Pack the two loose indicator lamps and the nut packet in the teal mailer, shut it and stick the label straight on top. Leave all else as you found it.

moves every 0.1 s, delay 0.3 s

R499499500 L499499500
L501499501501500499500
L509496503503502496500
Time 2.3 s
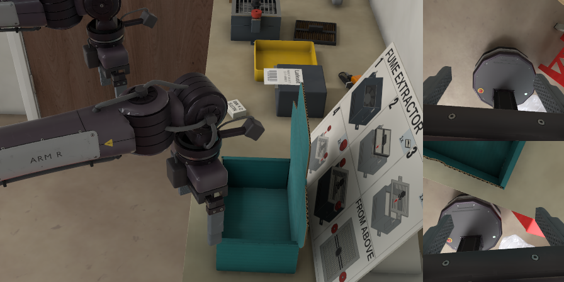C538 R497667411500600500541500409110e414612375 L453663488500600500541500409110e363612475

L522490507506505492500
L536483511509509487500
L547476512512512483500
L554470508514515479500e517493538
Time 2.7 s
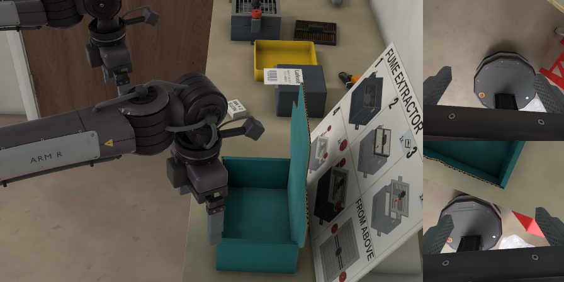C538 R497667411500600500541500409110e414612375 L456662489504600503539501408110e364612476

L557465503513519477500e519488545
L554464496511523477500e520483549
L545468490509526479500e518478551
L530477488507527484500e516472552
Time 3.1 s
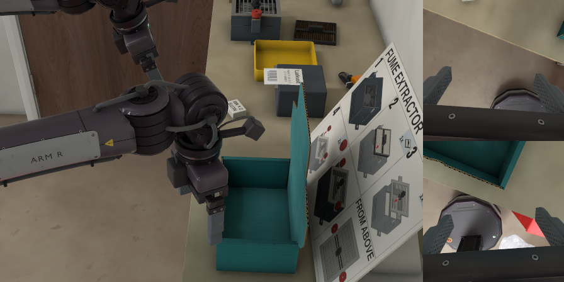C538 R497667411500600500541500409110e414612375 L479651494533592518521512403110e370611489

L513488490504527491500e513466551
L496499497501525498500e509461548
L481509508499521505500e505459544
L468515519497517511500e501459539
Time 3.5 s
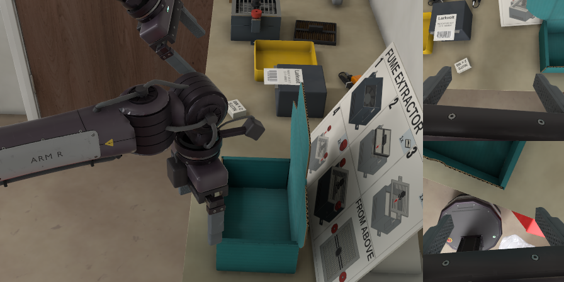C538 R497667411500600500541500409110e414612375 L496639490563577510487524404110e377601512

L458516527496511515500e497460533
L454513532496506516500e494463527
L454510532496502516500e493468520
L458507528496500515500e493474515
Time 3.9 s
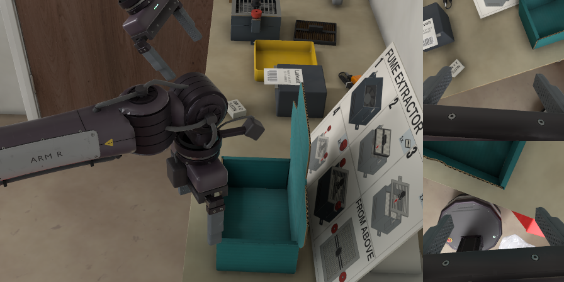C538 R497667411500600500541500409110e413612375 L487644495555583491458519411110e379583532

L467503522497499512500e496481510
L478501514498498508500e498490505
L489500506499499504500e501497501
Le503499500
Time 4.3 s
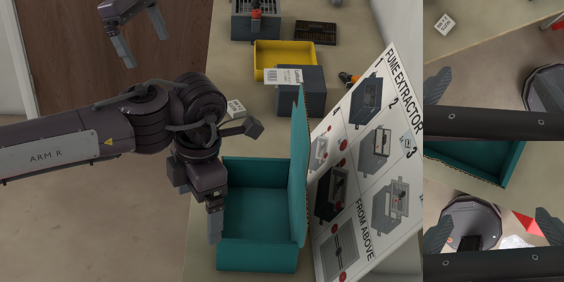C538 R497667411500600500541500409110e413612375 L468648509535592485453504412110e375569542

hold
hold
hold
hold
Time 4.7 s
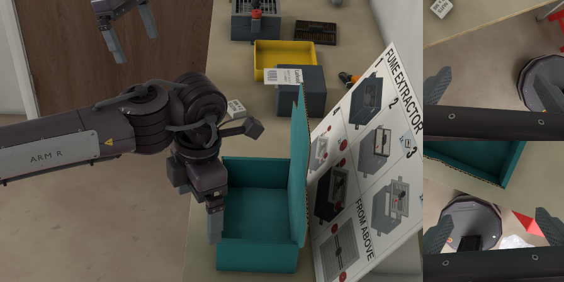C538 R497667411500600500541500409110e413612375 L464648512531594484454500411110e373566543

L499498498
hold
L499498498
L499499498
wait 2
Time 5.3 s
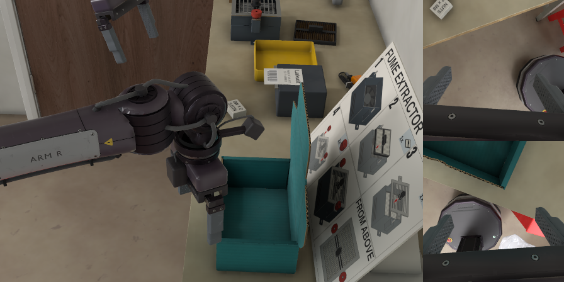C538 R497667411500600500541500409110e413612375 L464648511531594484454500411110e373565543

R500499500
R503497505501500498500
R509493514501499496500
R514488525502498493500
R519482536503498490500
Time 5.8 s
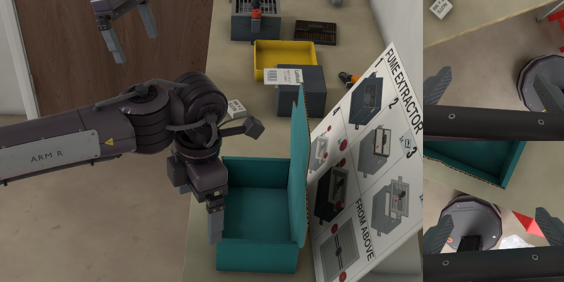C538 R497667412500600500541500409110e414612375 L464648511531594484454500411110e373565543

R522477547505497488500
R522472556507496487500e527494509
R518467563508495486500e531492509
R513463567510495486500e533490510
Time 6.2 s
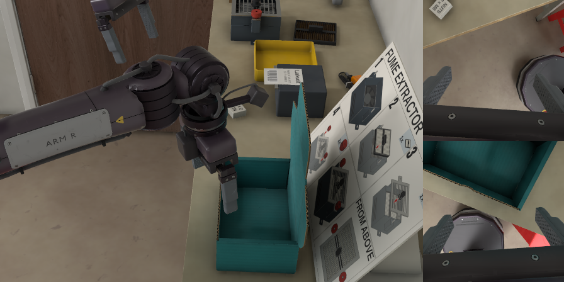C538 R503662422510599503543498410110e418612376 L464648511531594484454500411110e373565543

R507463569511494487500e534487511
R499463569512492489500e535484512
R490466565511491492500e535482512
R482472557510491495500e535480511
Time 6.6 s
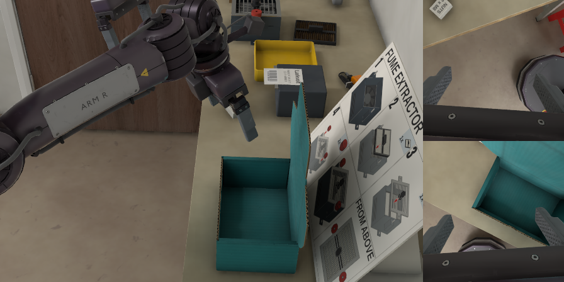C538 R511648450530594515549499413110e431609379 L464648511531594484454500411110e373565543

R477480547508492497500e534477510
R475488535505492500500e533475509
R476496521502493503500e531473508
R479503508499496505500e528473507
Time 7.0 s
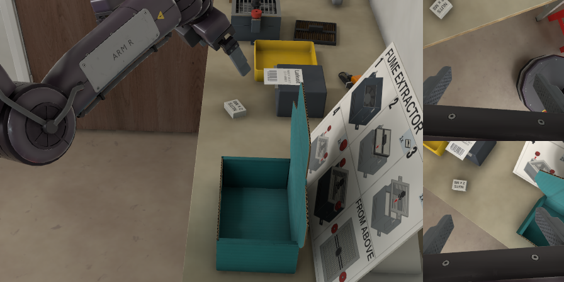C538 R507633482539585536560506421110e446601384 L464648511531594484454500411110e373565543

R484507497496498505500e525473506
R489509487494500505500e522474505
R494509481493502505500e520475505
R499509477492504505500e516477505
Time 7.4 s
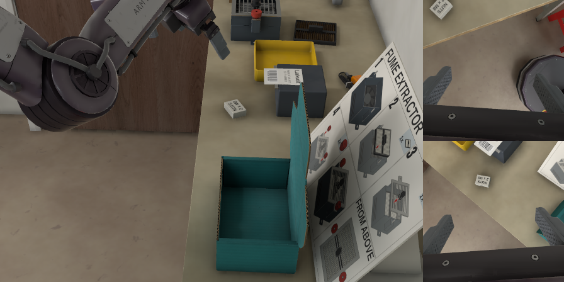C538 R497632491533586539566509425110e460590387 L464648511531594484454500411110e373565543

R501507477492505504500e512480505
R503505479493505502500e510483504
R503503483495504502500e507488503
R502501488497502501500e504493503
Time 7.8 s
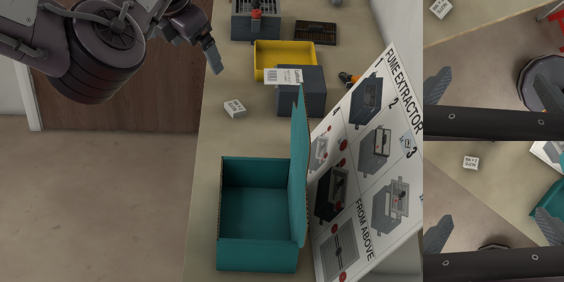C538 R496636484529591530563505423110e468580387 L464648511531594484454500411110e373565543

R500500494498501500500
R499499497499500500500
hold
hold
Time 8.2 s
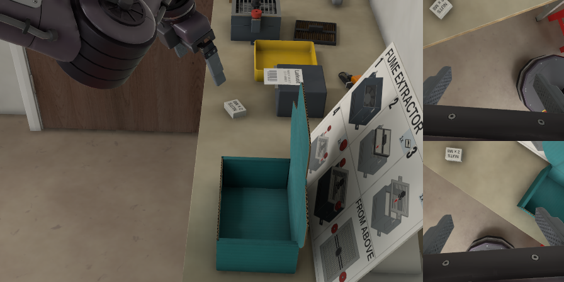C538 R497638477528594520558500419110e472574388 L464648511531594484454500411110e373565543

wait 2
R499498498
hold
R499498498
R499499498
R499499498
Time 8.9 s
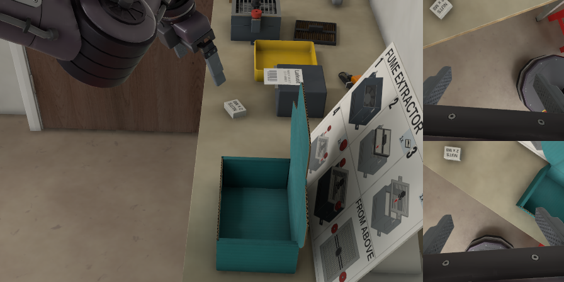C538 R497638477528594520558500419110e472574388 L464648511531594484454500411110e373565543

hold
R499502498 L499501499
R499507498e500507501 L499507499e504509499
R499514498e500515502 L499515499e504517499
R500521499e500520502 L499521499e504522499
R500525499e499522501 L500525499e504524498
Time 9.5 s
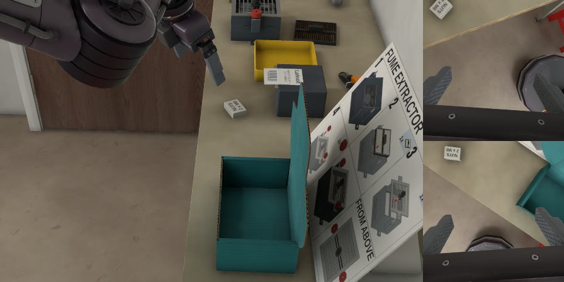C538 R497638476528594520558500419110e472574388 L464648511531594484454500411110e373566543

R499524499e499521501 L500524498e504524498
R499520498e500520501 L499519498e503522499
R499518498e500520502 L499518499e503521499
R499519498e500520502 L499519499e503521499
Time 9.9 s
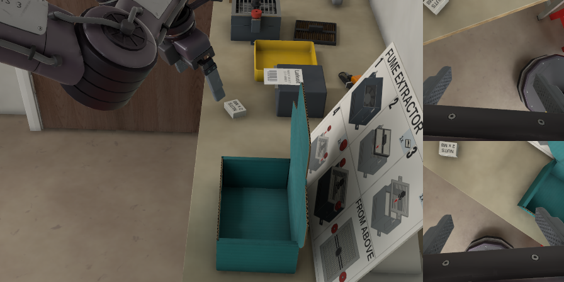C538 R497648476528594520558500419110e471583388 L464658511530594484454500411110e373574543

R499520499e500520502 L499519498e504521499
R499519499e500520502 L499519499e504522499
R499516499e501519502 L500516499e503521499
R499509499e501514502 L499510499e503516500
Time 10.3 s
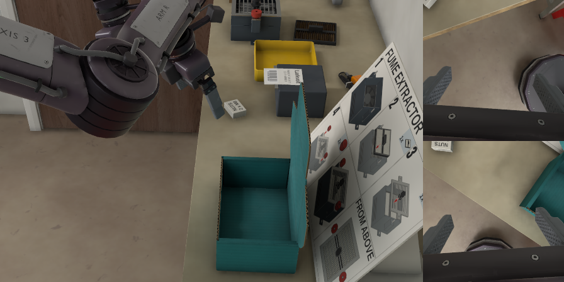C538 R497657476528594520558500419110e471592388 L464667511531594484454500411110e373584543

hold
hold
hold
hold
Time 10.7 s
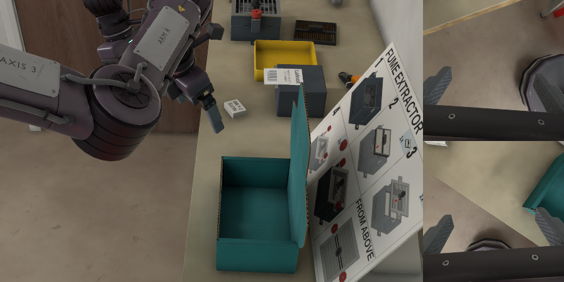C538 R497664476528594520558500419110e472601388 L464674511530594484454500411110e373592543

hold
B500501499
B502504497
B506509493
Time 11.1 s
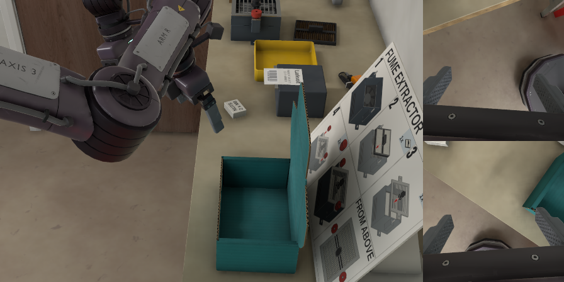C538 R497664476528594520558500419110e472601388 L464674511531594484454500411110e373592543

B510515489
B513521485
B516526481
L499500501500500500500 B519531477
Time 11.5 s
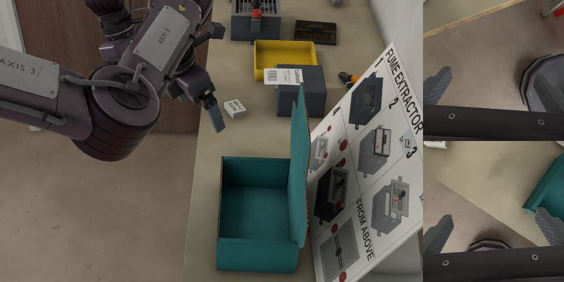C538 R498664477528594520557500418110e472601389 L466674512530594484452500412110e375592546

B521536473
L499499499 B524540470
R499500499 B527543468
B530546465
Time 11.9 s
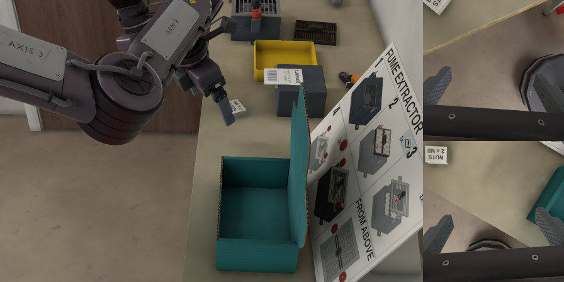C538 R504664484529594518552500414110e472601396 L474674521529594482447500415110e384592558

B532550462
B534553460
B535555458
B537557457
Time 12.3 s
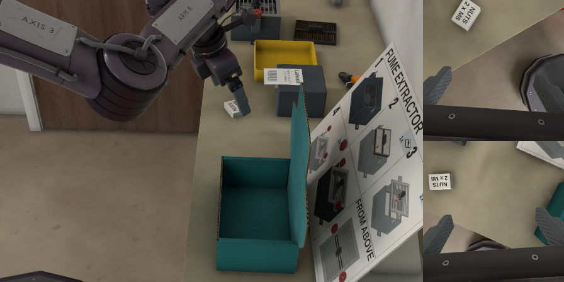C538 R514664492531594514543500409110e473601408 L488674533527594479438500421110e402592578

B537558456
B538559455
B538559455
B539559455
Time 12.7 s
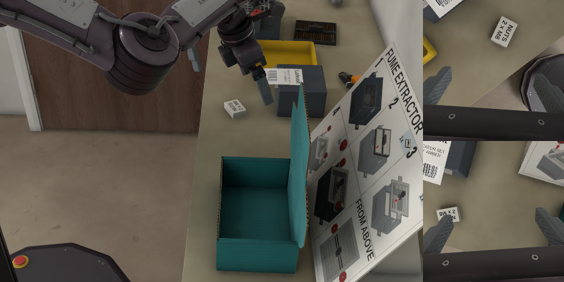C538 R528664502533594510530500405110e476601424 L508674545524594475428500430110e428592601

B538559455
B537558456
R499499499 B535556458
B534554459
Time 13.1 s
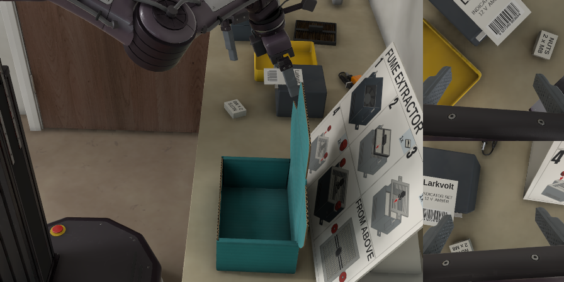C538 R544664510534594505516500401110e482601440 L530674556520594472419500441110e459592622

B533551461
B531548464
B528545466
B526541469
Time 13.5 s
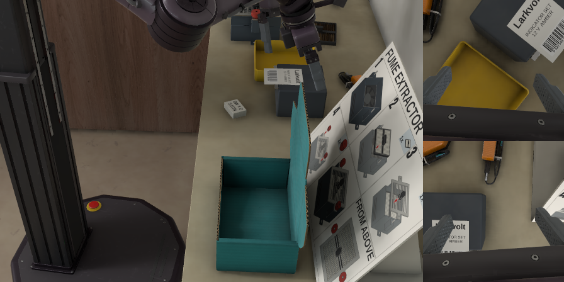C538 R560664515534594501503500400110e489601454 L552674563516594470412500452110e491592638

B523537472
B520532476
B517528479
B514523483
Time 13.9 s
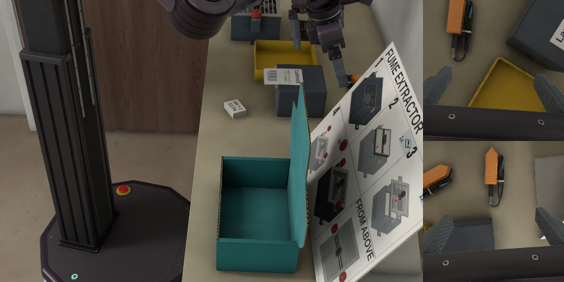C538 R573664518534594497493500400110e496601464 L570674566513594468408500461110e518592647

B510517487
B507512491
B504507495
hold
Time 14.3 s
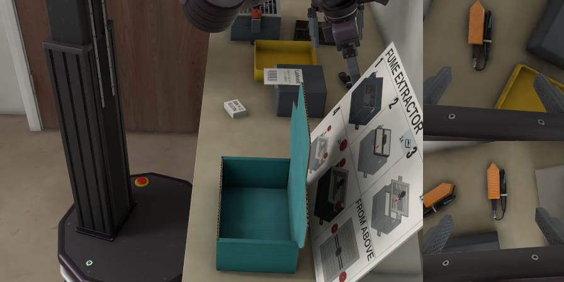C538 R580665519534594495487500401110e501601471 L580674567511594467406500467110e535592652

hold
R501508497500501500465 L504502492500500500465
R506519495 L510506485500499500500
R510531493500501500500 L516512477
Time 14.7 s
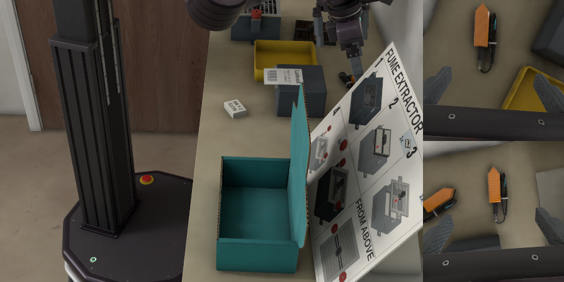C538 R582664519534594495486500401110e503601472 L583674567511594467405500468110e540592653

R512538491500502499500 L519518473
R512539493 L514524476501499499500
R511536495 L507529483
R509533497 L503529488
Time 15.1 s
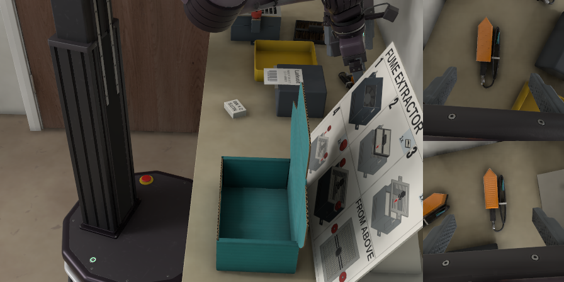C538 R586675516533594494484499401095e502602474 L589679559511594467405499468089e543595646

R508529498 L502526491
R506522499 L501520494
R504514499 L500513496
R501506499 L499505497
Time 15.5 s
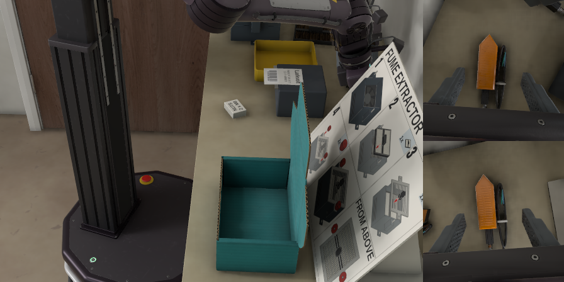C538 R591691514534594494483499401075e503605480 L593691551511594468406500467075e545601634

hold
L499499500
hold
R499499500501500500460 L499499500500500500460
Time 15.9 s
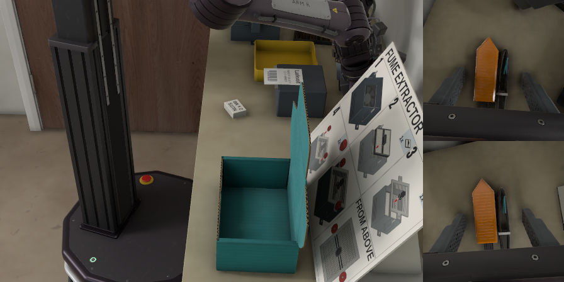C538 R594697514534594494483500401075e505606485 L593697550512594468406500467075e545604630

R499499500501500500460 L498499499500500500460
R498498500500500500460 L499499499500500500460
hold
R498499499500500500460 L498498500500500500460
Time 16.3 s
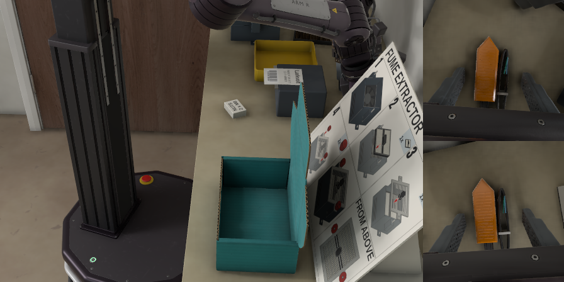C538 R594697514534594494483500401075e504606485 L593697550512594468406500467075e545604630

R499499499500500500460 L498499500500500500460
R499499500500500500460 L499499500500500500490
R498499500500500500490 L499499499500500500490
R498497500500500500490 L499499499500500499490
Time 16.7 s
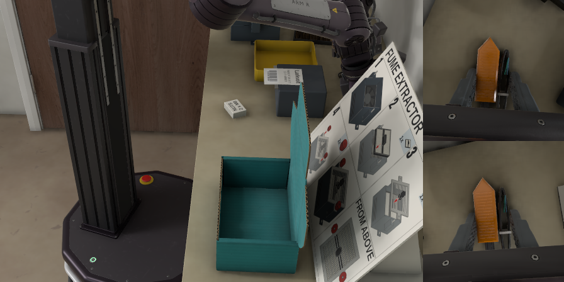C538 R593697514534594494483500401043e504606485 L593697550511594468406500467043e545604630

R498488499500500500490
R498475499e503491491
R495461498e502488485
R490453497500501500500e499489481 L498497500
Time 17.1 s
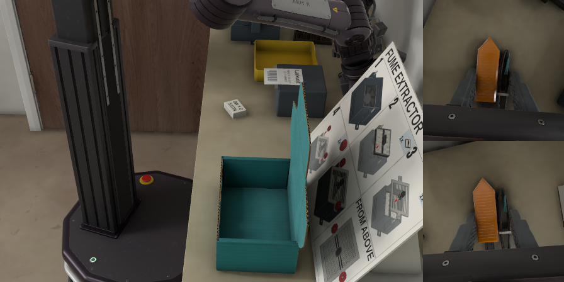C538 R593696514533594494483500401042e505606485 L593697550512594468406501467042e545604630

R475457493500502500500 L498487500
R458466489500503501500 L498473499
R448476486500504501500 L495458497500499500500e507484507
R444483484500504500500e472504469 L489449494
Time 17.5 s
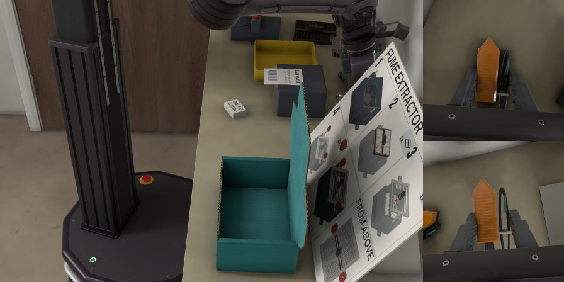C538 R591679514534594494482500402042e504602477 L593696550512594468406500467042e545604630

R443486484500504500500e476491466 L475454486500497501500
R443486485500504501500e481476464 L461464476500495501500
R443486485500504501500e484467465 L453472471500494500500
R442487485500504501500e484462467 L451478469500494500500
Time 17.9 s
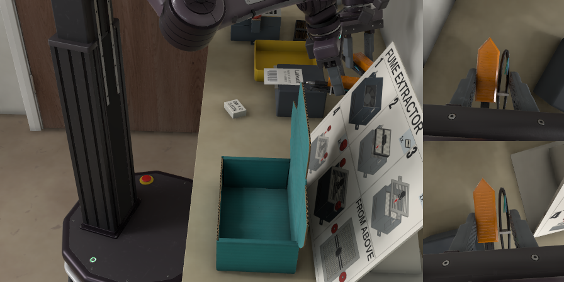C538 R568669507534594492477500403042e492604462 L590677548513594468406501465042e547598635

R442487484500504501500e482460471 L452481471500494500500
R444487481500505501500e478459474 L457482474500494500500e506500474
R449489473501505502500e465467474 L467486481500495501500e509493477
R456493463501505502500e448478475 L478491488500497501500e509489483
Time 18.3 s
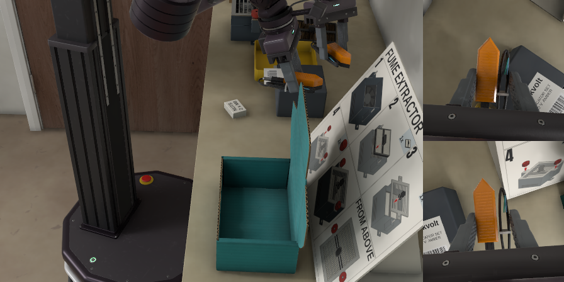C538 R543662501534593490471500404042e484591446 L569666535515594469410500456042e548598631

R470498453500504501500 L489496494e505493492
R483502447500503500500
R492504444500503500500
R496505443500504500500
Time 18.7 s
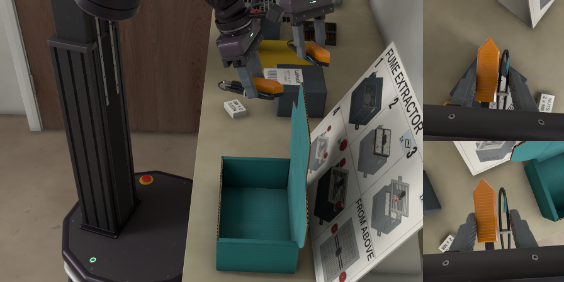C538 R523658486532594488464500407042e467577434 L557661527517594470413500451042e551596622

R498505442500504500500
R499506442500504500500
R499507443499506500500
R500510445499509500500
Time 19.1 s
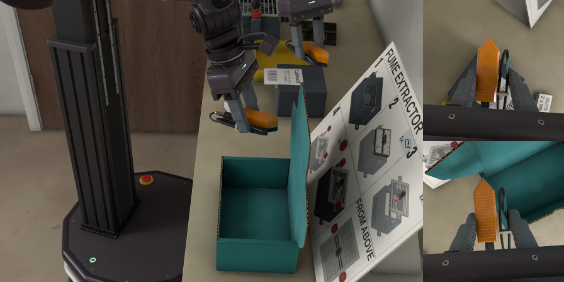C538 R520661461531594487459501409042e441571431 L557661527517594470413500451042e551596622

R503514450500514500500
R506516458500518500500
R506514472499516500500
R504509484499511500500
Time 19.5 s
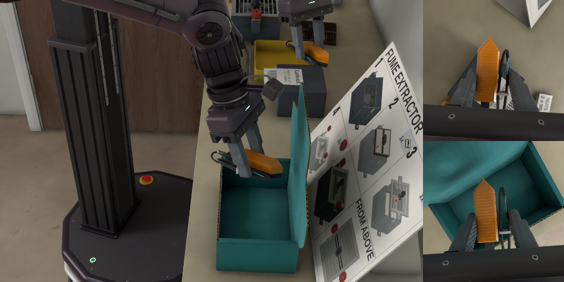C538 R520665435529594483449500414042e433569431 L557661527517594470413500451042e551596622

R501503494499506499500
R499499500
R498498501500500500500
hold
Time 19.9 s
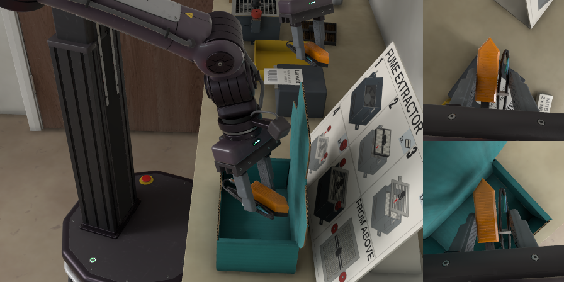C538 R523671423525594477432500427042e438572431 L557661527517594470413500451042e551596622

hold
hold
R500499502
L499499502
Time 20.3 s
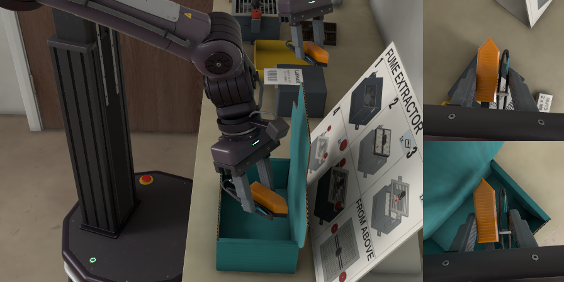C538 R522671423525594477432500427042e438572431 L557661527517594470413500451042e551596622

L500499503
hold
hold
hold
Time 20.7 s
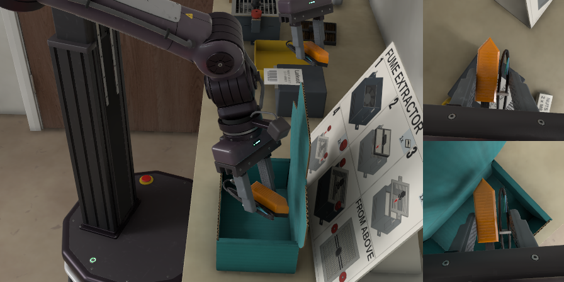C538 R523671423525594477432500427042e438572431 L557661527517594470413500451042e551596622

R505509499
R509520498499501500500
R508529500
R505534501e519512501
R502535501
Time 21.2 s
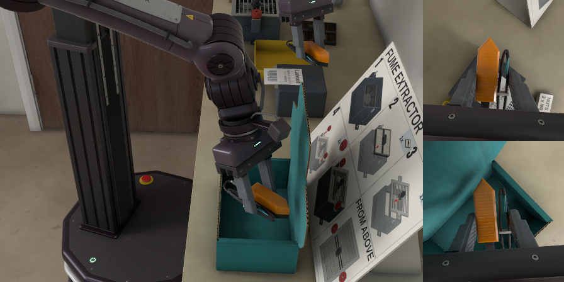C538 R524673423525594477432500427042e440573431 L557661528517594470413500451042e551596622

R501531501
R499524502
R499514501
R499506501
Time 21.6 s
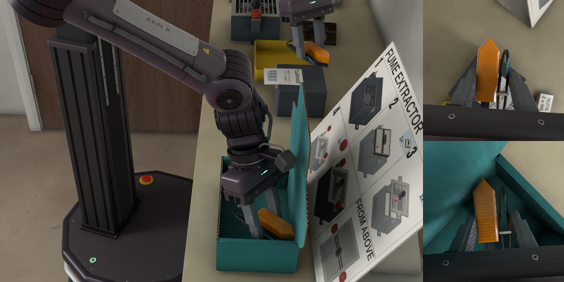C538 R527688422524594476431500428042e448578431 L557661527517594470413500451042e551596622

hold
hold
hold
hold
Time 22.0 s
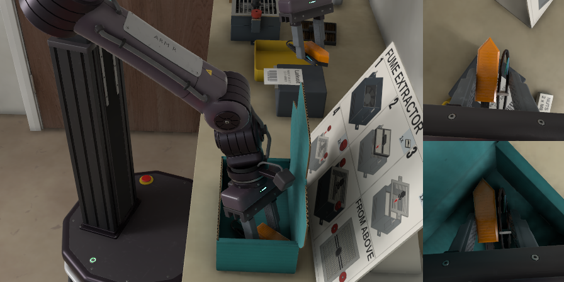C538 R527696422524594476431500428042e451582432 L557661527517594470413500451042e551596622

hold
R501498503
hold
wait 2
R499499501500500499510
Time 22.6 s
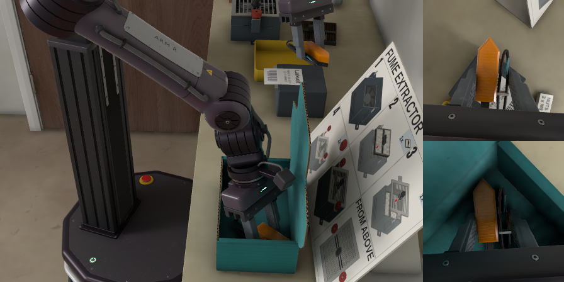C538 R527696423524594476431500428042e451582432 L557661527517594470413500451042e551596622

hold
hold
hold
hold
hold
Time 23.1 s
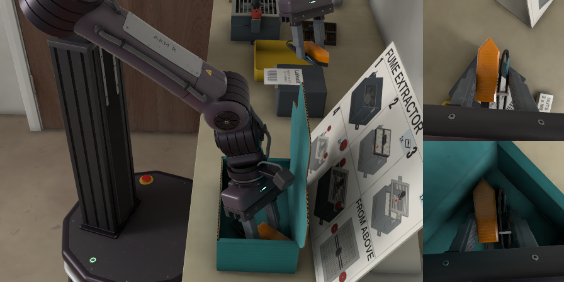C538 R527696423525594476431500428042e451582432 L557661527517594470413500451042e551596622

R499494501
R499484501
R497470501
R492457502 L499499502
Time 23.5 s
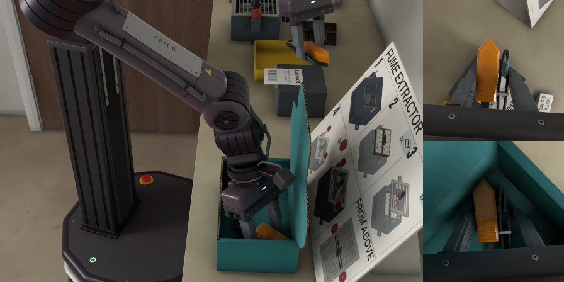C538 R527696423525594476431500428052e450582432 L557661527517594470413500451042e551596622

R488454508500498501500
R487459521500493501500
R487471535500488500500
R489488549500484500500
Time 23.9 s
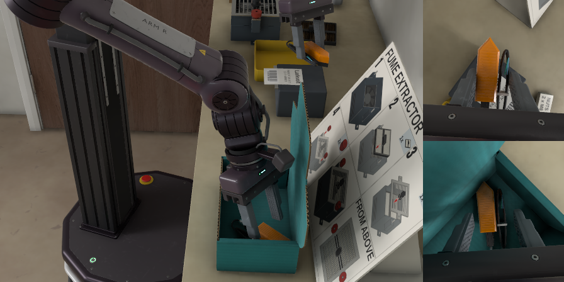C538 R526686423525594476431500428052e444577431 L557661527517594470413500451042e551596622

R491499557500481500500
R490502559500480500500
R489502559500481500500e506501500
R489502559500481500500
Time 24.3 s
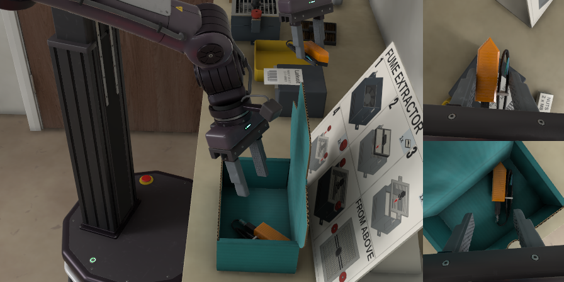C538 R520671437529594481444500417052e435571431 L557661528517594470413500451042e551596622

R491501558500480500500
R489502559500480500500
R489502560500480500500
R489502559500481500500
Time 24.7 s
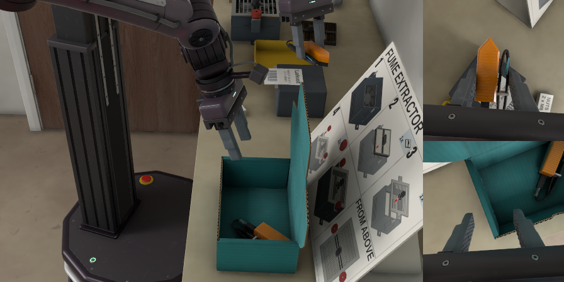C538 R516672463533594490472500404052e436572431 L557661528517594470413500451042e551596622

R489502558500481500500
R489502559500480500500e534519505
R489501557501481500500e536519508
R490501552500483500500e537521511
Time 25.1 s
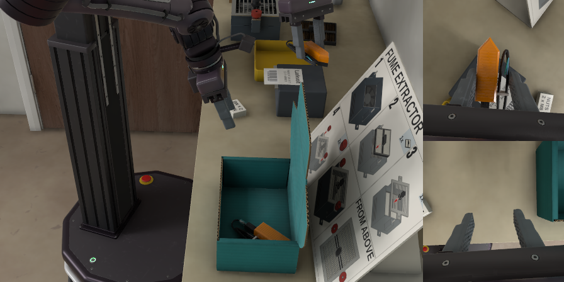C538 R511673489535594500502499400052e444578431 L557661528517594470413500451042e551596622

R491502543500486500500e533519513
R494501531500490500500
R496500518500494500500
R498499507
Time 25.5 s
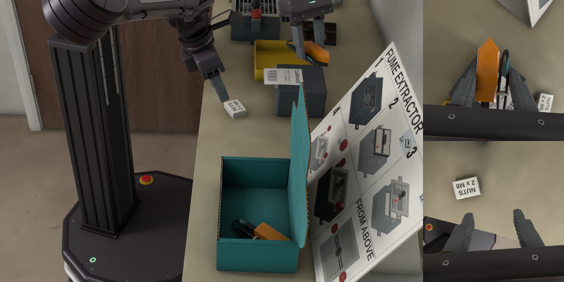C538 R506674514533594510531499405052e460587435 L557661528517594470413500451042e551596622

hold
hold
R499500501
R500501501500500500530
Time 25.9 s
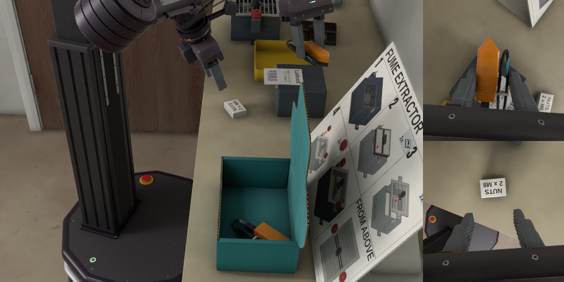C538 R505675523532594513540499408052e467592438 L557661528517594470413500451042e551596622

R504507503
R510515505
R517525508
R521532510501499500500
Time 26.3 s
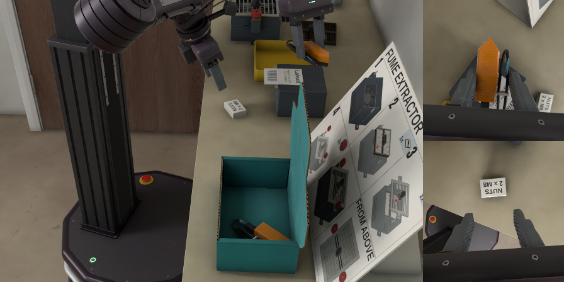C538 R505675523532594514540500408052e467592439 L557661528517594470413500451042e551596622

R518533509e515512513
R513530506500500500500
R509523504
R504515503
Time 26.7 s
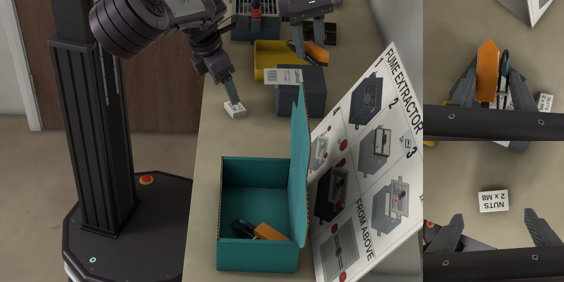C538 R512686526531594514541500409082e471597443 L557661528517594470413500451042e551596622

R501507502
hold
hold
R499499500500500500460
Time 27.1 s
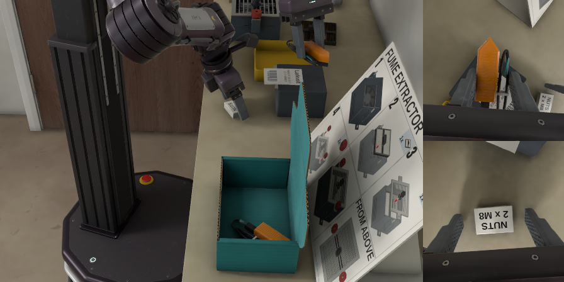C538 R517696528531594514541500409082e475601447 L557661528517594470413500451042e551596622

R500499500500500500460
R500499501500500500460
hold
R499500501500500500460
R499500500500500500460
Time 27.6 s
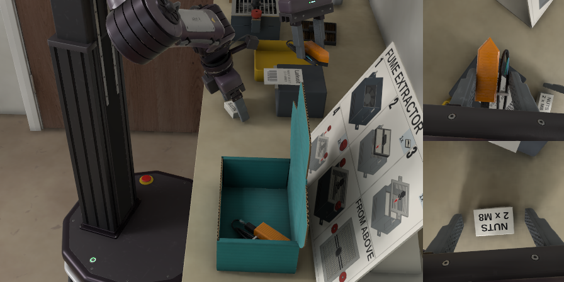C538 R517697528531594514541500409082e475601447 L557661528517594470413500451042e551596622

R499499500500500500490
R499499500500500500490
R499498501500500500490
R499490501
R500478500
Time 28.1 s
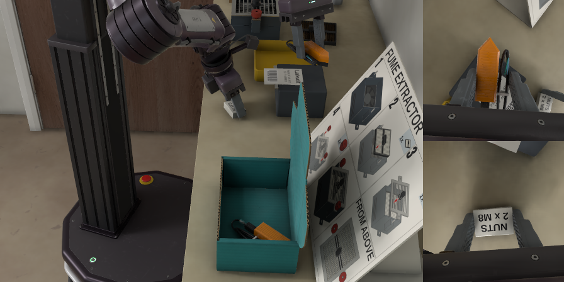C538 R517697528531594514541500409049e475602447 L557661528517594470413500451042e551596622

R501464498e502488494
R503454495499501500500e505484493
R512455484499505500500e504481492
R522461471500510500500e500477490
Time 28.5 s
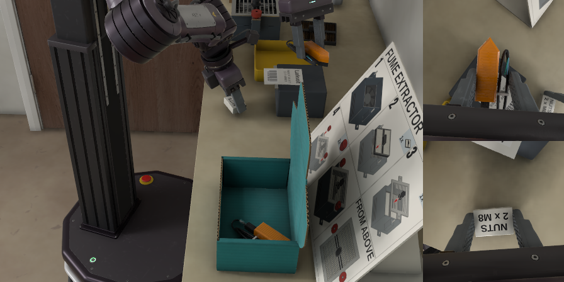C538 R517692528531594515541501409049e475600446 L557661528517594470413500451042e551596622

R529468463500512500500
R532475458499513500500
R531479459499513501500
R528480463500513500500
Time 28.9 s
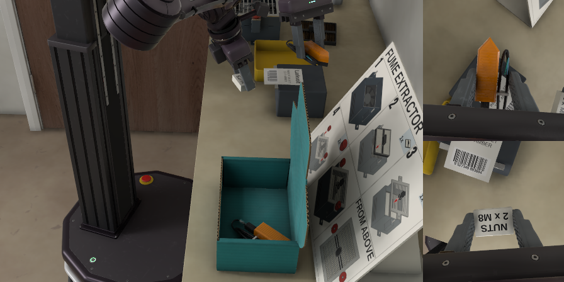C538 R521675523532594513536500407049e475592442 L557661528517594470413500451042e551596622

R521485473500510500500
R513490483500506500500
R506494492
R502498498
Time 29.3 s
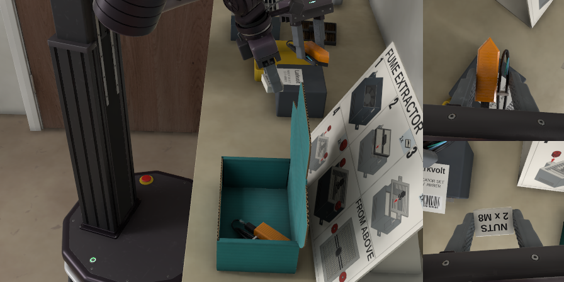C538 R536663502534594505514500401049e472584438 L557661528517594470413500451042e551596622

hold
hold
hold
hold
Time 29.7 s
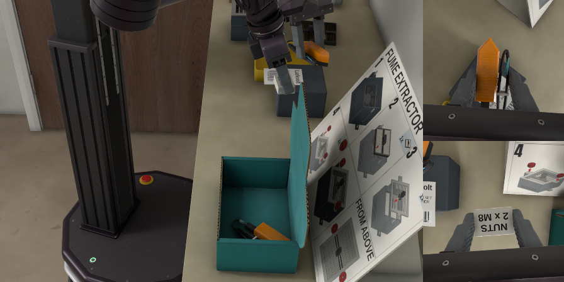C538 R540660497534594503509500400049e472582437 L557661528517594470413500451042e551596622

hold
R498500501
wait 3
B500499500
B499495502
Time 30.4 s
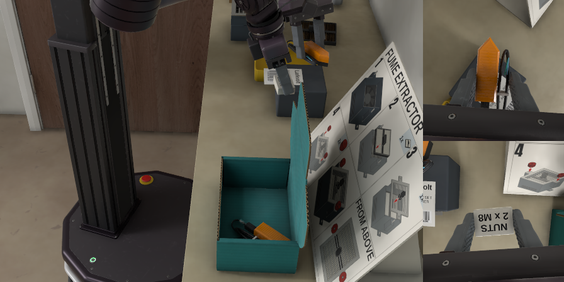C538 R540661498534594504509500400049e472583437 L557661528517594470413500451042e551596622

B497488504
B495480507
B493473509
B491467511
B489461513
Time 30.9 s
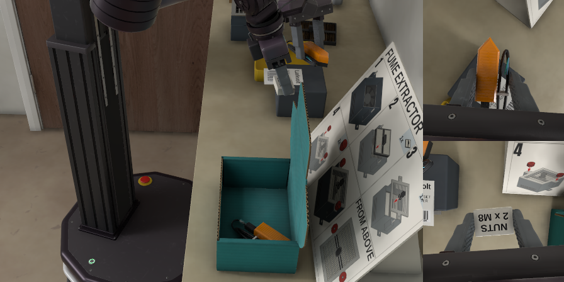C538 R540661497533594503510500400049e471583435 L556661527517594470413499450042e550596621

B488456516
B488452517
B487448518
B486444520
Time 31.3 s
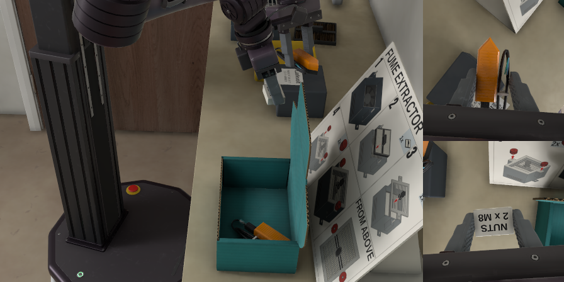C538 R533661487534594505513500401049e467583424 L549661518518594471415500448042e539596612

B485440521
B485439521
B484438522
B484437522
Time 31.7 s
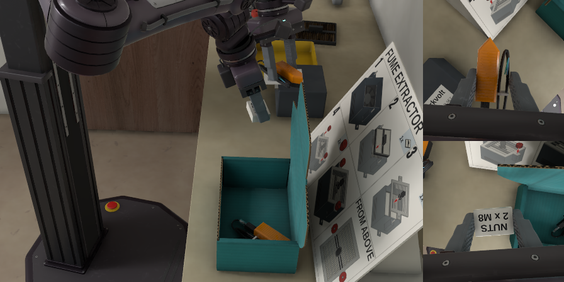C538 R524661472533594507519500402049e462583405 L538661504519594472418500443042e523596597

B484437522
B485438521
B485440521
B485443520
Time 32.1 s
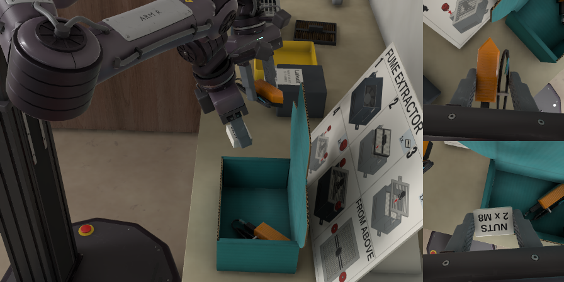C538 R514661453533594509525500403049e457583382 L526661486521594473422500437042e505596578

B486446519
R499499502 B487450518
B489455516
B490460514
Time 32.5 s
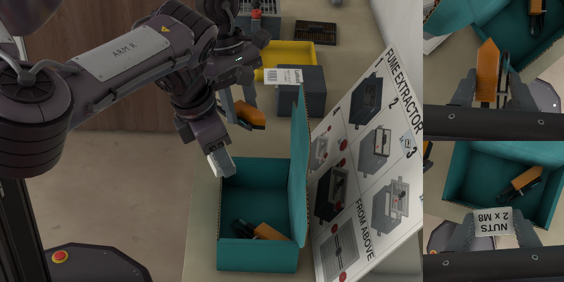C538 R506661434532594511532501405049e454583360 L516661467523594475426500432042e489596558

B491465512
B492472510
B494479507
B496485505
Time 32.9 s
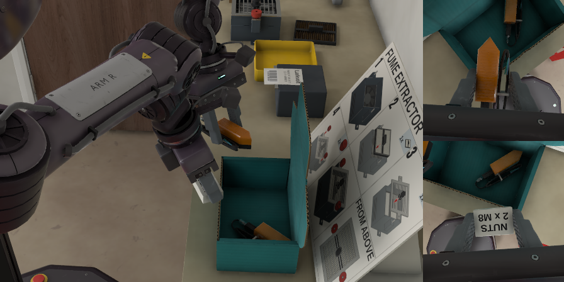C538 R501661419531594513536501407049e452583343 L509661453524594476430500429042e477596543

B498492503
hold
hold
hold
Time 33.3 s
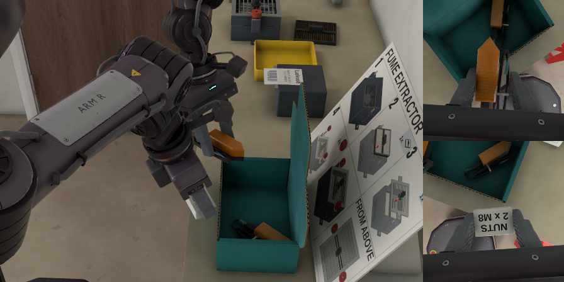C538 R499661412531594514539501408049e452583334 L505661446525594477432500427042e471596535

hold
hold
hold
hold
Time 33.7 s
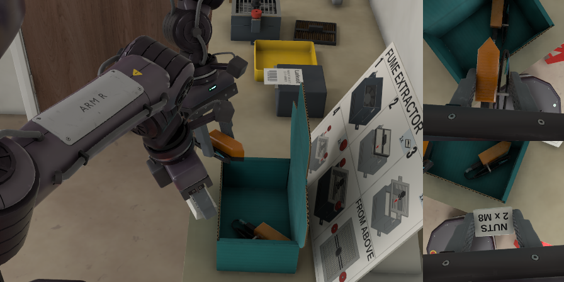C538 R499661412531594513539500408049e452583334 L506661446525594476432500427042e471596534

hold
L508505500
L519511498
L527516495
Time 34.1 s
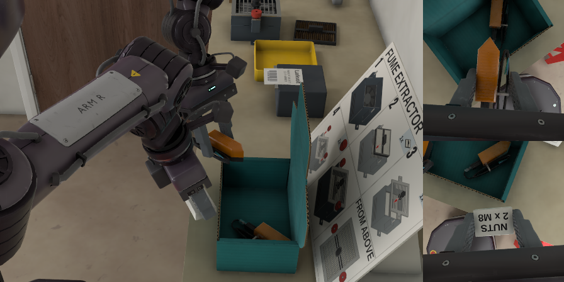C538 R498661412531594514539501408049e452583334 L505661446525594477432500427042e471596534

L532518494
L527515496500501499500
L518510498
L508504500
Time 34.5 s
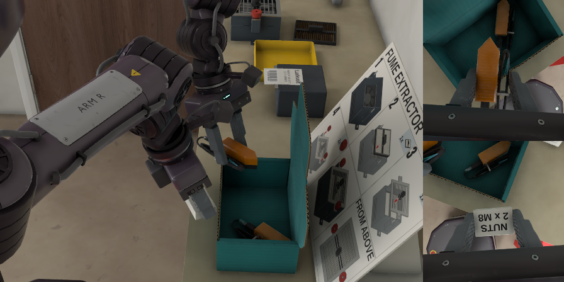C538 R498661412531594514539500408049e452583334 L513665444525594477432500427042e472597531

L501500501
hold
hold
L506508500
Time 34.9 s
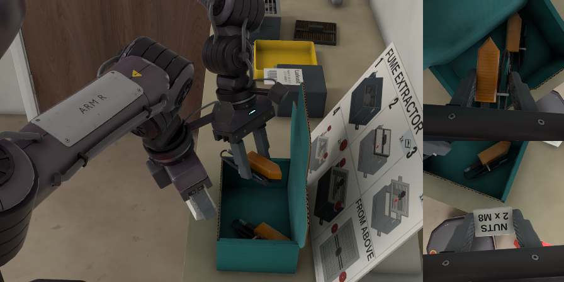C538 R499661412531594514539501408049e452583334 L522671443525594476431500428042e473597527

L512519499
L510529499
L505535500500500500500
L501537501e498510489
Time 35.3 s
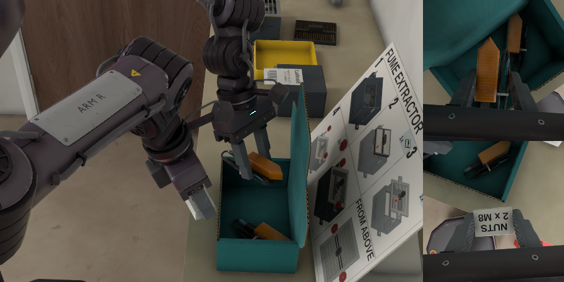C538 R498661412531594514539500408049e452583334 L523672443525594476431500427042e473598526

L500534501
L500525501
L499515501
L498507501
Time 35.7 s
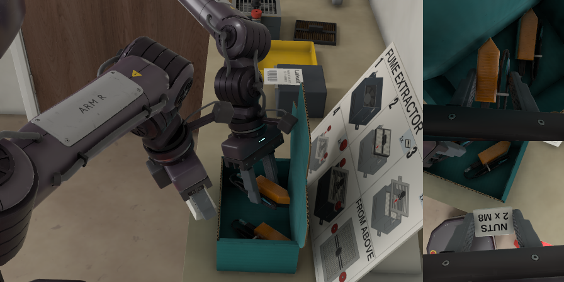C538 R499661412531594514539500408049e452583334 L527687442524594477431500428042e473602522

hold
hold
hold
hold
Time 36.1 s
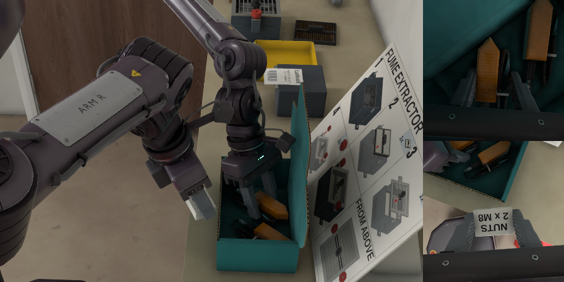C538 R499661412531594514539500408049e452583334 L527696442525594476431500428042e471605520

L499499501500500500510
hold
hold
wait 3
L499493501
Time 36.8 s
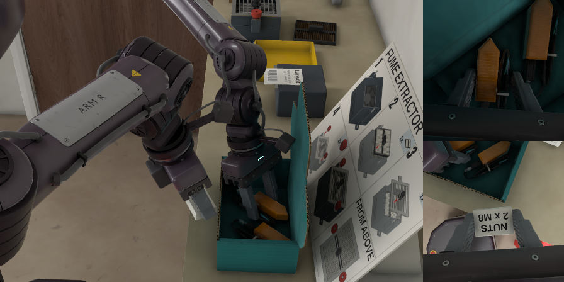C538 R499661412531594514539500408049e452583334 L527696443525594477431500428052e471605520

L499482501
R503501503 L496467501
R511504507 L490454501
R521508513 L489451510499504500500e503482521
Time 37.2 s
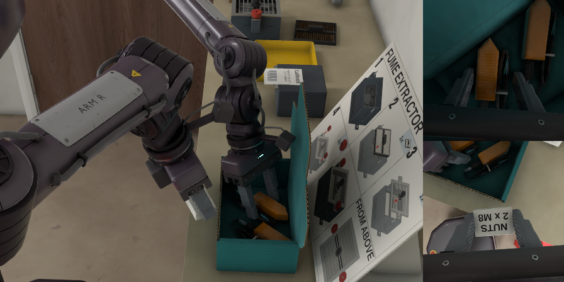C538 R499661412531594514539501408049e452583334 L527693442525594476431500427052e472605520

R532512518 L491456525497510498500e497479536
R538514521500501499500 L494465539496515497500
R537513522 L498475551495519497500
R530510518 L503478554494520497500
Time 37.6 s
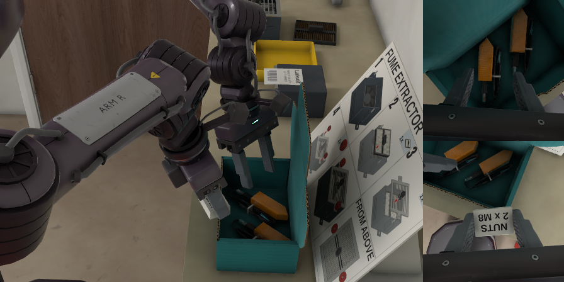C538 R506664415531594514539501408049e455584337 L524674445525593474428500431052e473599527

R521507512 L507475553494518497500
R511504505 L514475544494519498500
R503501501 L524479532493524498500
L530484519491525498500
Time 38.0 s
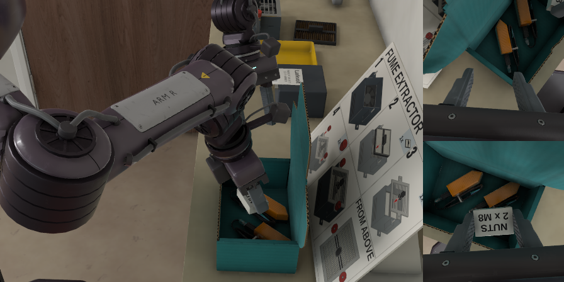C538 R520669423531594513538500408049e464588349 L524664464521590462413499450052e464591549

L530489508491524499500
L524493502493520499500
L515495500496513499500
R498498499 L506497500498507499500
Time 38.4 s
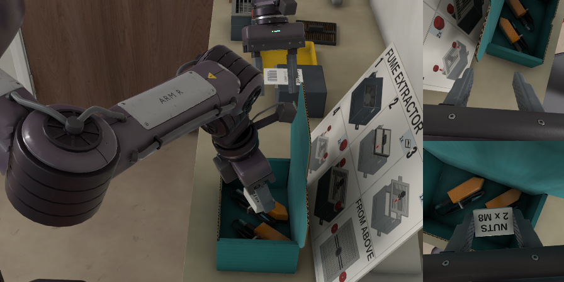C538 R523671425532594513538500407049e466589352 L535654480506583445401498487052e463584553

L500498500
hold
hold
hold
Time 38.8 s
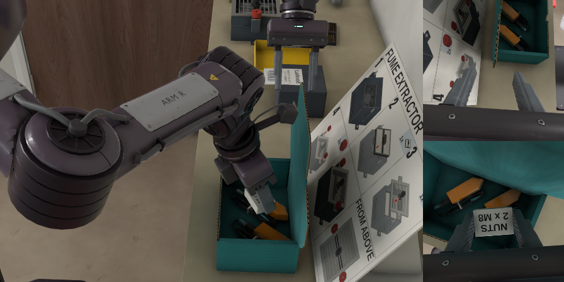C538 R523671425532594513538500408049e466589351 L542653480496580440400499505052e473580542

hold
L499499499
R499499498 L498499498
L497499497
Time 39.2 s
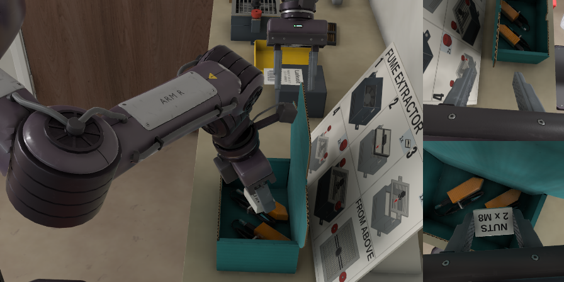C538 R523670425532594513538500408049e466589351 L542653481497580440400499505052e473580542

hold
hold
hold
R506505499499500500500
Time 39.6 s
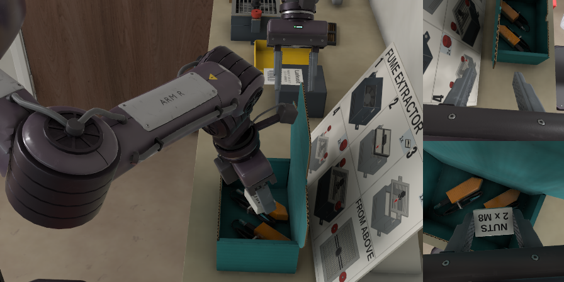C538 R523670425532594513538500408049e465589351 L542653480496580440400499505052e473580542

R512513499e506501511
R511522499
R508528499
R503530499
R500526499
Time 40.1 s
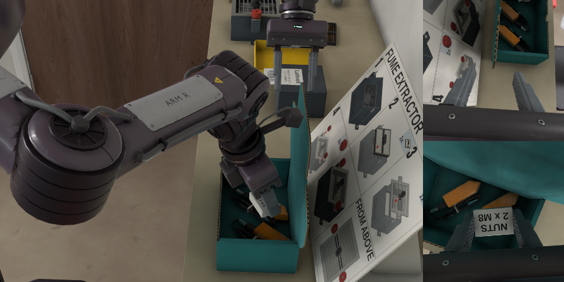C538 R526674424531594512538500408049e467589353 L542653480497580440400499505052e473580542

R498518499
R498511499
R498506499
hold
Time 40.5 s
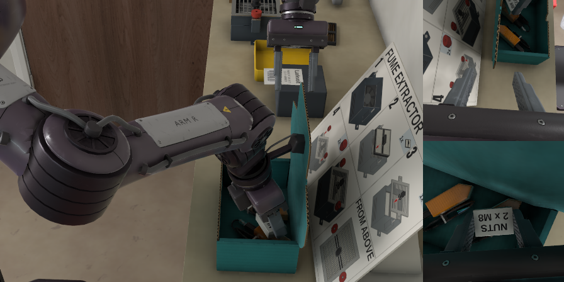C538 R529685424531594512538499408049e466594357 L542653480497580440400499505052e473580542

hold
R499499500500501500510
hold
R499499499500500500500
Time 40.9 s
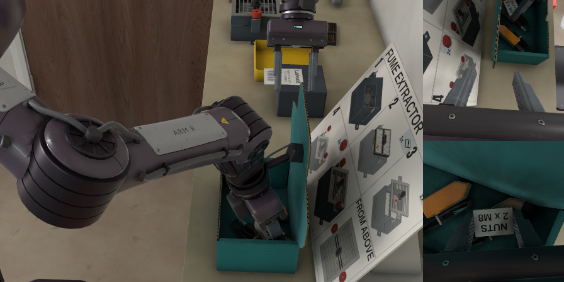C538 R529690424532594513538499408049e466596358 L542653480497580440400499505052e473580542

R499499499
R499497499
R499488500
R497476499e504489496
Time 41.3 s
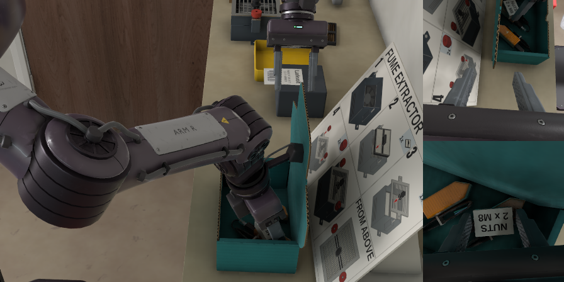C538 R529690424532594512537500407059e466596358 L542653480497580440400499505052e473580542

R491463498500499500500e502483488
R485457494501496499500e496482480
R483466477502487497500
R484479461503477496500
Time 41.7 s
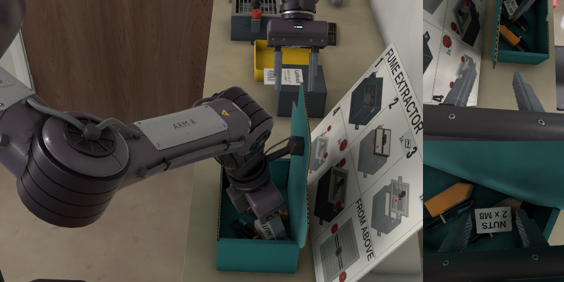C538 R529686424532594512538500407059e466593356 L542653480497580440400499505052e473580542

R488486454505472495500
R492488453506471495500
R501484456506472495500
R510477460506472495500
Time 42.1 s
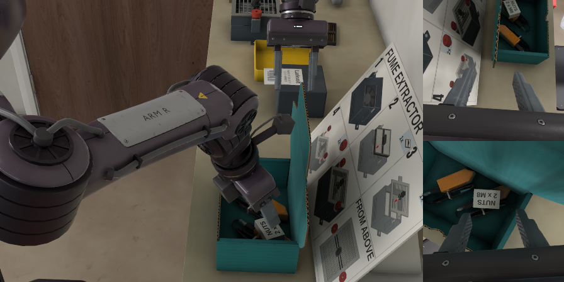C538 R522670415532592521555500416059e458585340 L542653480497580440400499505052e473581542

R518473466506472496500
R523473472506472497500e520486510
R525479485507474498500e533487521
R523486497506477499500
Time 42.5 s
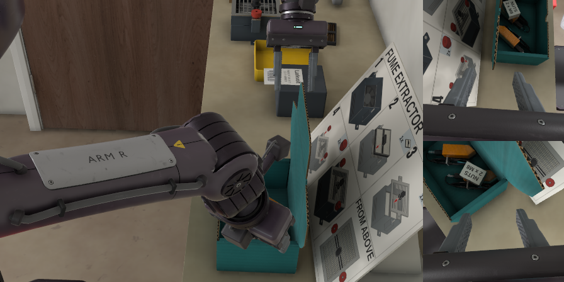C538 R523662395525587542585500448059e445578327 L541653480497580440400499505052e473581541

R517492503504483499500
R511495505502490499500
R503498503501496499500
R499499502
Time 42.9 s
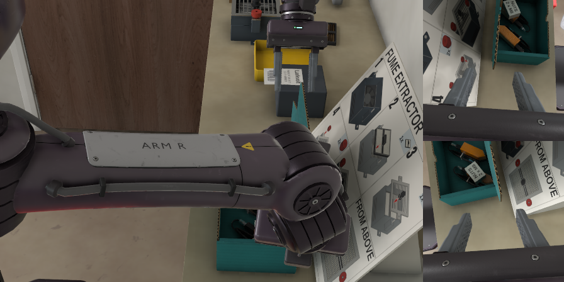C538 R534654387508581558599501485059e456573335 L542653480496580440400499505052e473581541

R498500500500500500500
hold
hold
hold
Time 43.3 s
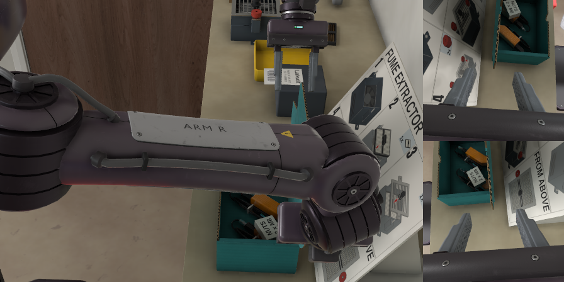C538 R537652388503580560600500495059e461572340 L542653480497580440400499505052e473581542

hold
R497499501
R496499501
R497499501
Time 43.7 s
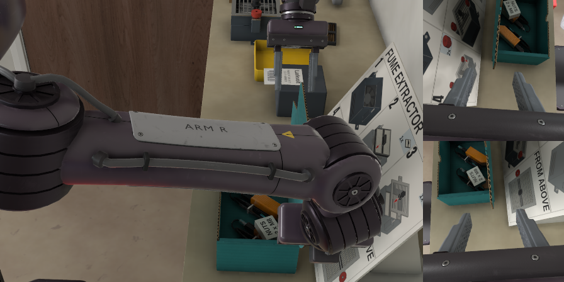C538 R537653388503580560600500495059e462572340 L542653480497580440400499505052e473581542

hold
hold
R499507507500500500477 L497507495500500499484
R500515513 L497515488
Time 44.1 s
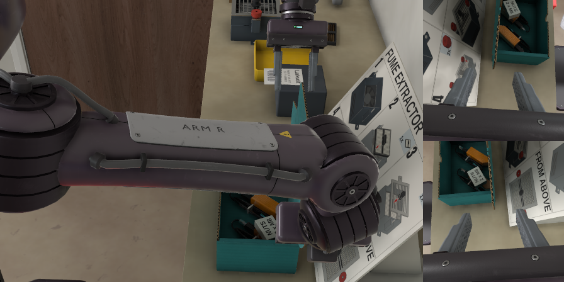C538 R537652389503580560600500495059e461572340 L542653480497580440400499505052e473581542

R500520515 L497519485
R500520516 L498520485
R499518514 L497518487
R498513511 L497513489
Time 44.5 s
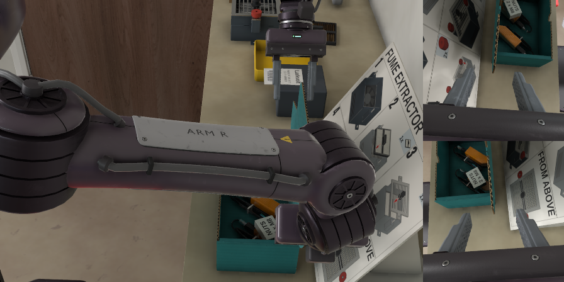C538 R537656391503580560600500495059e462574341 L541656477497580440400500505052e473582541

R498507507 L497507494
hold
hold
hold
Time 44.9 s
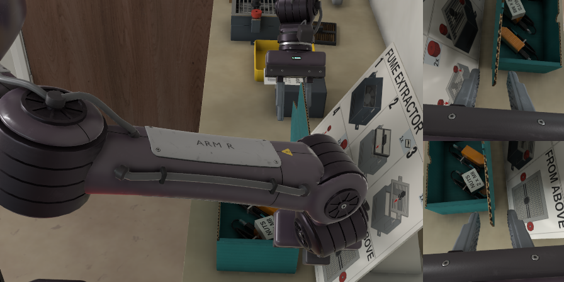C538 R537665398503580560600500495036e464578345 L541665471497580440400500505036e474586536

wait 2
R499498500
L498499501
hold
L498499501
hold
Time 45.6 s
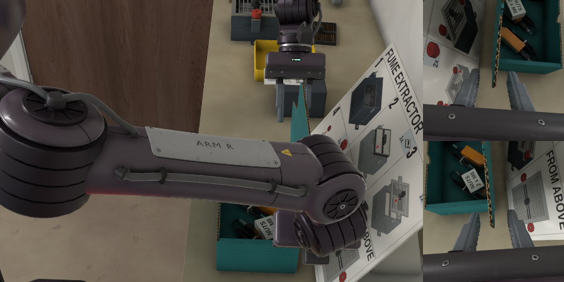C538 R538665398503580560600500495036e464579345 L541665471497580440400500505036e474587536

hold
R499499500500499500464 L498499500500500500464
hold
hold
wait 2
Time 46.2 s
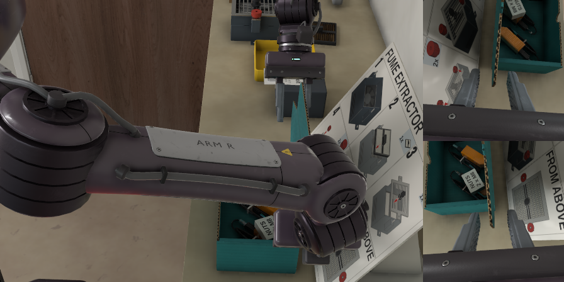C538 R538665398503580560600500495036e465578346 L541665471497580440400500505036e474587536

hold
hold
hold
R497500501499503499500 L497499500500498500500
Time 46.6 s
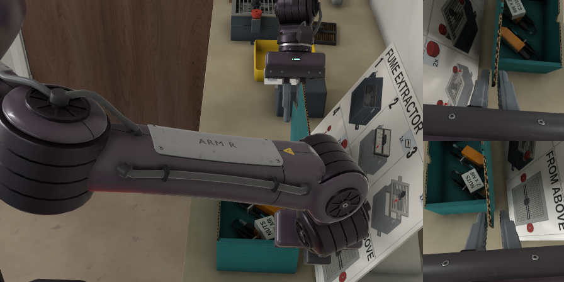C538 R538665398502580560600500496016e465578346 L541665471497580440400500505011e474587536

R494500501499507499500 L495499499500493500500
R492500501500511500500 L493499499500488500500
R491500502500515500500 L491499498500485500500e485507519
R491500503500517500500 L491499498499484500500
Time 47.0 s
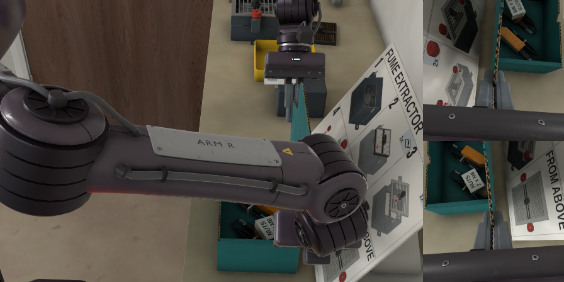C538 R537665398504580560600500494002e464579345 L541665471498580440400500504002e474587537

R491500503500517500500 L491499497499483500500
R492500504501517500500 L492499497499482500500
R492500505501517500500 L492499497499482500500
R492500505500518500500 L492499496499483500500
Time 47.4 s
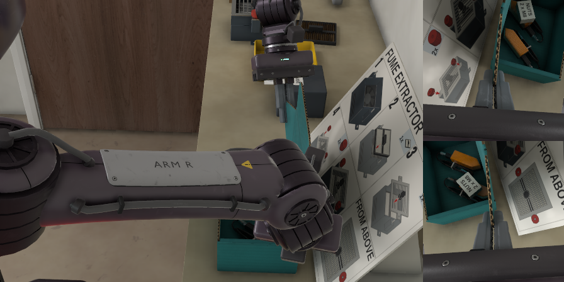C538 R534665398517580557596499472002e455581336 L538665471511580441402501482002e466590547

R493500505500518500500 L492499495499483500500
R493500506501517500500 L493499495499482501500
R493499506501517500500 L493499495499482500500
R494499507500517500500 L493499494499483500500
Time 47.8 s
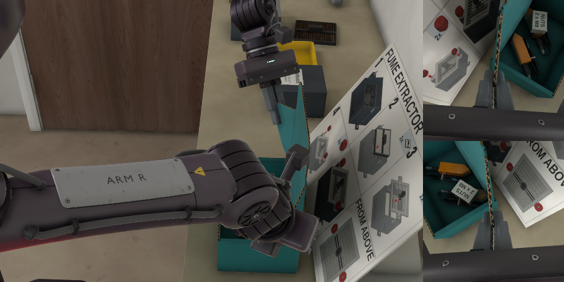C538 R531665399532580550585499447002e446584330 L535665470527580446410501456002e458594553

R494499507500518500500e500502501 L494499494499483500500
R494500507501518500500 L494499493499483500500
R495500507500517500500 L494500493499482500500
R495501508500516498500 L494500493499483499500
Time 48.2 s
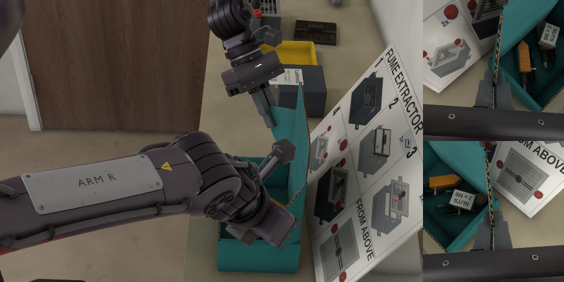C538 R529665402545580540567499426002e442586328 L532665468541580456426501432002e454597555

R494502508500516495500 L494501493499484496500
R493502508501516493500 L493503493499484494500e499510494
R493503508501516492500 L492503493498484493500e499509494
R494504508501515491500 L492504493497484492500e500509493
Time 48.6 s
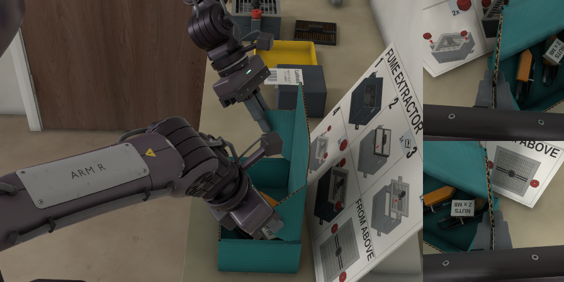C538 R527665404555579526544499410002e442588329 L529665465552579469448501415002e453601553

R494504508501514490500 L493504493497485491500
R494505507502513489500e507510510 L493505492497487490500
R493507507503512488500 L493506493496489489500
R493508506502510487500e523507521 L493507494496490487500
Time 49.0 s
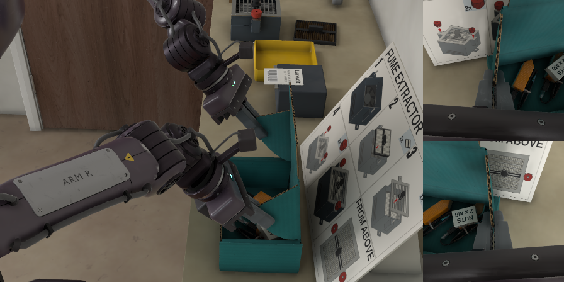C538 R524666408569572511519497402002e442594331 L527666462567572483472503404002e452605551

R493509505502508486500e531506528 L494508496497492486500
R495509503501505486500e527510531 L495508498498495485500
R496509501499501485500e515518529 L496507500498498485500e521501462
R495507500498499487500e503523523 L497506500499501487500e507511470
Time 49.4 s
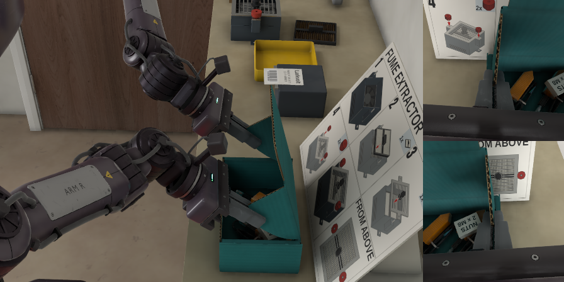C538 R522669410581558498498499400002e447598337 L524669460581559494492501400002e460604543

R495506500498499489500e494523516 L496505500501502488500e496517479
R496505500498498491500e491519510 L496504501501502491500e492517488
R497503500497498494500e492512505 L497502501501502493500e493512495
R498502500498498496500
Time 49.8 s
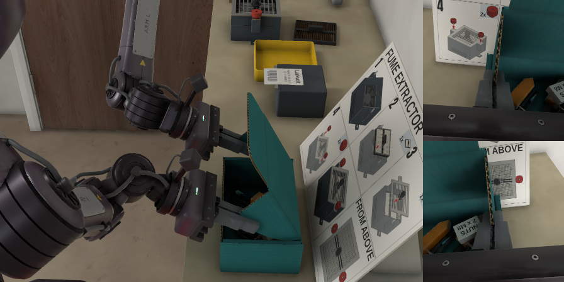C538 R520673411591540495494501400002e455604349 L522673459591540496496499400002e470604527

R499501500
hold
L499499501
hold
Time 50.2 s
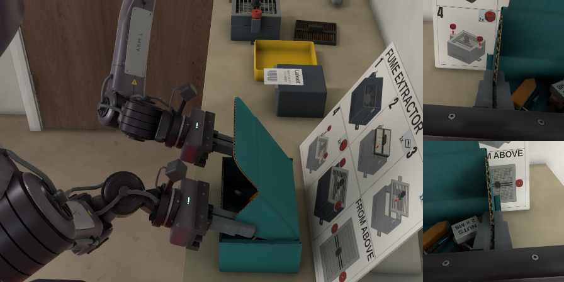C538 R519674411595531496496500400002e451610352 L521674460595531494494501400002e467609523

hold
R499499501499500500539
L499499500
L499499500500500499500
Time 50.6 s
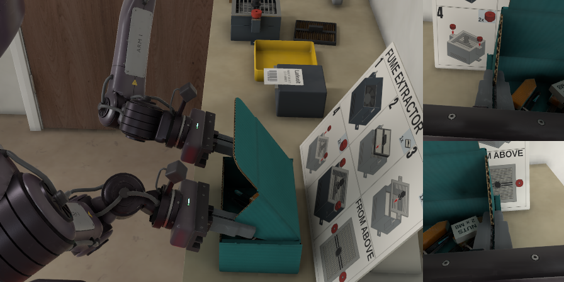C538 R519675410595531497497500400002e451610352 L522674460595531494494501400002e467609524

hold
hold
hold
hold
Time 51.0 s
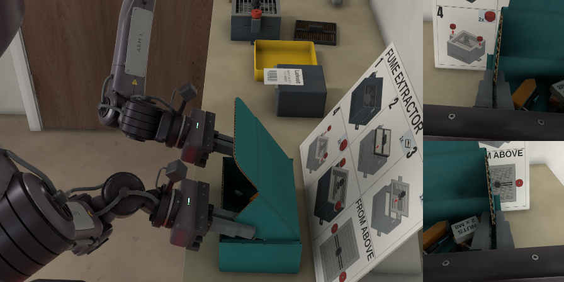C538 R519675411595531496496499400013e451610352 L522674460595531494494501400002e467609524

hold
R497499500
R488496500e493504497
R477491499499499500500e485507491
R469483496496495502500e477500477
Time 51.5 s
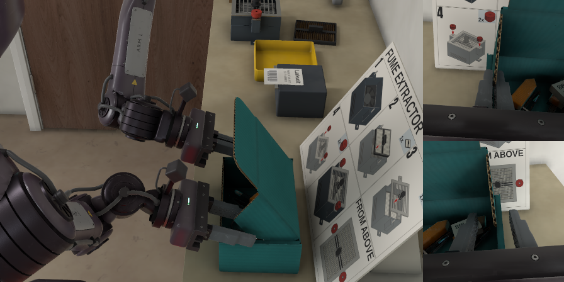C538 R519675411595531496497499400041e451610352 L522674460595531494494501400002e467609524

R468476494493490505500e471487462
R481472491490484509500e470465450
R494472489488479511500e474444446
R499474489488478511500
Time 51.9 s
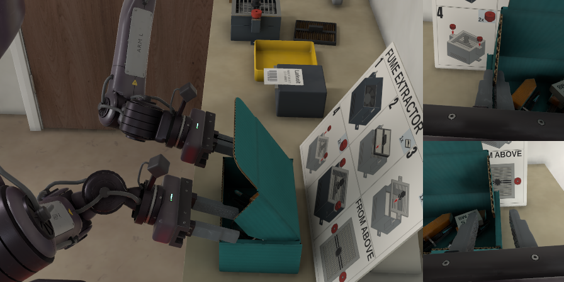C538 R512672410595532498499497400041e445611347 L522674460595531494493501400002e467610524

R499477491489480511500
R499479493489481510500
R499480496489482510500
R500481497489482511500
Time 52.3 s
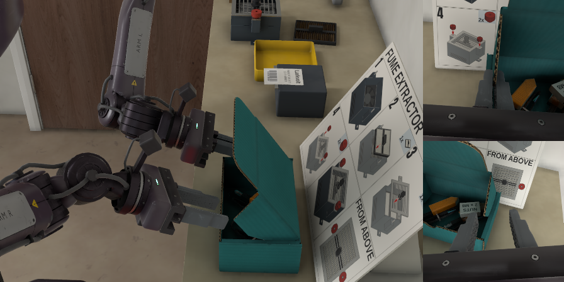C538 R506660406587546515526483405041e433591326 L521674460595531494494501400002e467610524

R503480501488481512500
R505479505487480512500
R508478511486478513500
R512478518486478514500
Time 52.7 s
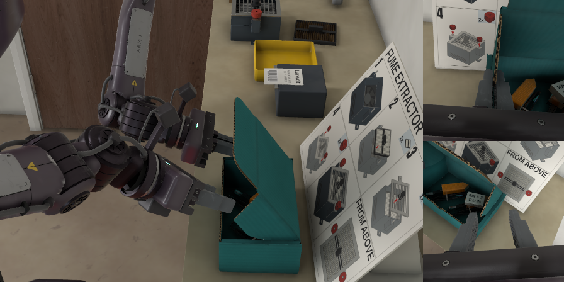C538 R506650403570564531558474423041e423574318 L522674459595531494494501400002e467610524

R515477526485478514500e566482530
R517478533485477514500
R518485538486478513500
R518496539487480512500e560478562
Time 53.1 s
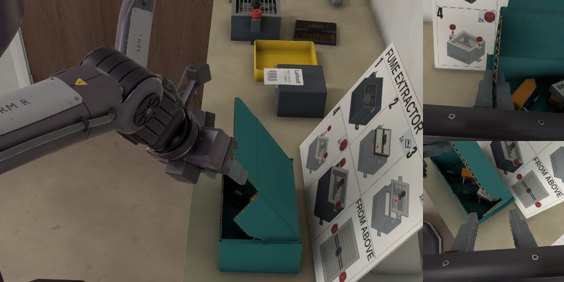C538 R509641408545581536584474452041e437569322 L522674459595531494494501400002e467610524

R514511532490485508500
R510527522495493503500
R504536513498498501500
R503536508
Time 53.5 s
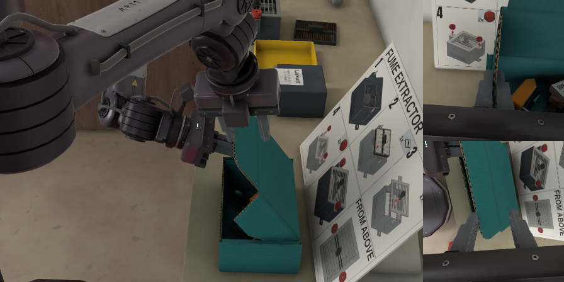C538 R516635422520593530598485484041e465560344 L522674459595531494494501400002e467610523

R502534504
R503531502
R505526501
R504523500
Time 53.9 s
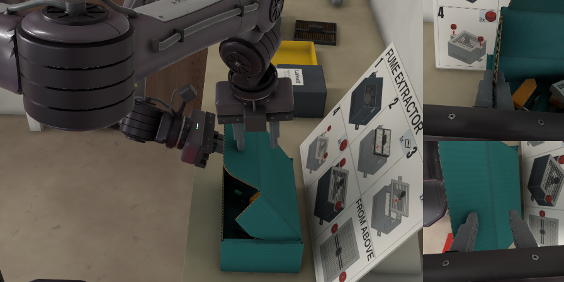C538 R521648431510597524599490496042e473564355 L522675460595530495494502400002e467610523

R501517500
R500508499
hold
hold
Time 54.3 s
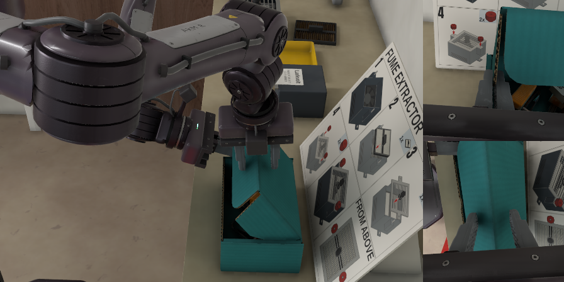C538 R522659432510597524599491496042e474570357 L522675460595531495494501400002e467610523

L498498499499501500520
hold
hold
hold
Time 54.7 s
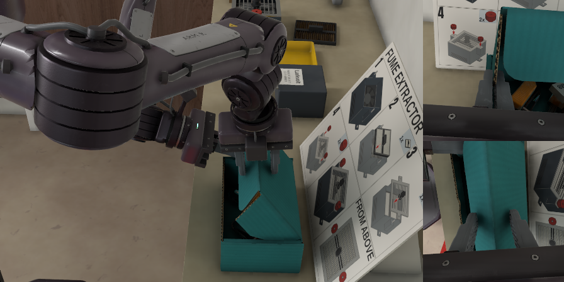C538 R522661432511596524599490496042e473571357 L522675460595531495494501400002e467610523

L499499500500500499500
hold
L497500501500500501500
L491498501501502505500e495496516
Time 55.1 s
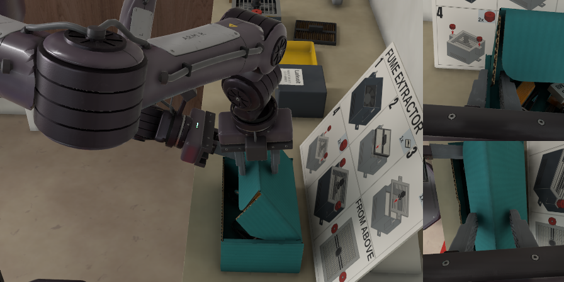C538 R522661432511596524599490496042e473571357 L521674459595531494493501400022e467610524

L484496502501504511500e492492529
L474495503502506518500
R500502498500501499500 L468492508502507521500
R498504497501501496500 L472490522501506516500
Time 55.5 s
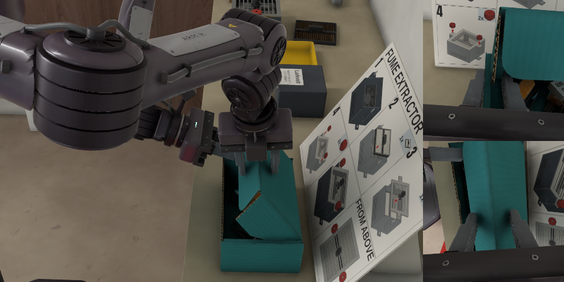C538 R522661432511596524599490496042e473571357 L520674460594534493492501400022e466609526

R496507496501501492500 L479491534501504510500
R493510496500501488500 L486494530501502506500
R492511497499501485500 L492497519501501503500e486485521
R492513497499500483500 L496499508
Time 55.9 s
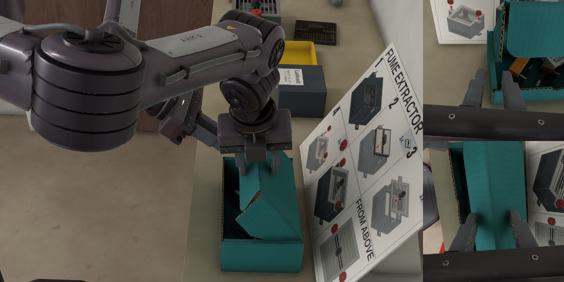C538 R522662432514596525599487495042e473571356 L509671465581558487483501401022e459600547

R491515498499500483500 L499499501
R492515498499501483500 L500500500500500501500
R493514498500501484500
R494512498500501486500
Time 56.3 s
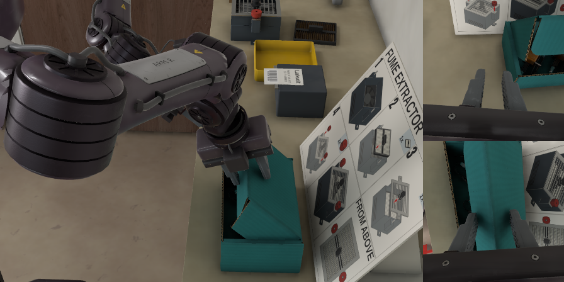C538 R519666432534591525594466496042e469575350 L505669474577562486481501402022e452594558

R496509498499501489500
R497506498499501492500 L499499499
R498504498500501495500
R498502498
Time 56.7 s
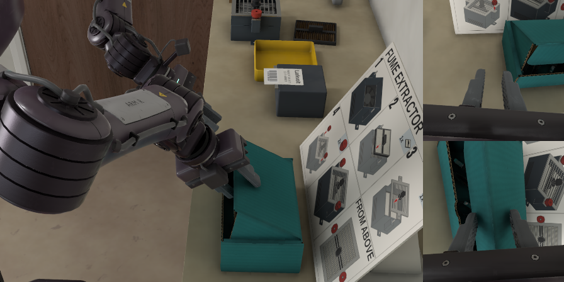C538 R516672432555580524583445496043e465580346 L505670475576563486481500402022e452594558

hold
hold
hold
hold
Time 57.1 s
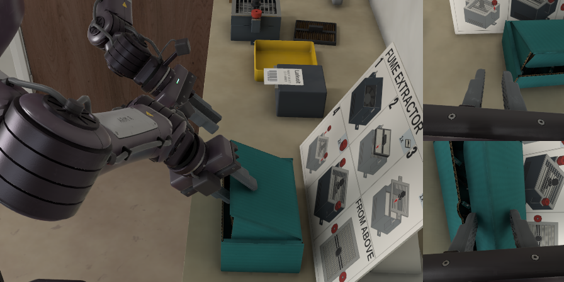C538 R515674432561576523578438496043e465582347 L505669474576563486481500402022e452594558

L498500499
hold
L499500499
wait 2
R499500498500500501504 L499499501501501499508
R497500498500500508500 L501499508505502498500
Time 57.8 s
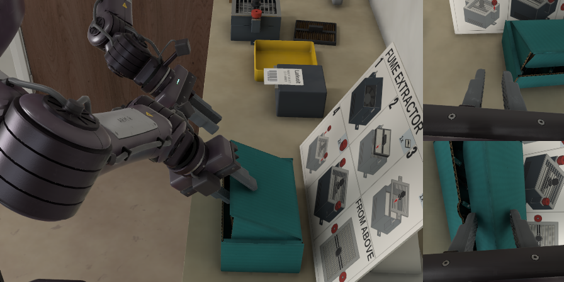C538 R515674432561576523578438496043e464582346 L505670474576563486481500402022e452594558

R495499498500500515500 L503499518510504496500
R495499498500500518500 L506498530517507493500
R497498499501500518500 L509497540523510491500e491490511
R497500499501500518500 L511497545525511491500e483493514
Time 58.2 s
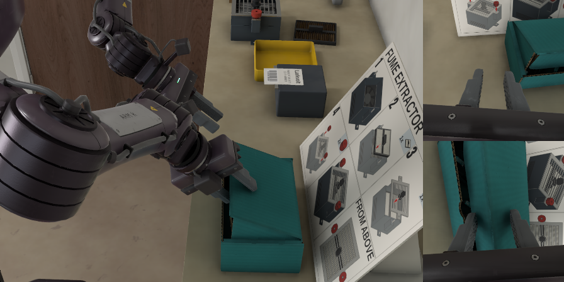C538 R515674432555580524583445496044e464582346 L506669477577562487479506402030e452593559

R496502499501501518500 L511497547526511490500e480496514
R496503500500500517500 L512496546527511490500e480496513
R496504500500500516500 L512496546527511490500
R496506500501500514500 L511496546527511489500
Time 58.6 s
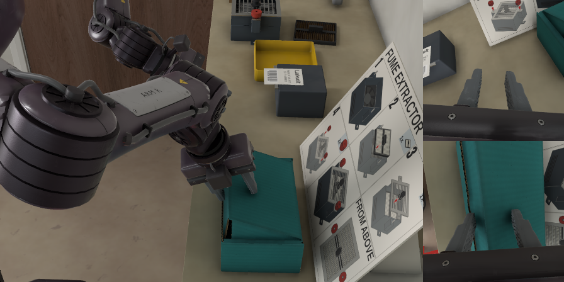C538 R513674431531592525595469495048e466580348 L510669495584555495468542415030e447589563

R496508500501500513500 L511495546527511489500e484494509
R497508500501500511500 L511495545527511490500e485494508
R498507500501500509500 L511496544526511490500e491492506
R498506500500500506500 L511495541524511490500e494494504
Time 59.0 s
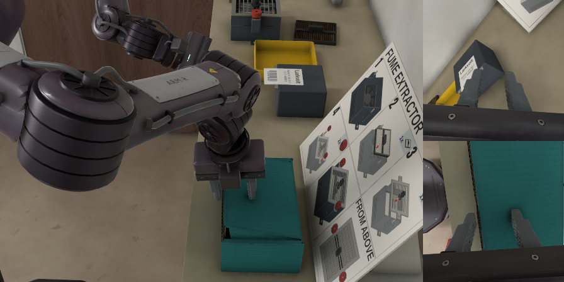C538 R512675431511596525599490495047e470580354 L515667514590543500465573442030e439586569

R499506500500500503500 L509496537522509492500e493498503
L506497526516506494500e494501502
R499500499 L503498516510504496500e499501500
R499490499 L501498507505502498500e501501499
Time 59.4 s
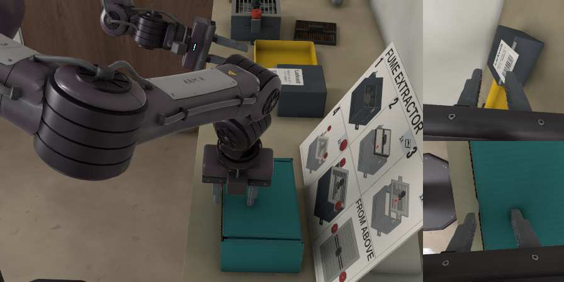C538 R512678431498597526600504495047e472581359 L521666534596529498471594482030e434583572

R502481500
R513473503500500498500
R525471506500500497500
R534475509500500496500e511484519
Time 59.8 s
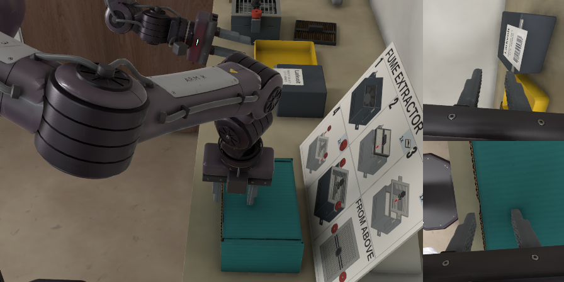C538 R512677431497597526600505495047e472581359 L523665542597524496476597501030e432583572

R536481509500500495500
R528486506500500496500
R517491503500500497500
R507496500
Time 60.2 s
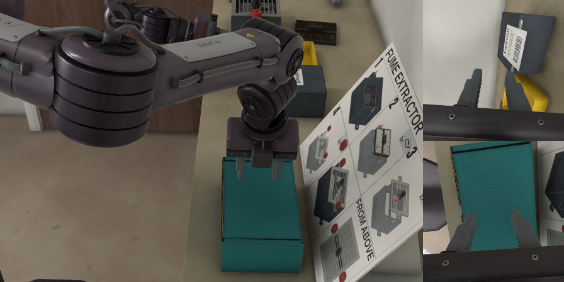C538 R522666434501597526600501495047e475575363 L523665542597524496476597501030e432584572

R501498499
hold
hold
hold
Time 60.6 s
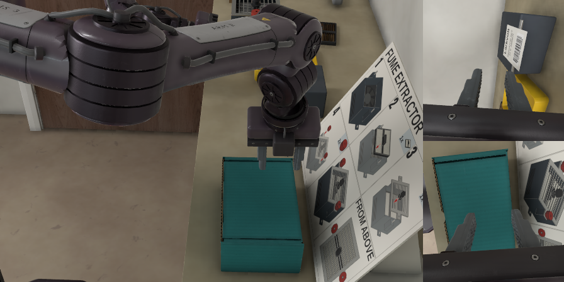C538 R531662436505597525600496495047e477573368 L523665542597524496476597501030e432584573

hold
R498500498
hold
R499500498
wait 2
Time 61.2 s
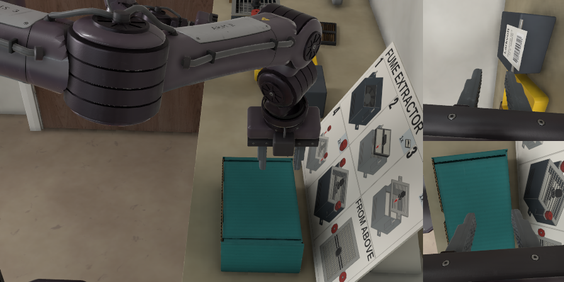C538 R531662436505597525600496495047e477573368 L523665542597524496476597501030e432584573

hold
R498499499500500500460 L502507499500500496500
R498499499500500500460 L505517499500500491500
R499499499500500500460 L508524498500501488500
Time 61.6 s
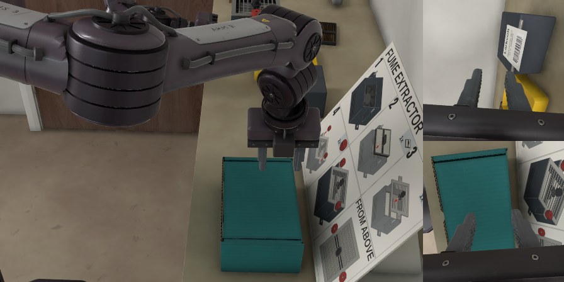C538 R531662436505597525600496495047e477573368 L523665542597524496476597501030e432584573

R500500499500500500460 L510527497500501486500e509554466
R499500499500500500470 L512522497500500488500e501550467
R498499499 L513515498500499493500
L516506498500499496500
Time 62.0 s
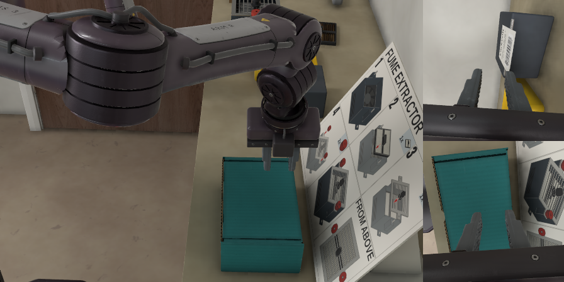C538 R531662436505597525600496495023e477573368 L526674542599510495490600501030e437595566

L516501499
L515500499
L512499499
L506499499
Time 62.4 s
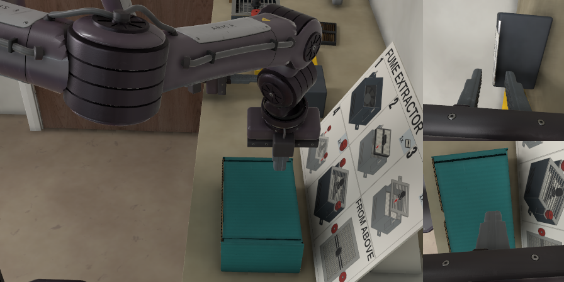C538 R531662436505597525600496495000e477572368 L533680541600499495501600500030e439611554

hold
L499498499
L499498499
hold
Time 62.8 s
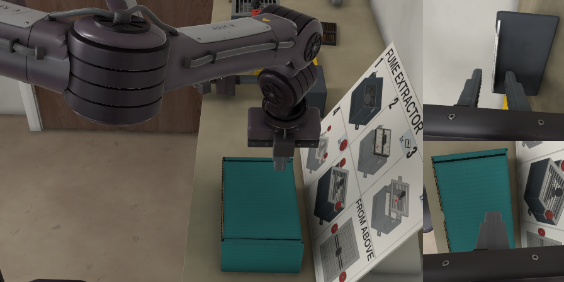C538 R531662436505597525600497495000e478572368 L538680542600500496500600500030e440612552

hold
L500498499
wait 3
L499498499500500500470
hold
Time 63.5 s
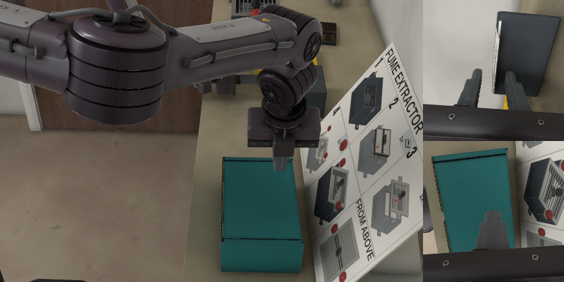C538 R531662436505597525600496495000e477572368 L538680541600500496500600500030e441612552

L499499499
hold
hold
hold
hold
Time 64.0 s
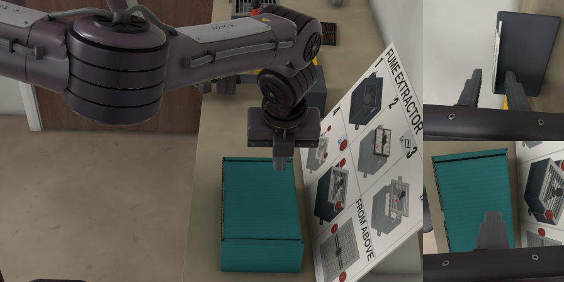C538 R531662436505597525600496495000e477572368 L538680541600500496500600500027e441612553

hold
L496493499
L490484499
L483476493500500501500
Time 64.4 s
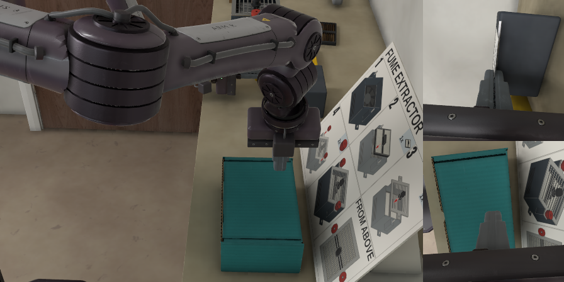C538 R531662436505597525600496495000e477572368 L538680541600500496500600500000e441612552

L481468482500500502500
L482473466500500503500
L486487451500500504500e505495501
L489497441500500505500e511506491
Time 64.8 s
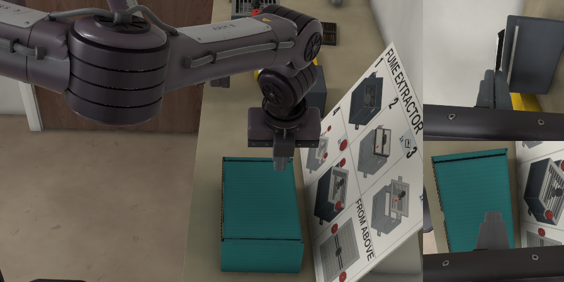C538 R531662436505597525600496495000e477572368 L533672539600501496499600500000e439606559

L490500439500500505500e511512486
L489499440500500505500e506517484
L488499440501500506500e502521482
L488499440501500506500e499526479
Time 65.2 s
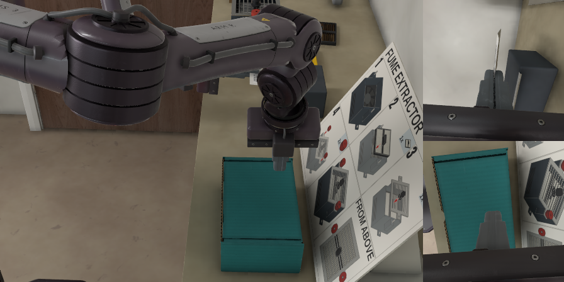C538 R531662436505597525600497495000e477572368 L527667517600509496491600500000e440602561

L488499441500500505500e495530474
L488499440500500505500e494531469
L489499440500500506500e489533464
L489499440500499506500e485534459
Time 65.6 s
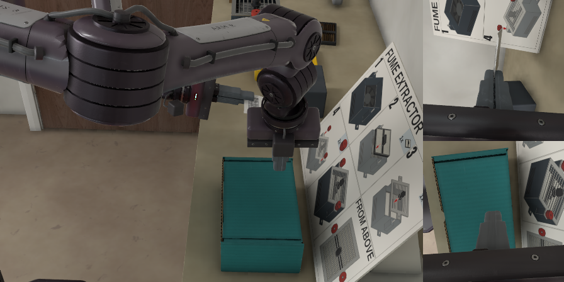C538 R531662436505597525600496495000e478572368 L523667491598517497483598501000e441611553

L488499441500499506500e484532453
L488499443500500505500e483527451
L489499447500500505500e487520451
L491499457500500504500e488514458
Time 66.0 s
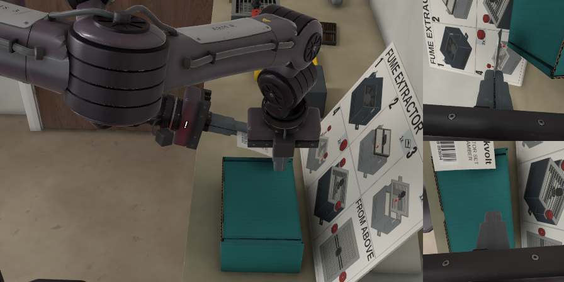C538 R531662436505597525600497495000e478572368 L518667464596527498473596501000e436626537

L493499470500500503500e490509469
L496499484
L498499495
L499499500
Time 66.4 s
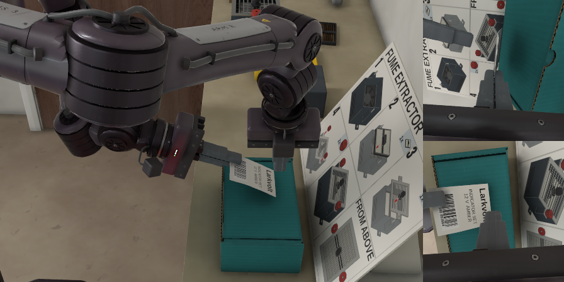C538 R531662436505597525600496495000e478572368 L514667443594533498467594501000e429636516

hold
hold
hold
hold
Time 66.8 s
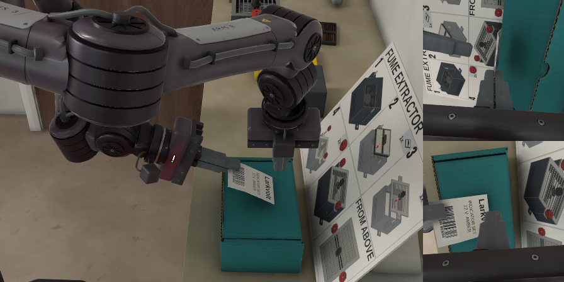C538 R531662436505597525600497495000e478572368 L514667440594534498466594501000e428637512

L499500501
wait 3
L503505501
R499501500 L507512501
R499508502500499500500 L508514501
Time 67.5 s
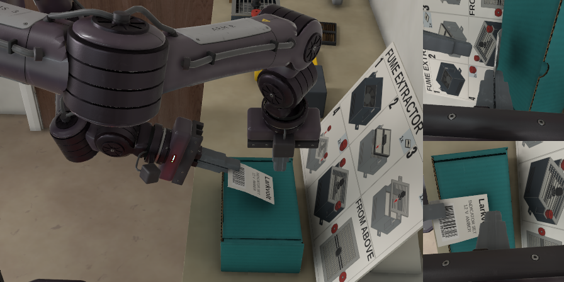C538 R531662436505597525600496495000e478572368 L514667440594534498466594501000e428637512

R498516503500498500500 L506514500
R498524503501497500500 L503512500500500501500
R498528503 L500509501
R498525502500499499500 L498505500
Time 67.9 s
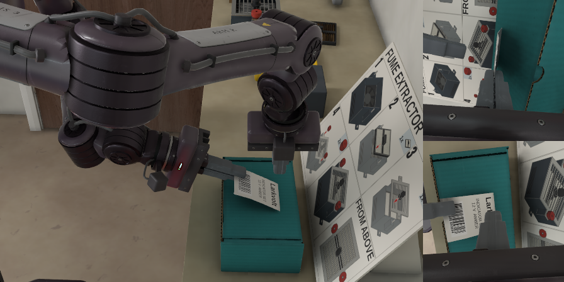C538 R531665436504597525600497496000e478573369 L517672440594534498466594501000e428637511

R498519501 L498501500
R498513501
R499508500500500500500
R499504500
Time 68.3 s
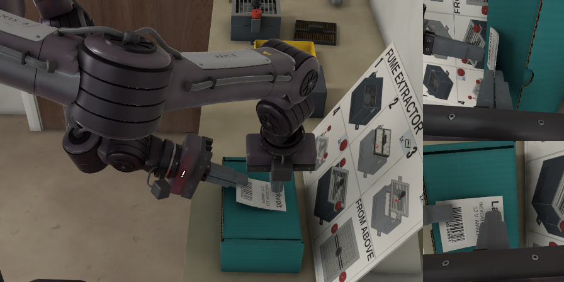C538 R531677437504596526600496498000e478579372 L518676440594535498465594501000e428637510

hold
hold
L499498501500500500510
L499497501500500500509
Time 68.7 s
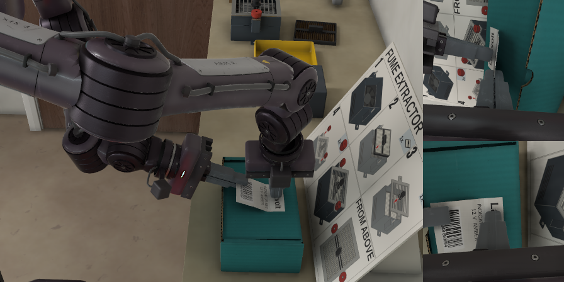C538 R531679437504596526600496499000e477581373 L518676440594535498465594501000e428637510

L499496501
hold
L498498500
L498499500
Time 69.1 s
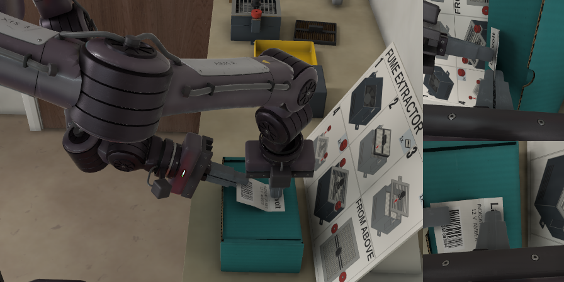C538 R531679437504596526600496499000e477581373 L518675440594535498465594501001e428637510

L491496501
L482492503
L475488510500502502500
L473485521500504505500
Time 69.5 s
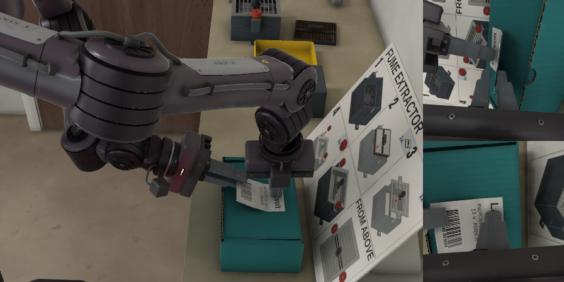C538 R531679437504596526600496499000e477581373 L517674440594535498465594501009e428637510

L481485535501507508500e497486554
R498501500 L490486544501510510500e502475568
R497496500 L494486544501510510500e501468568
R493492500 L494487539501508510500e500464559
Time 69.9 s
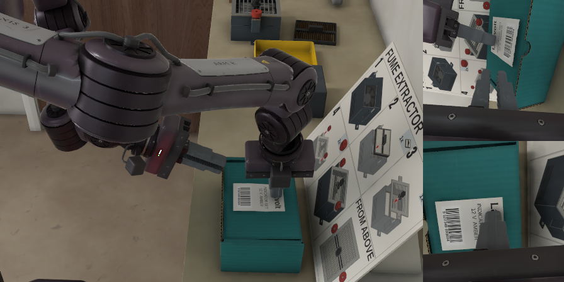C538 R531679437504596526600496499000e477581373 L506669447591540494460591503009e424636519

R483492500 L494490528501506507500
R474498500 L495493517501504504500
R481505499 L497496507501502502500
R493510498
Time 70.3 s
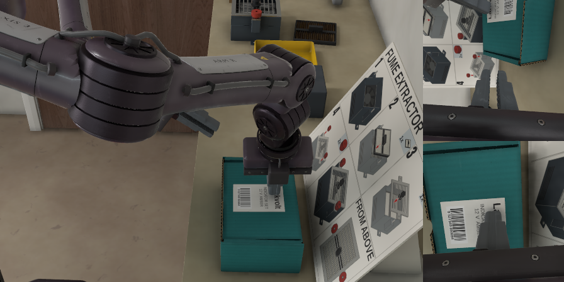C538 R529677437504597526600496498000e477581372 L504663465583554483447584510009e424623548

R499508499
hold
hold
R499502500
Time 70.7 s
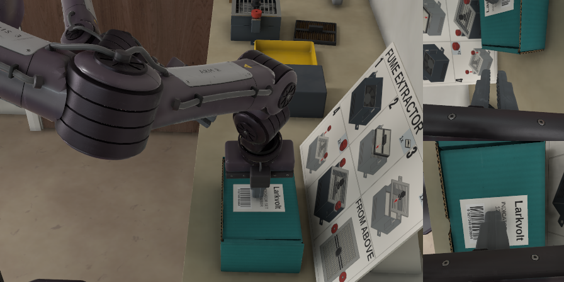C538 R523679437504596526600496498000e475582367 L503662468581556481445583513009e423617555

R498497500
R494492500
R484492500e499493492
R476497500e497497490
R482505500
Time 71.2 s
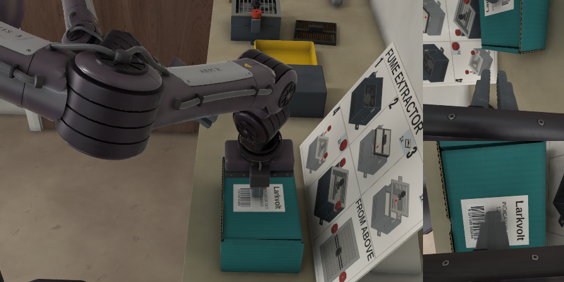C538 R522679437504596526600496498000e475582367 L503663468581556481445583513009e423617555

R493510499
R499507500
R500503500
hold
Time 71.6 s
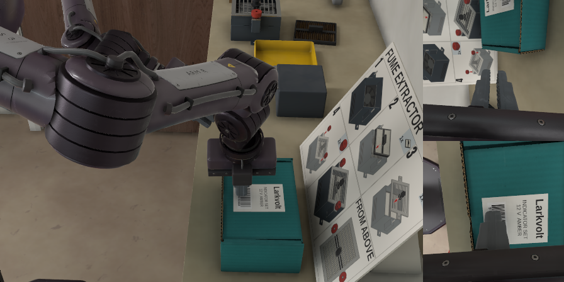C538 R515679437504596526600496498000e474581363 L503662468581556481445583513009e423617555

R500502500
R503497500
R508491500
R515491500
R522495499
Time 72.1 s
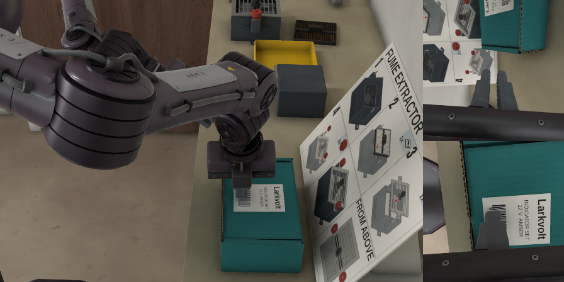C538 R515680437504597526600496498000e474582363 L503662468581556481445583513009e423617555

R527497499
R528499499
R518505499
R505509499
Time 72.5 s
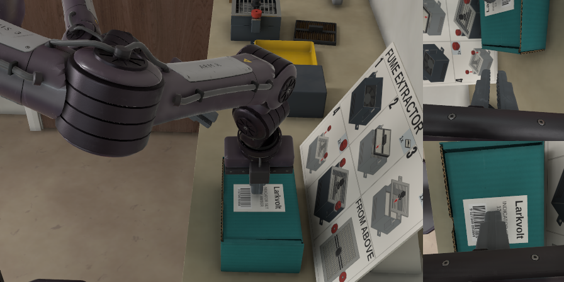C538 R524677437504596526600496499000e476581366 L503662468581556481445583513009e423617555

R498507499
R498503499
L499500499
R498502499
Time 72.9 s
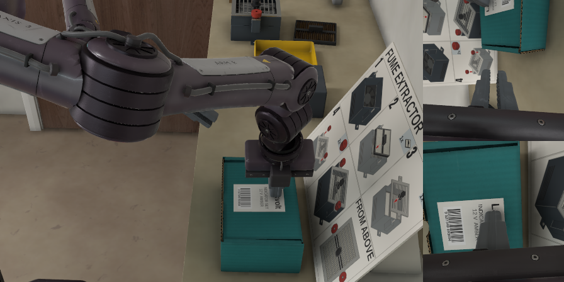C538 R531679437504596526600497499000e477581373 L503662468581556481445583513009e423617555

R498495499
R498489499
R499490499
R498495499
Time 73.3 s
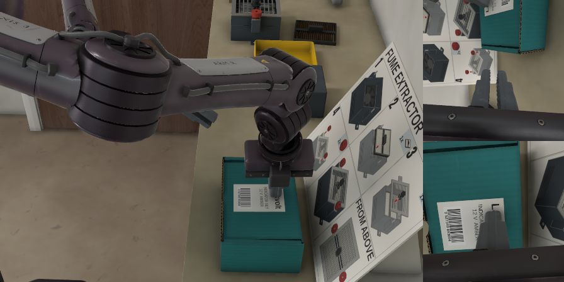C538 R530679437504596526600496499000e477582373 L503663468581556481445583513009e423617555

R498498500
hold
hold
hold
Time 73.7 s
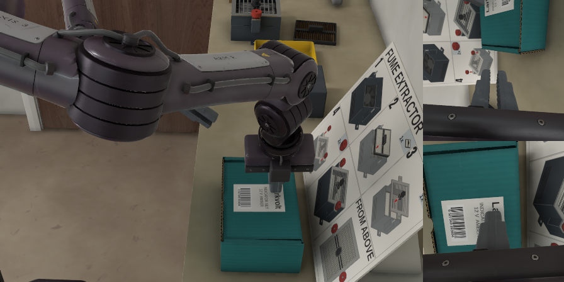C538 R530676437504596526600496498000e477580372 L503662468581556481445583513009e423617555

hold
L499500498
hold
L499499499
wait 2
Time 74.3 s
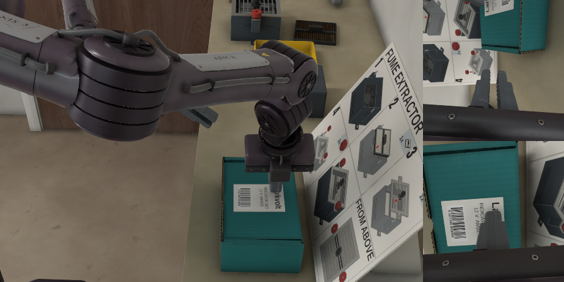C538 R530676437504596526600496498000e477580372 L503663468581556481445583513009e423617555

R499490500500500500540 L499499499500500500540
R498480498500500500540 L499499499500500500540
R493472489500500500540e499483485 L498499499500500500540
R487468479500500500540 L498499499500500500540
R483467470500500500540 L498499499500500500540
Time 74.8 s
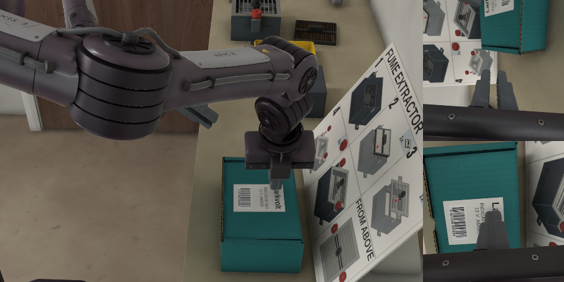C538 R530673437504596526600496499000e477579371 L503663468580556481445583513009e423617555

R480471465500500500540 L499500499500500500540
R480475466500500500540 L499500499500500500530
R482478470500500501540
R487484479500500501540
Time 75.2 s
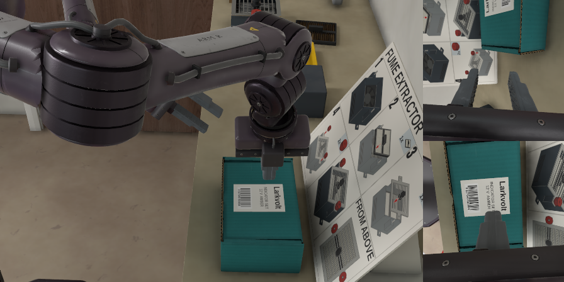C538 R525660427504597526600496498000e474572359 L503663468580556481445583513047e423617555

R492490487500500501540
R496495494500499500540
R498498498500500500528
hold
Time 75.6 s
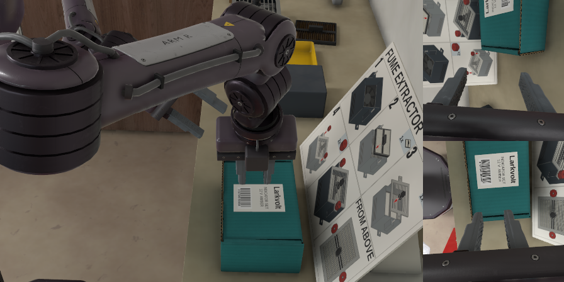C538 R518652416504596526600496498035e467567346 L503663468580557481445583513070e423617555

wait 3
R499499501 L498499500
hold
R499499501
hold
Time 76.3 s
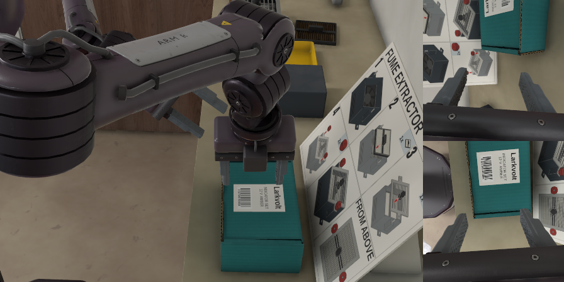C538 R518651414504596526600497498070e465567344 L503663468580557481445582513070e423617555

hold
hold
hold
hold
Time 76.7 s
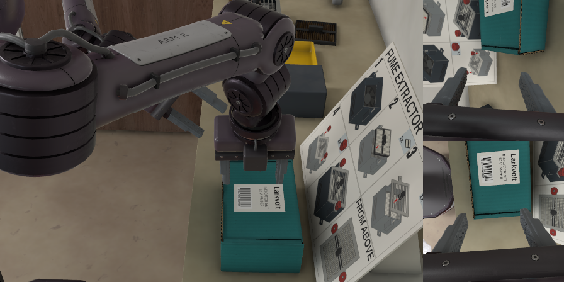C538 R518651415504596526600497498070e466567344 L503663468580557481445582513070e423617555

hold
hold
hold
hold
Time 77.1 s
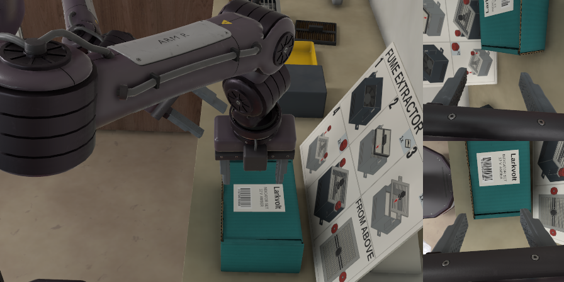C538 R518651415504596526600497498070e466567344 L503663468580557481445582513070e423617555

done
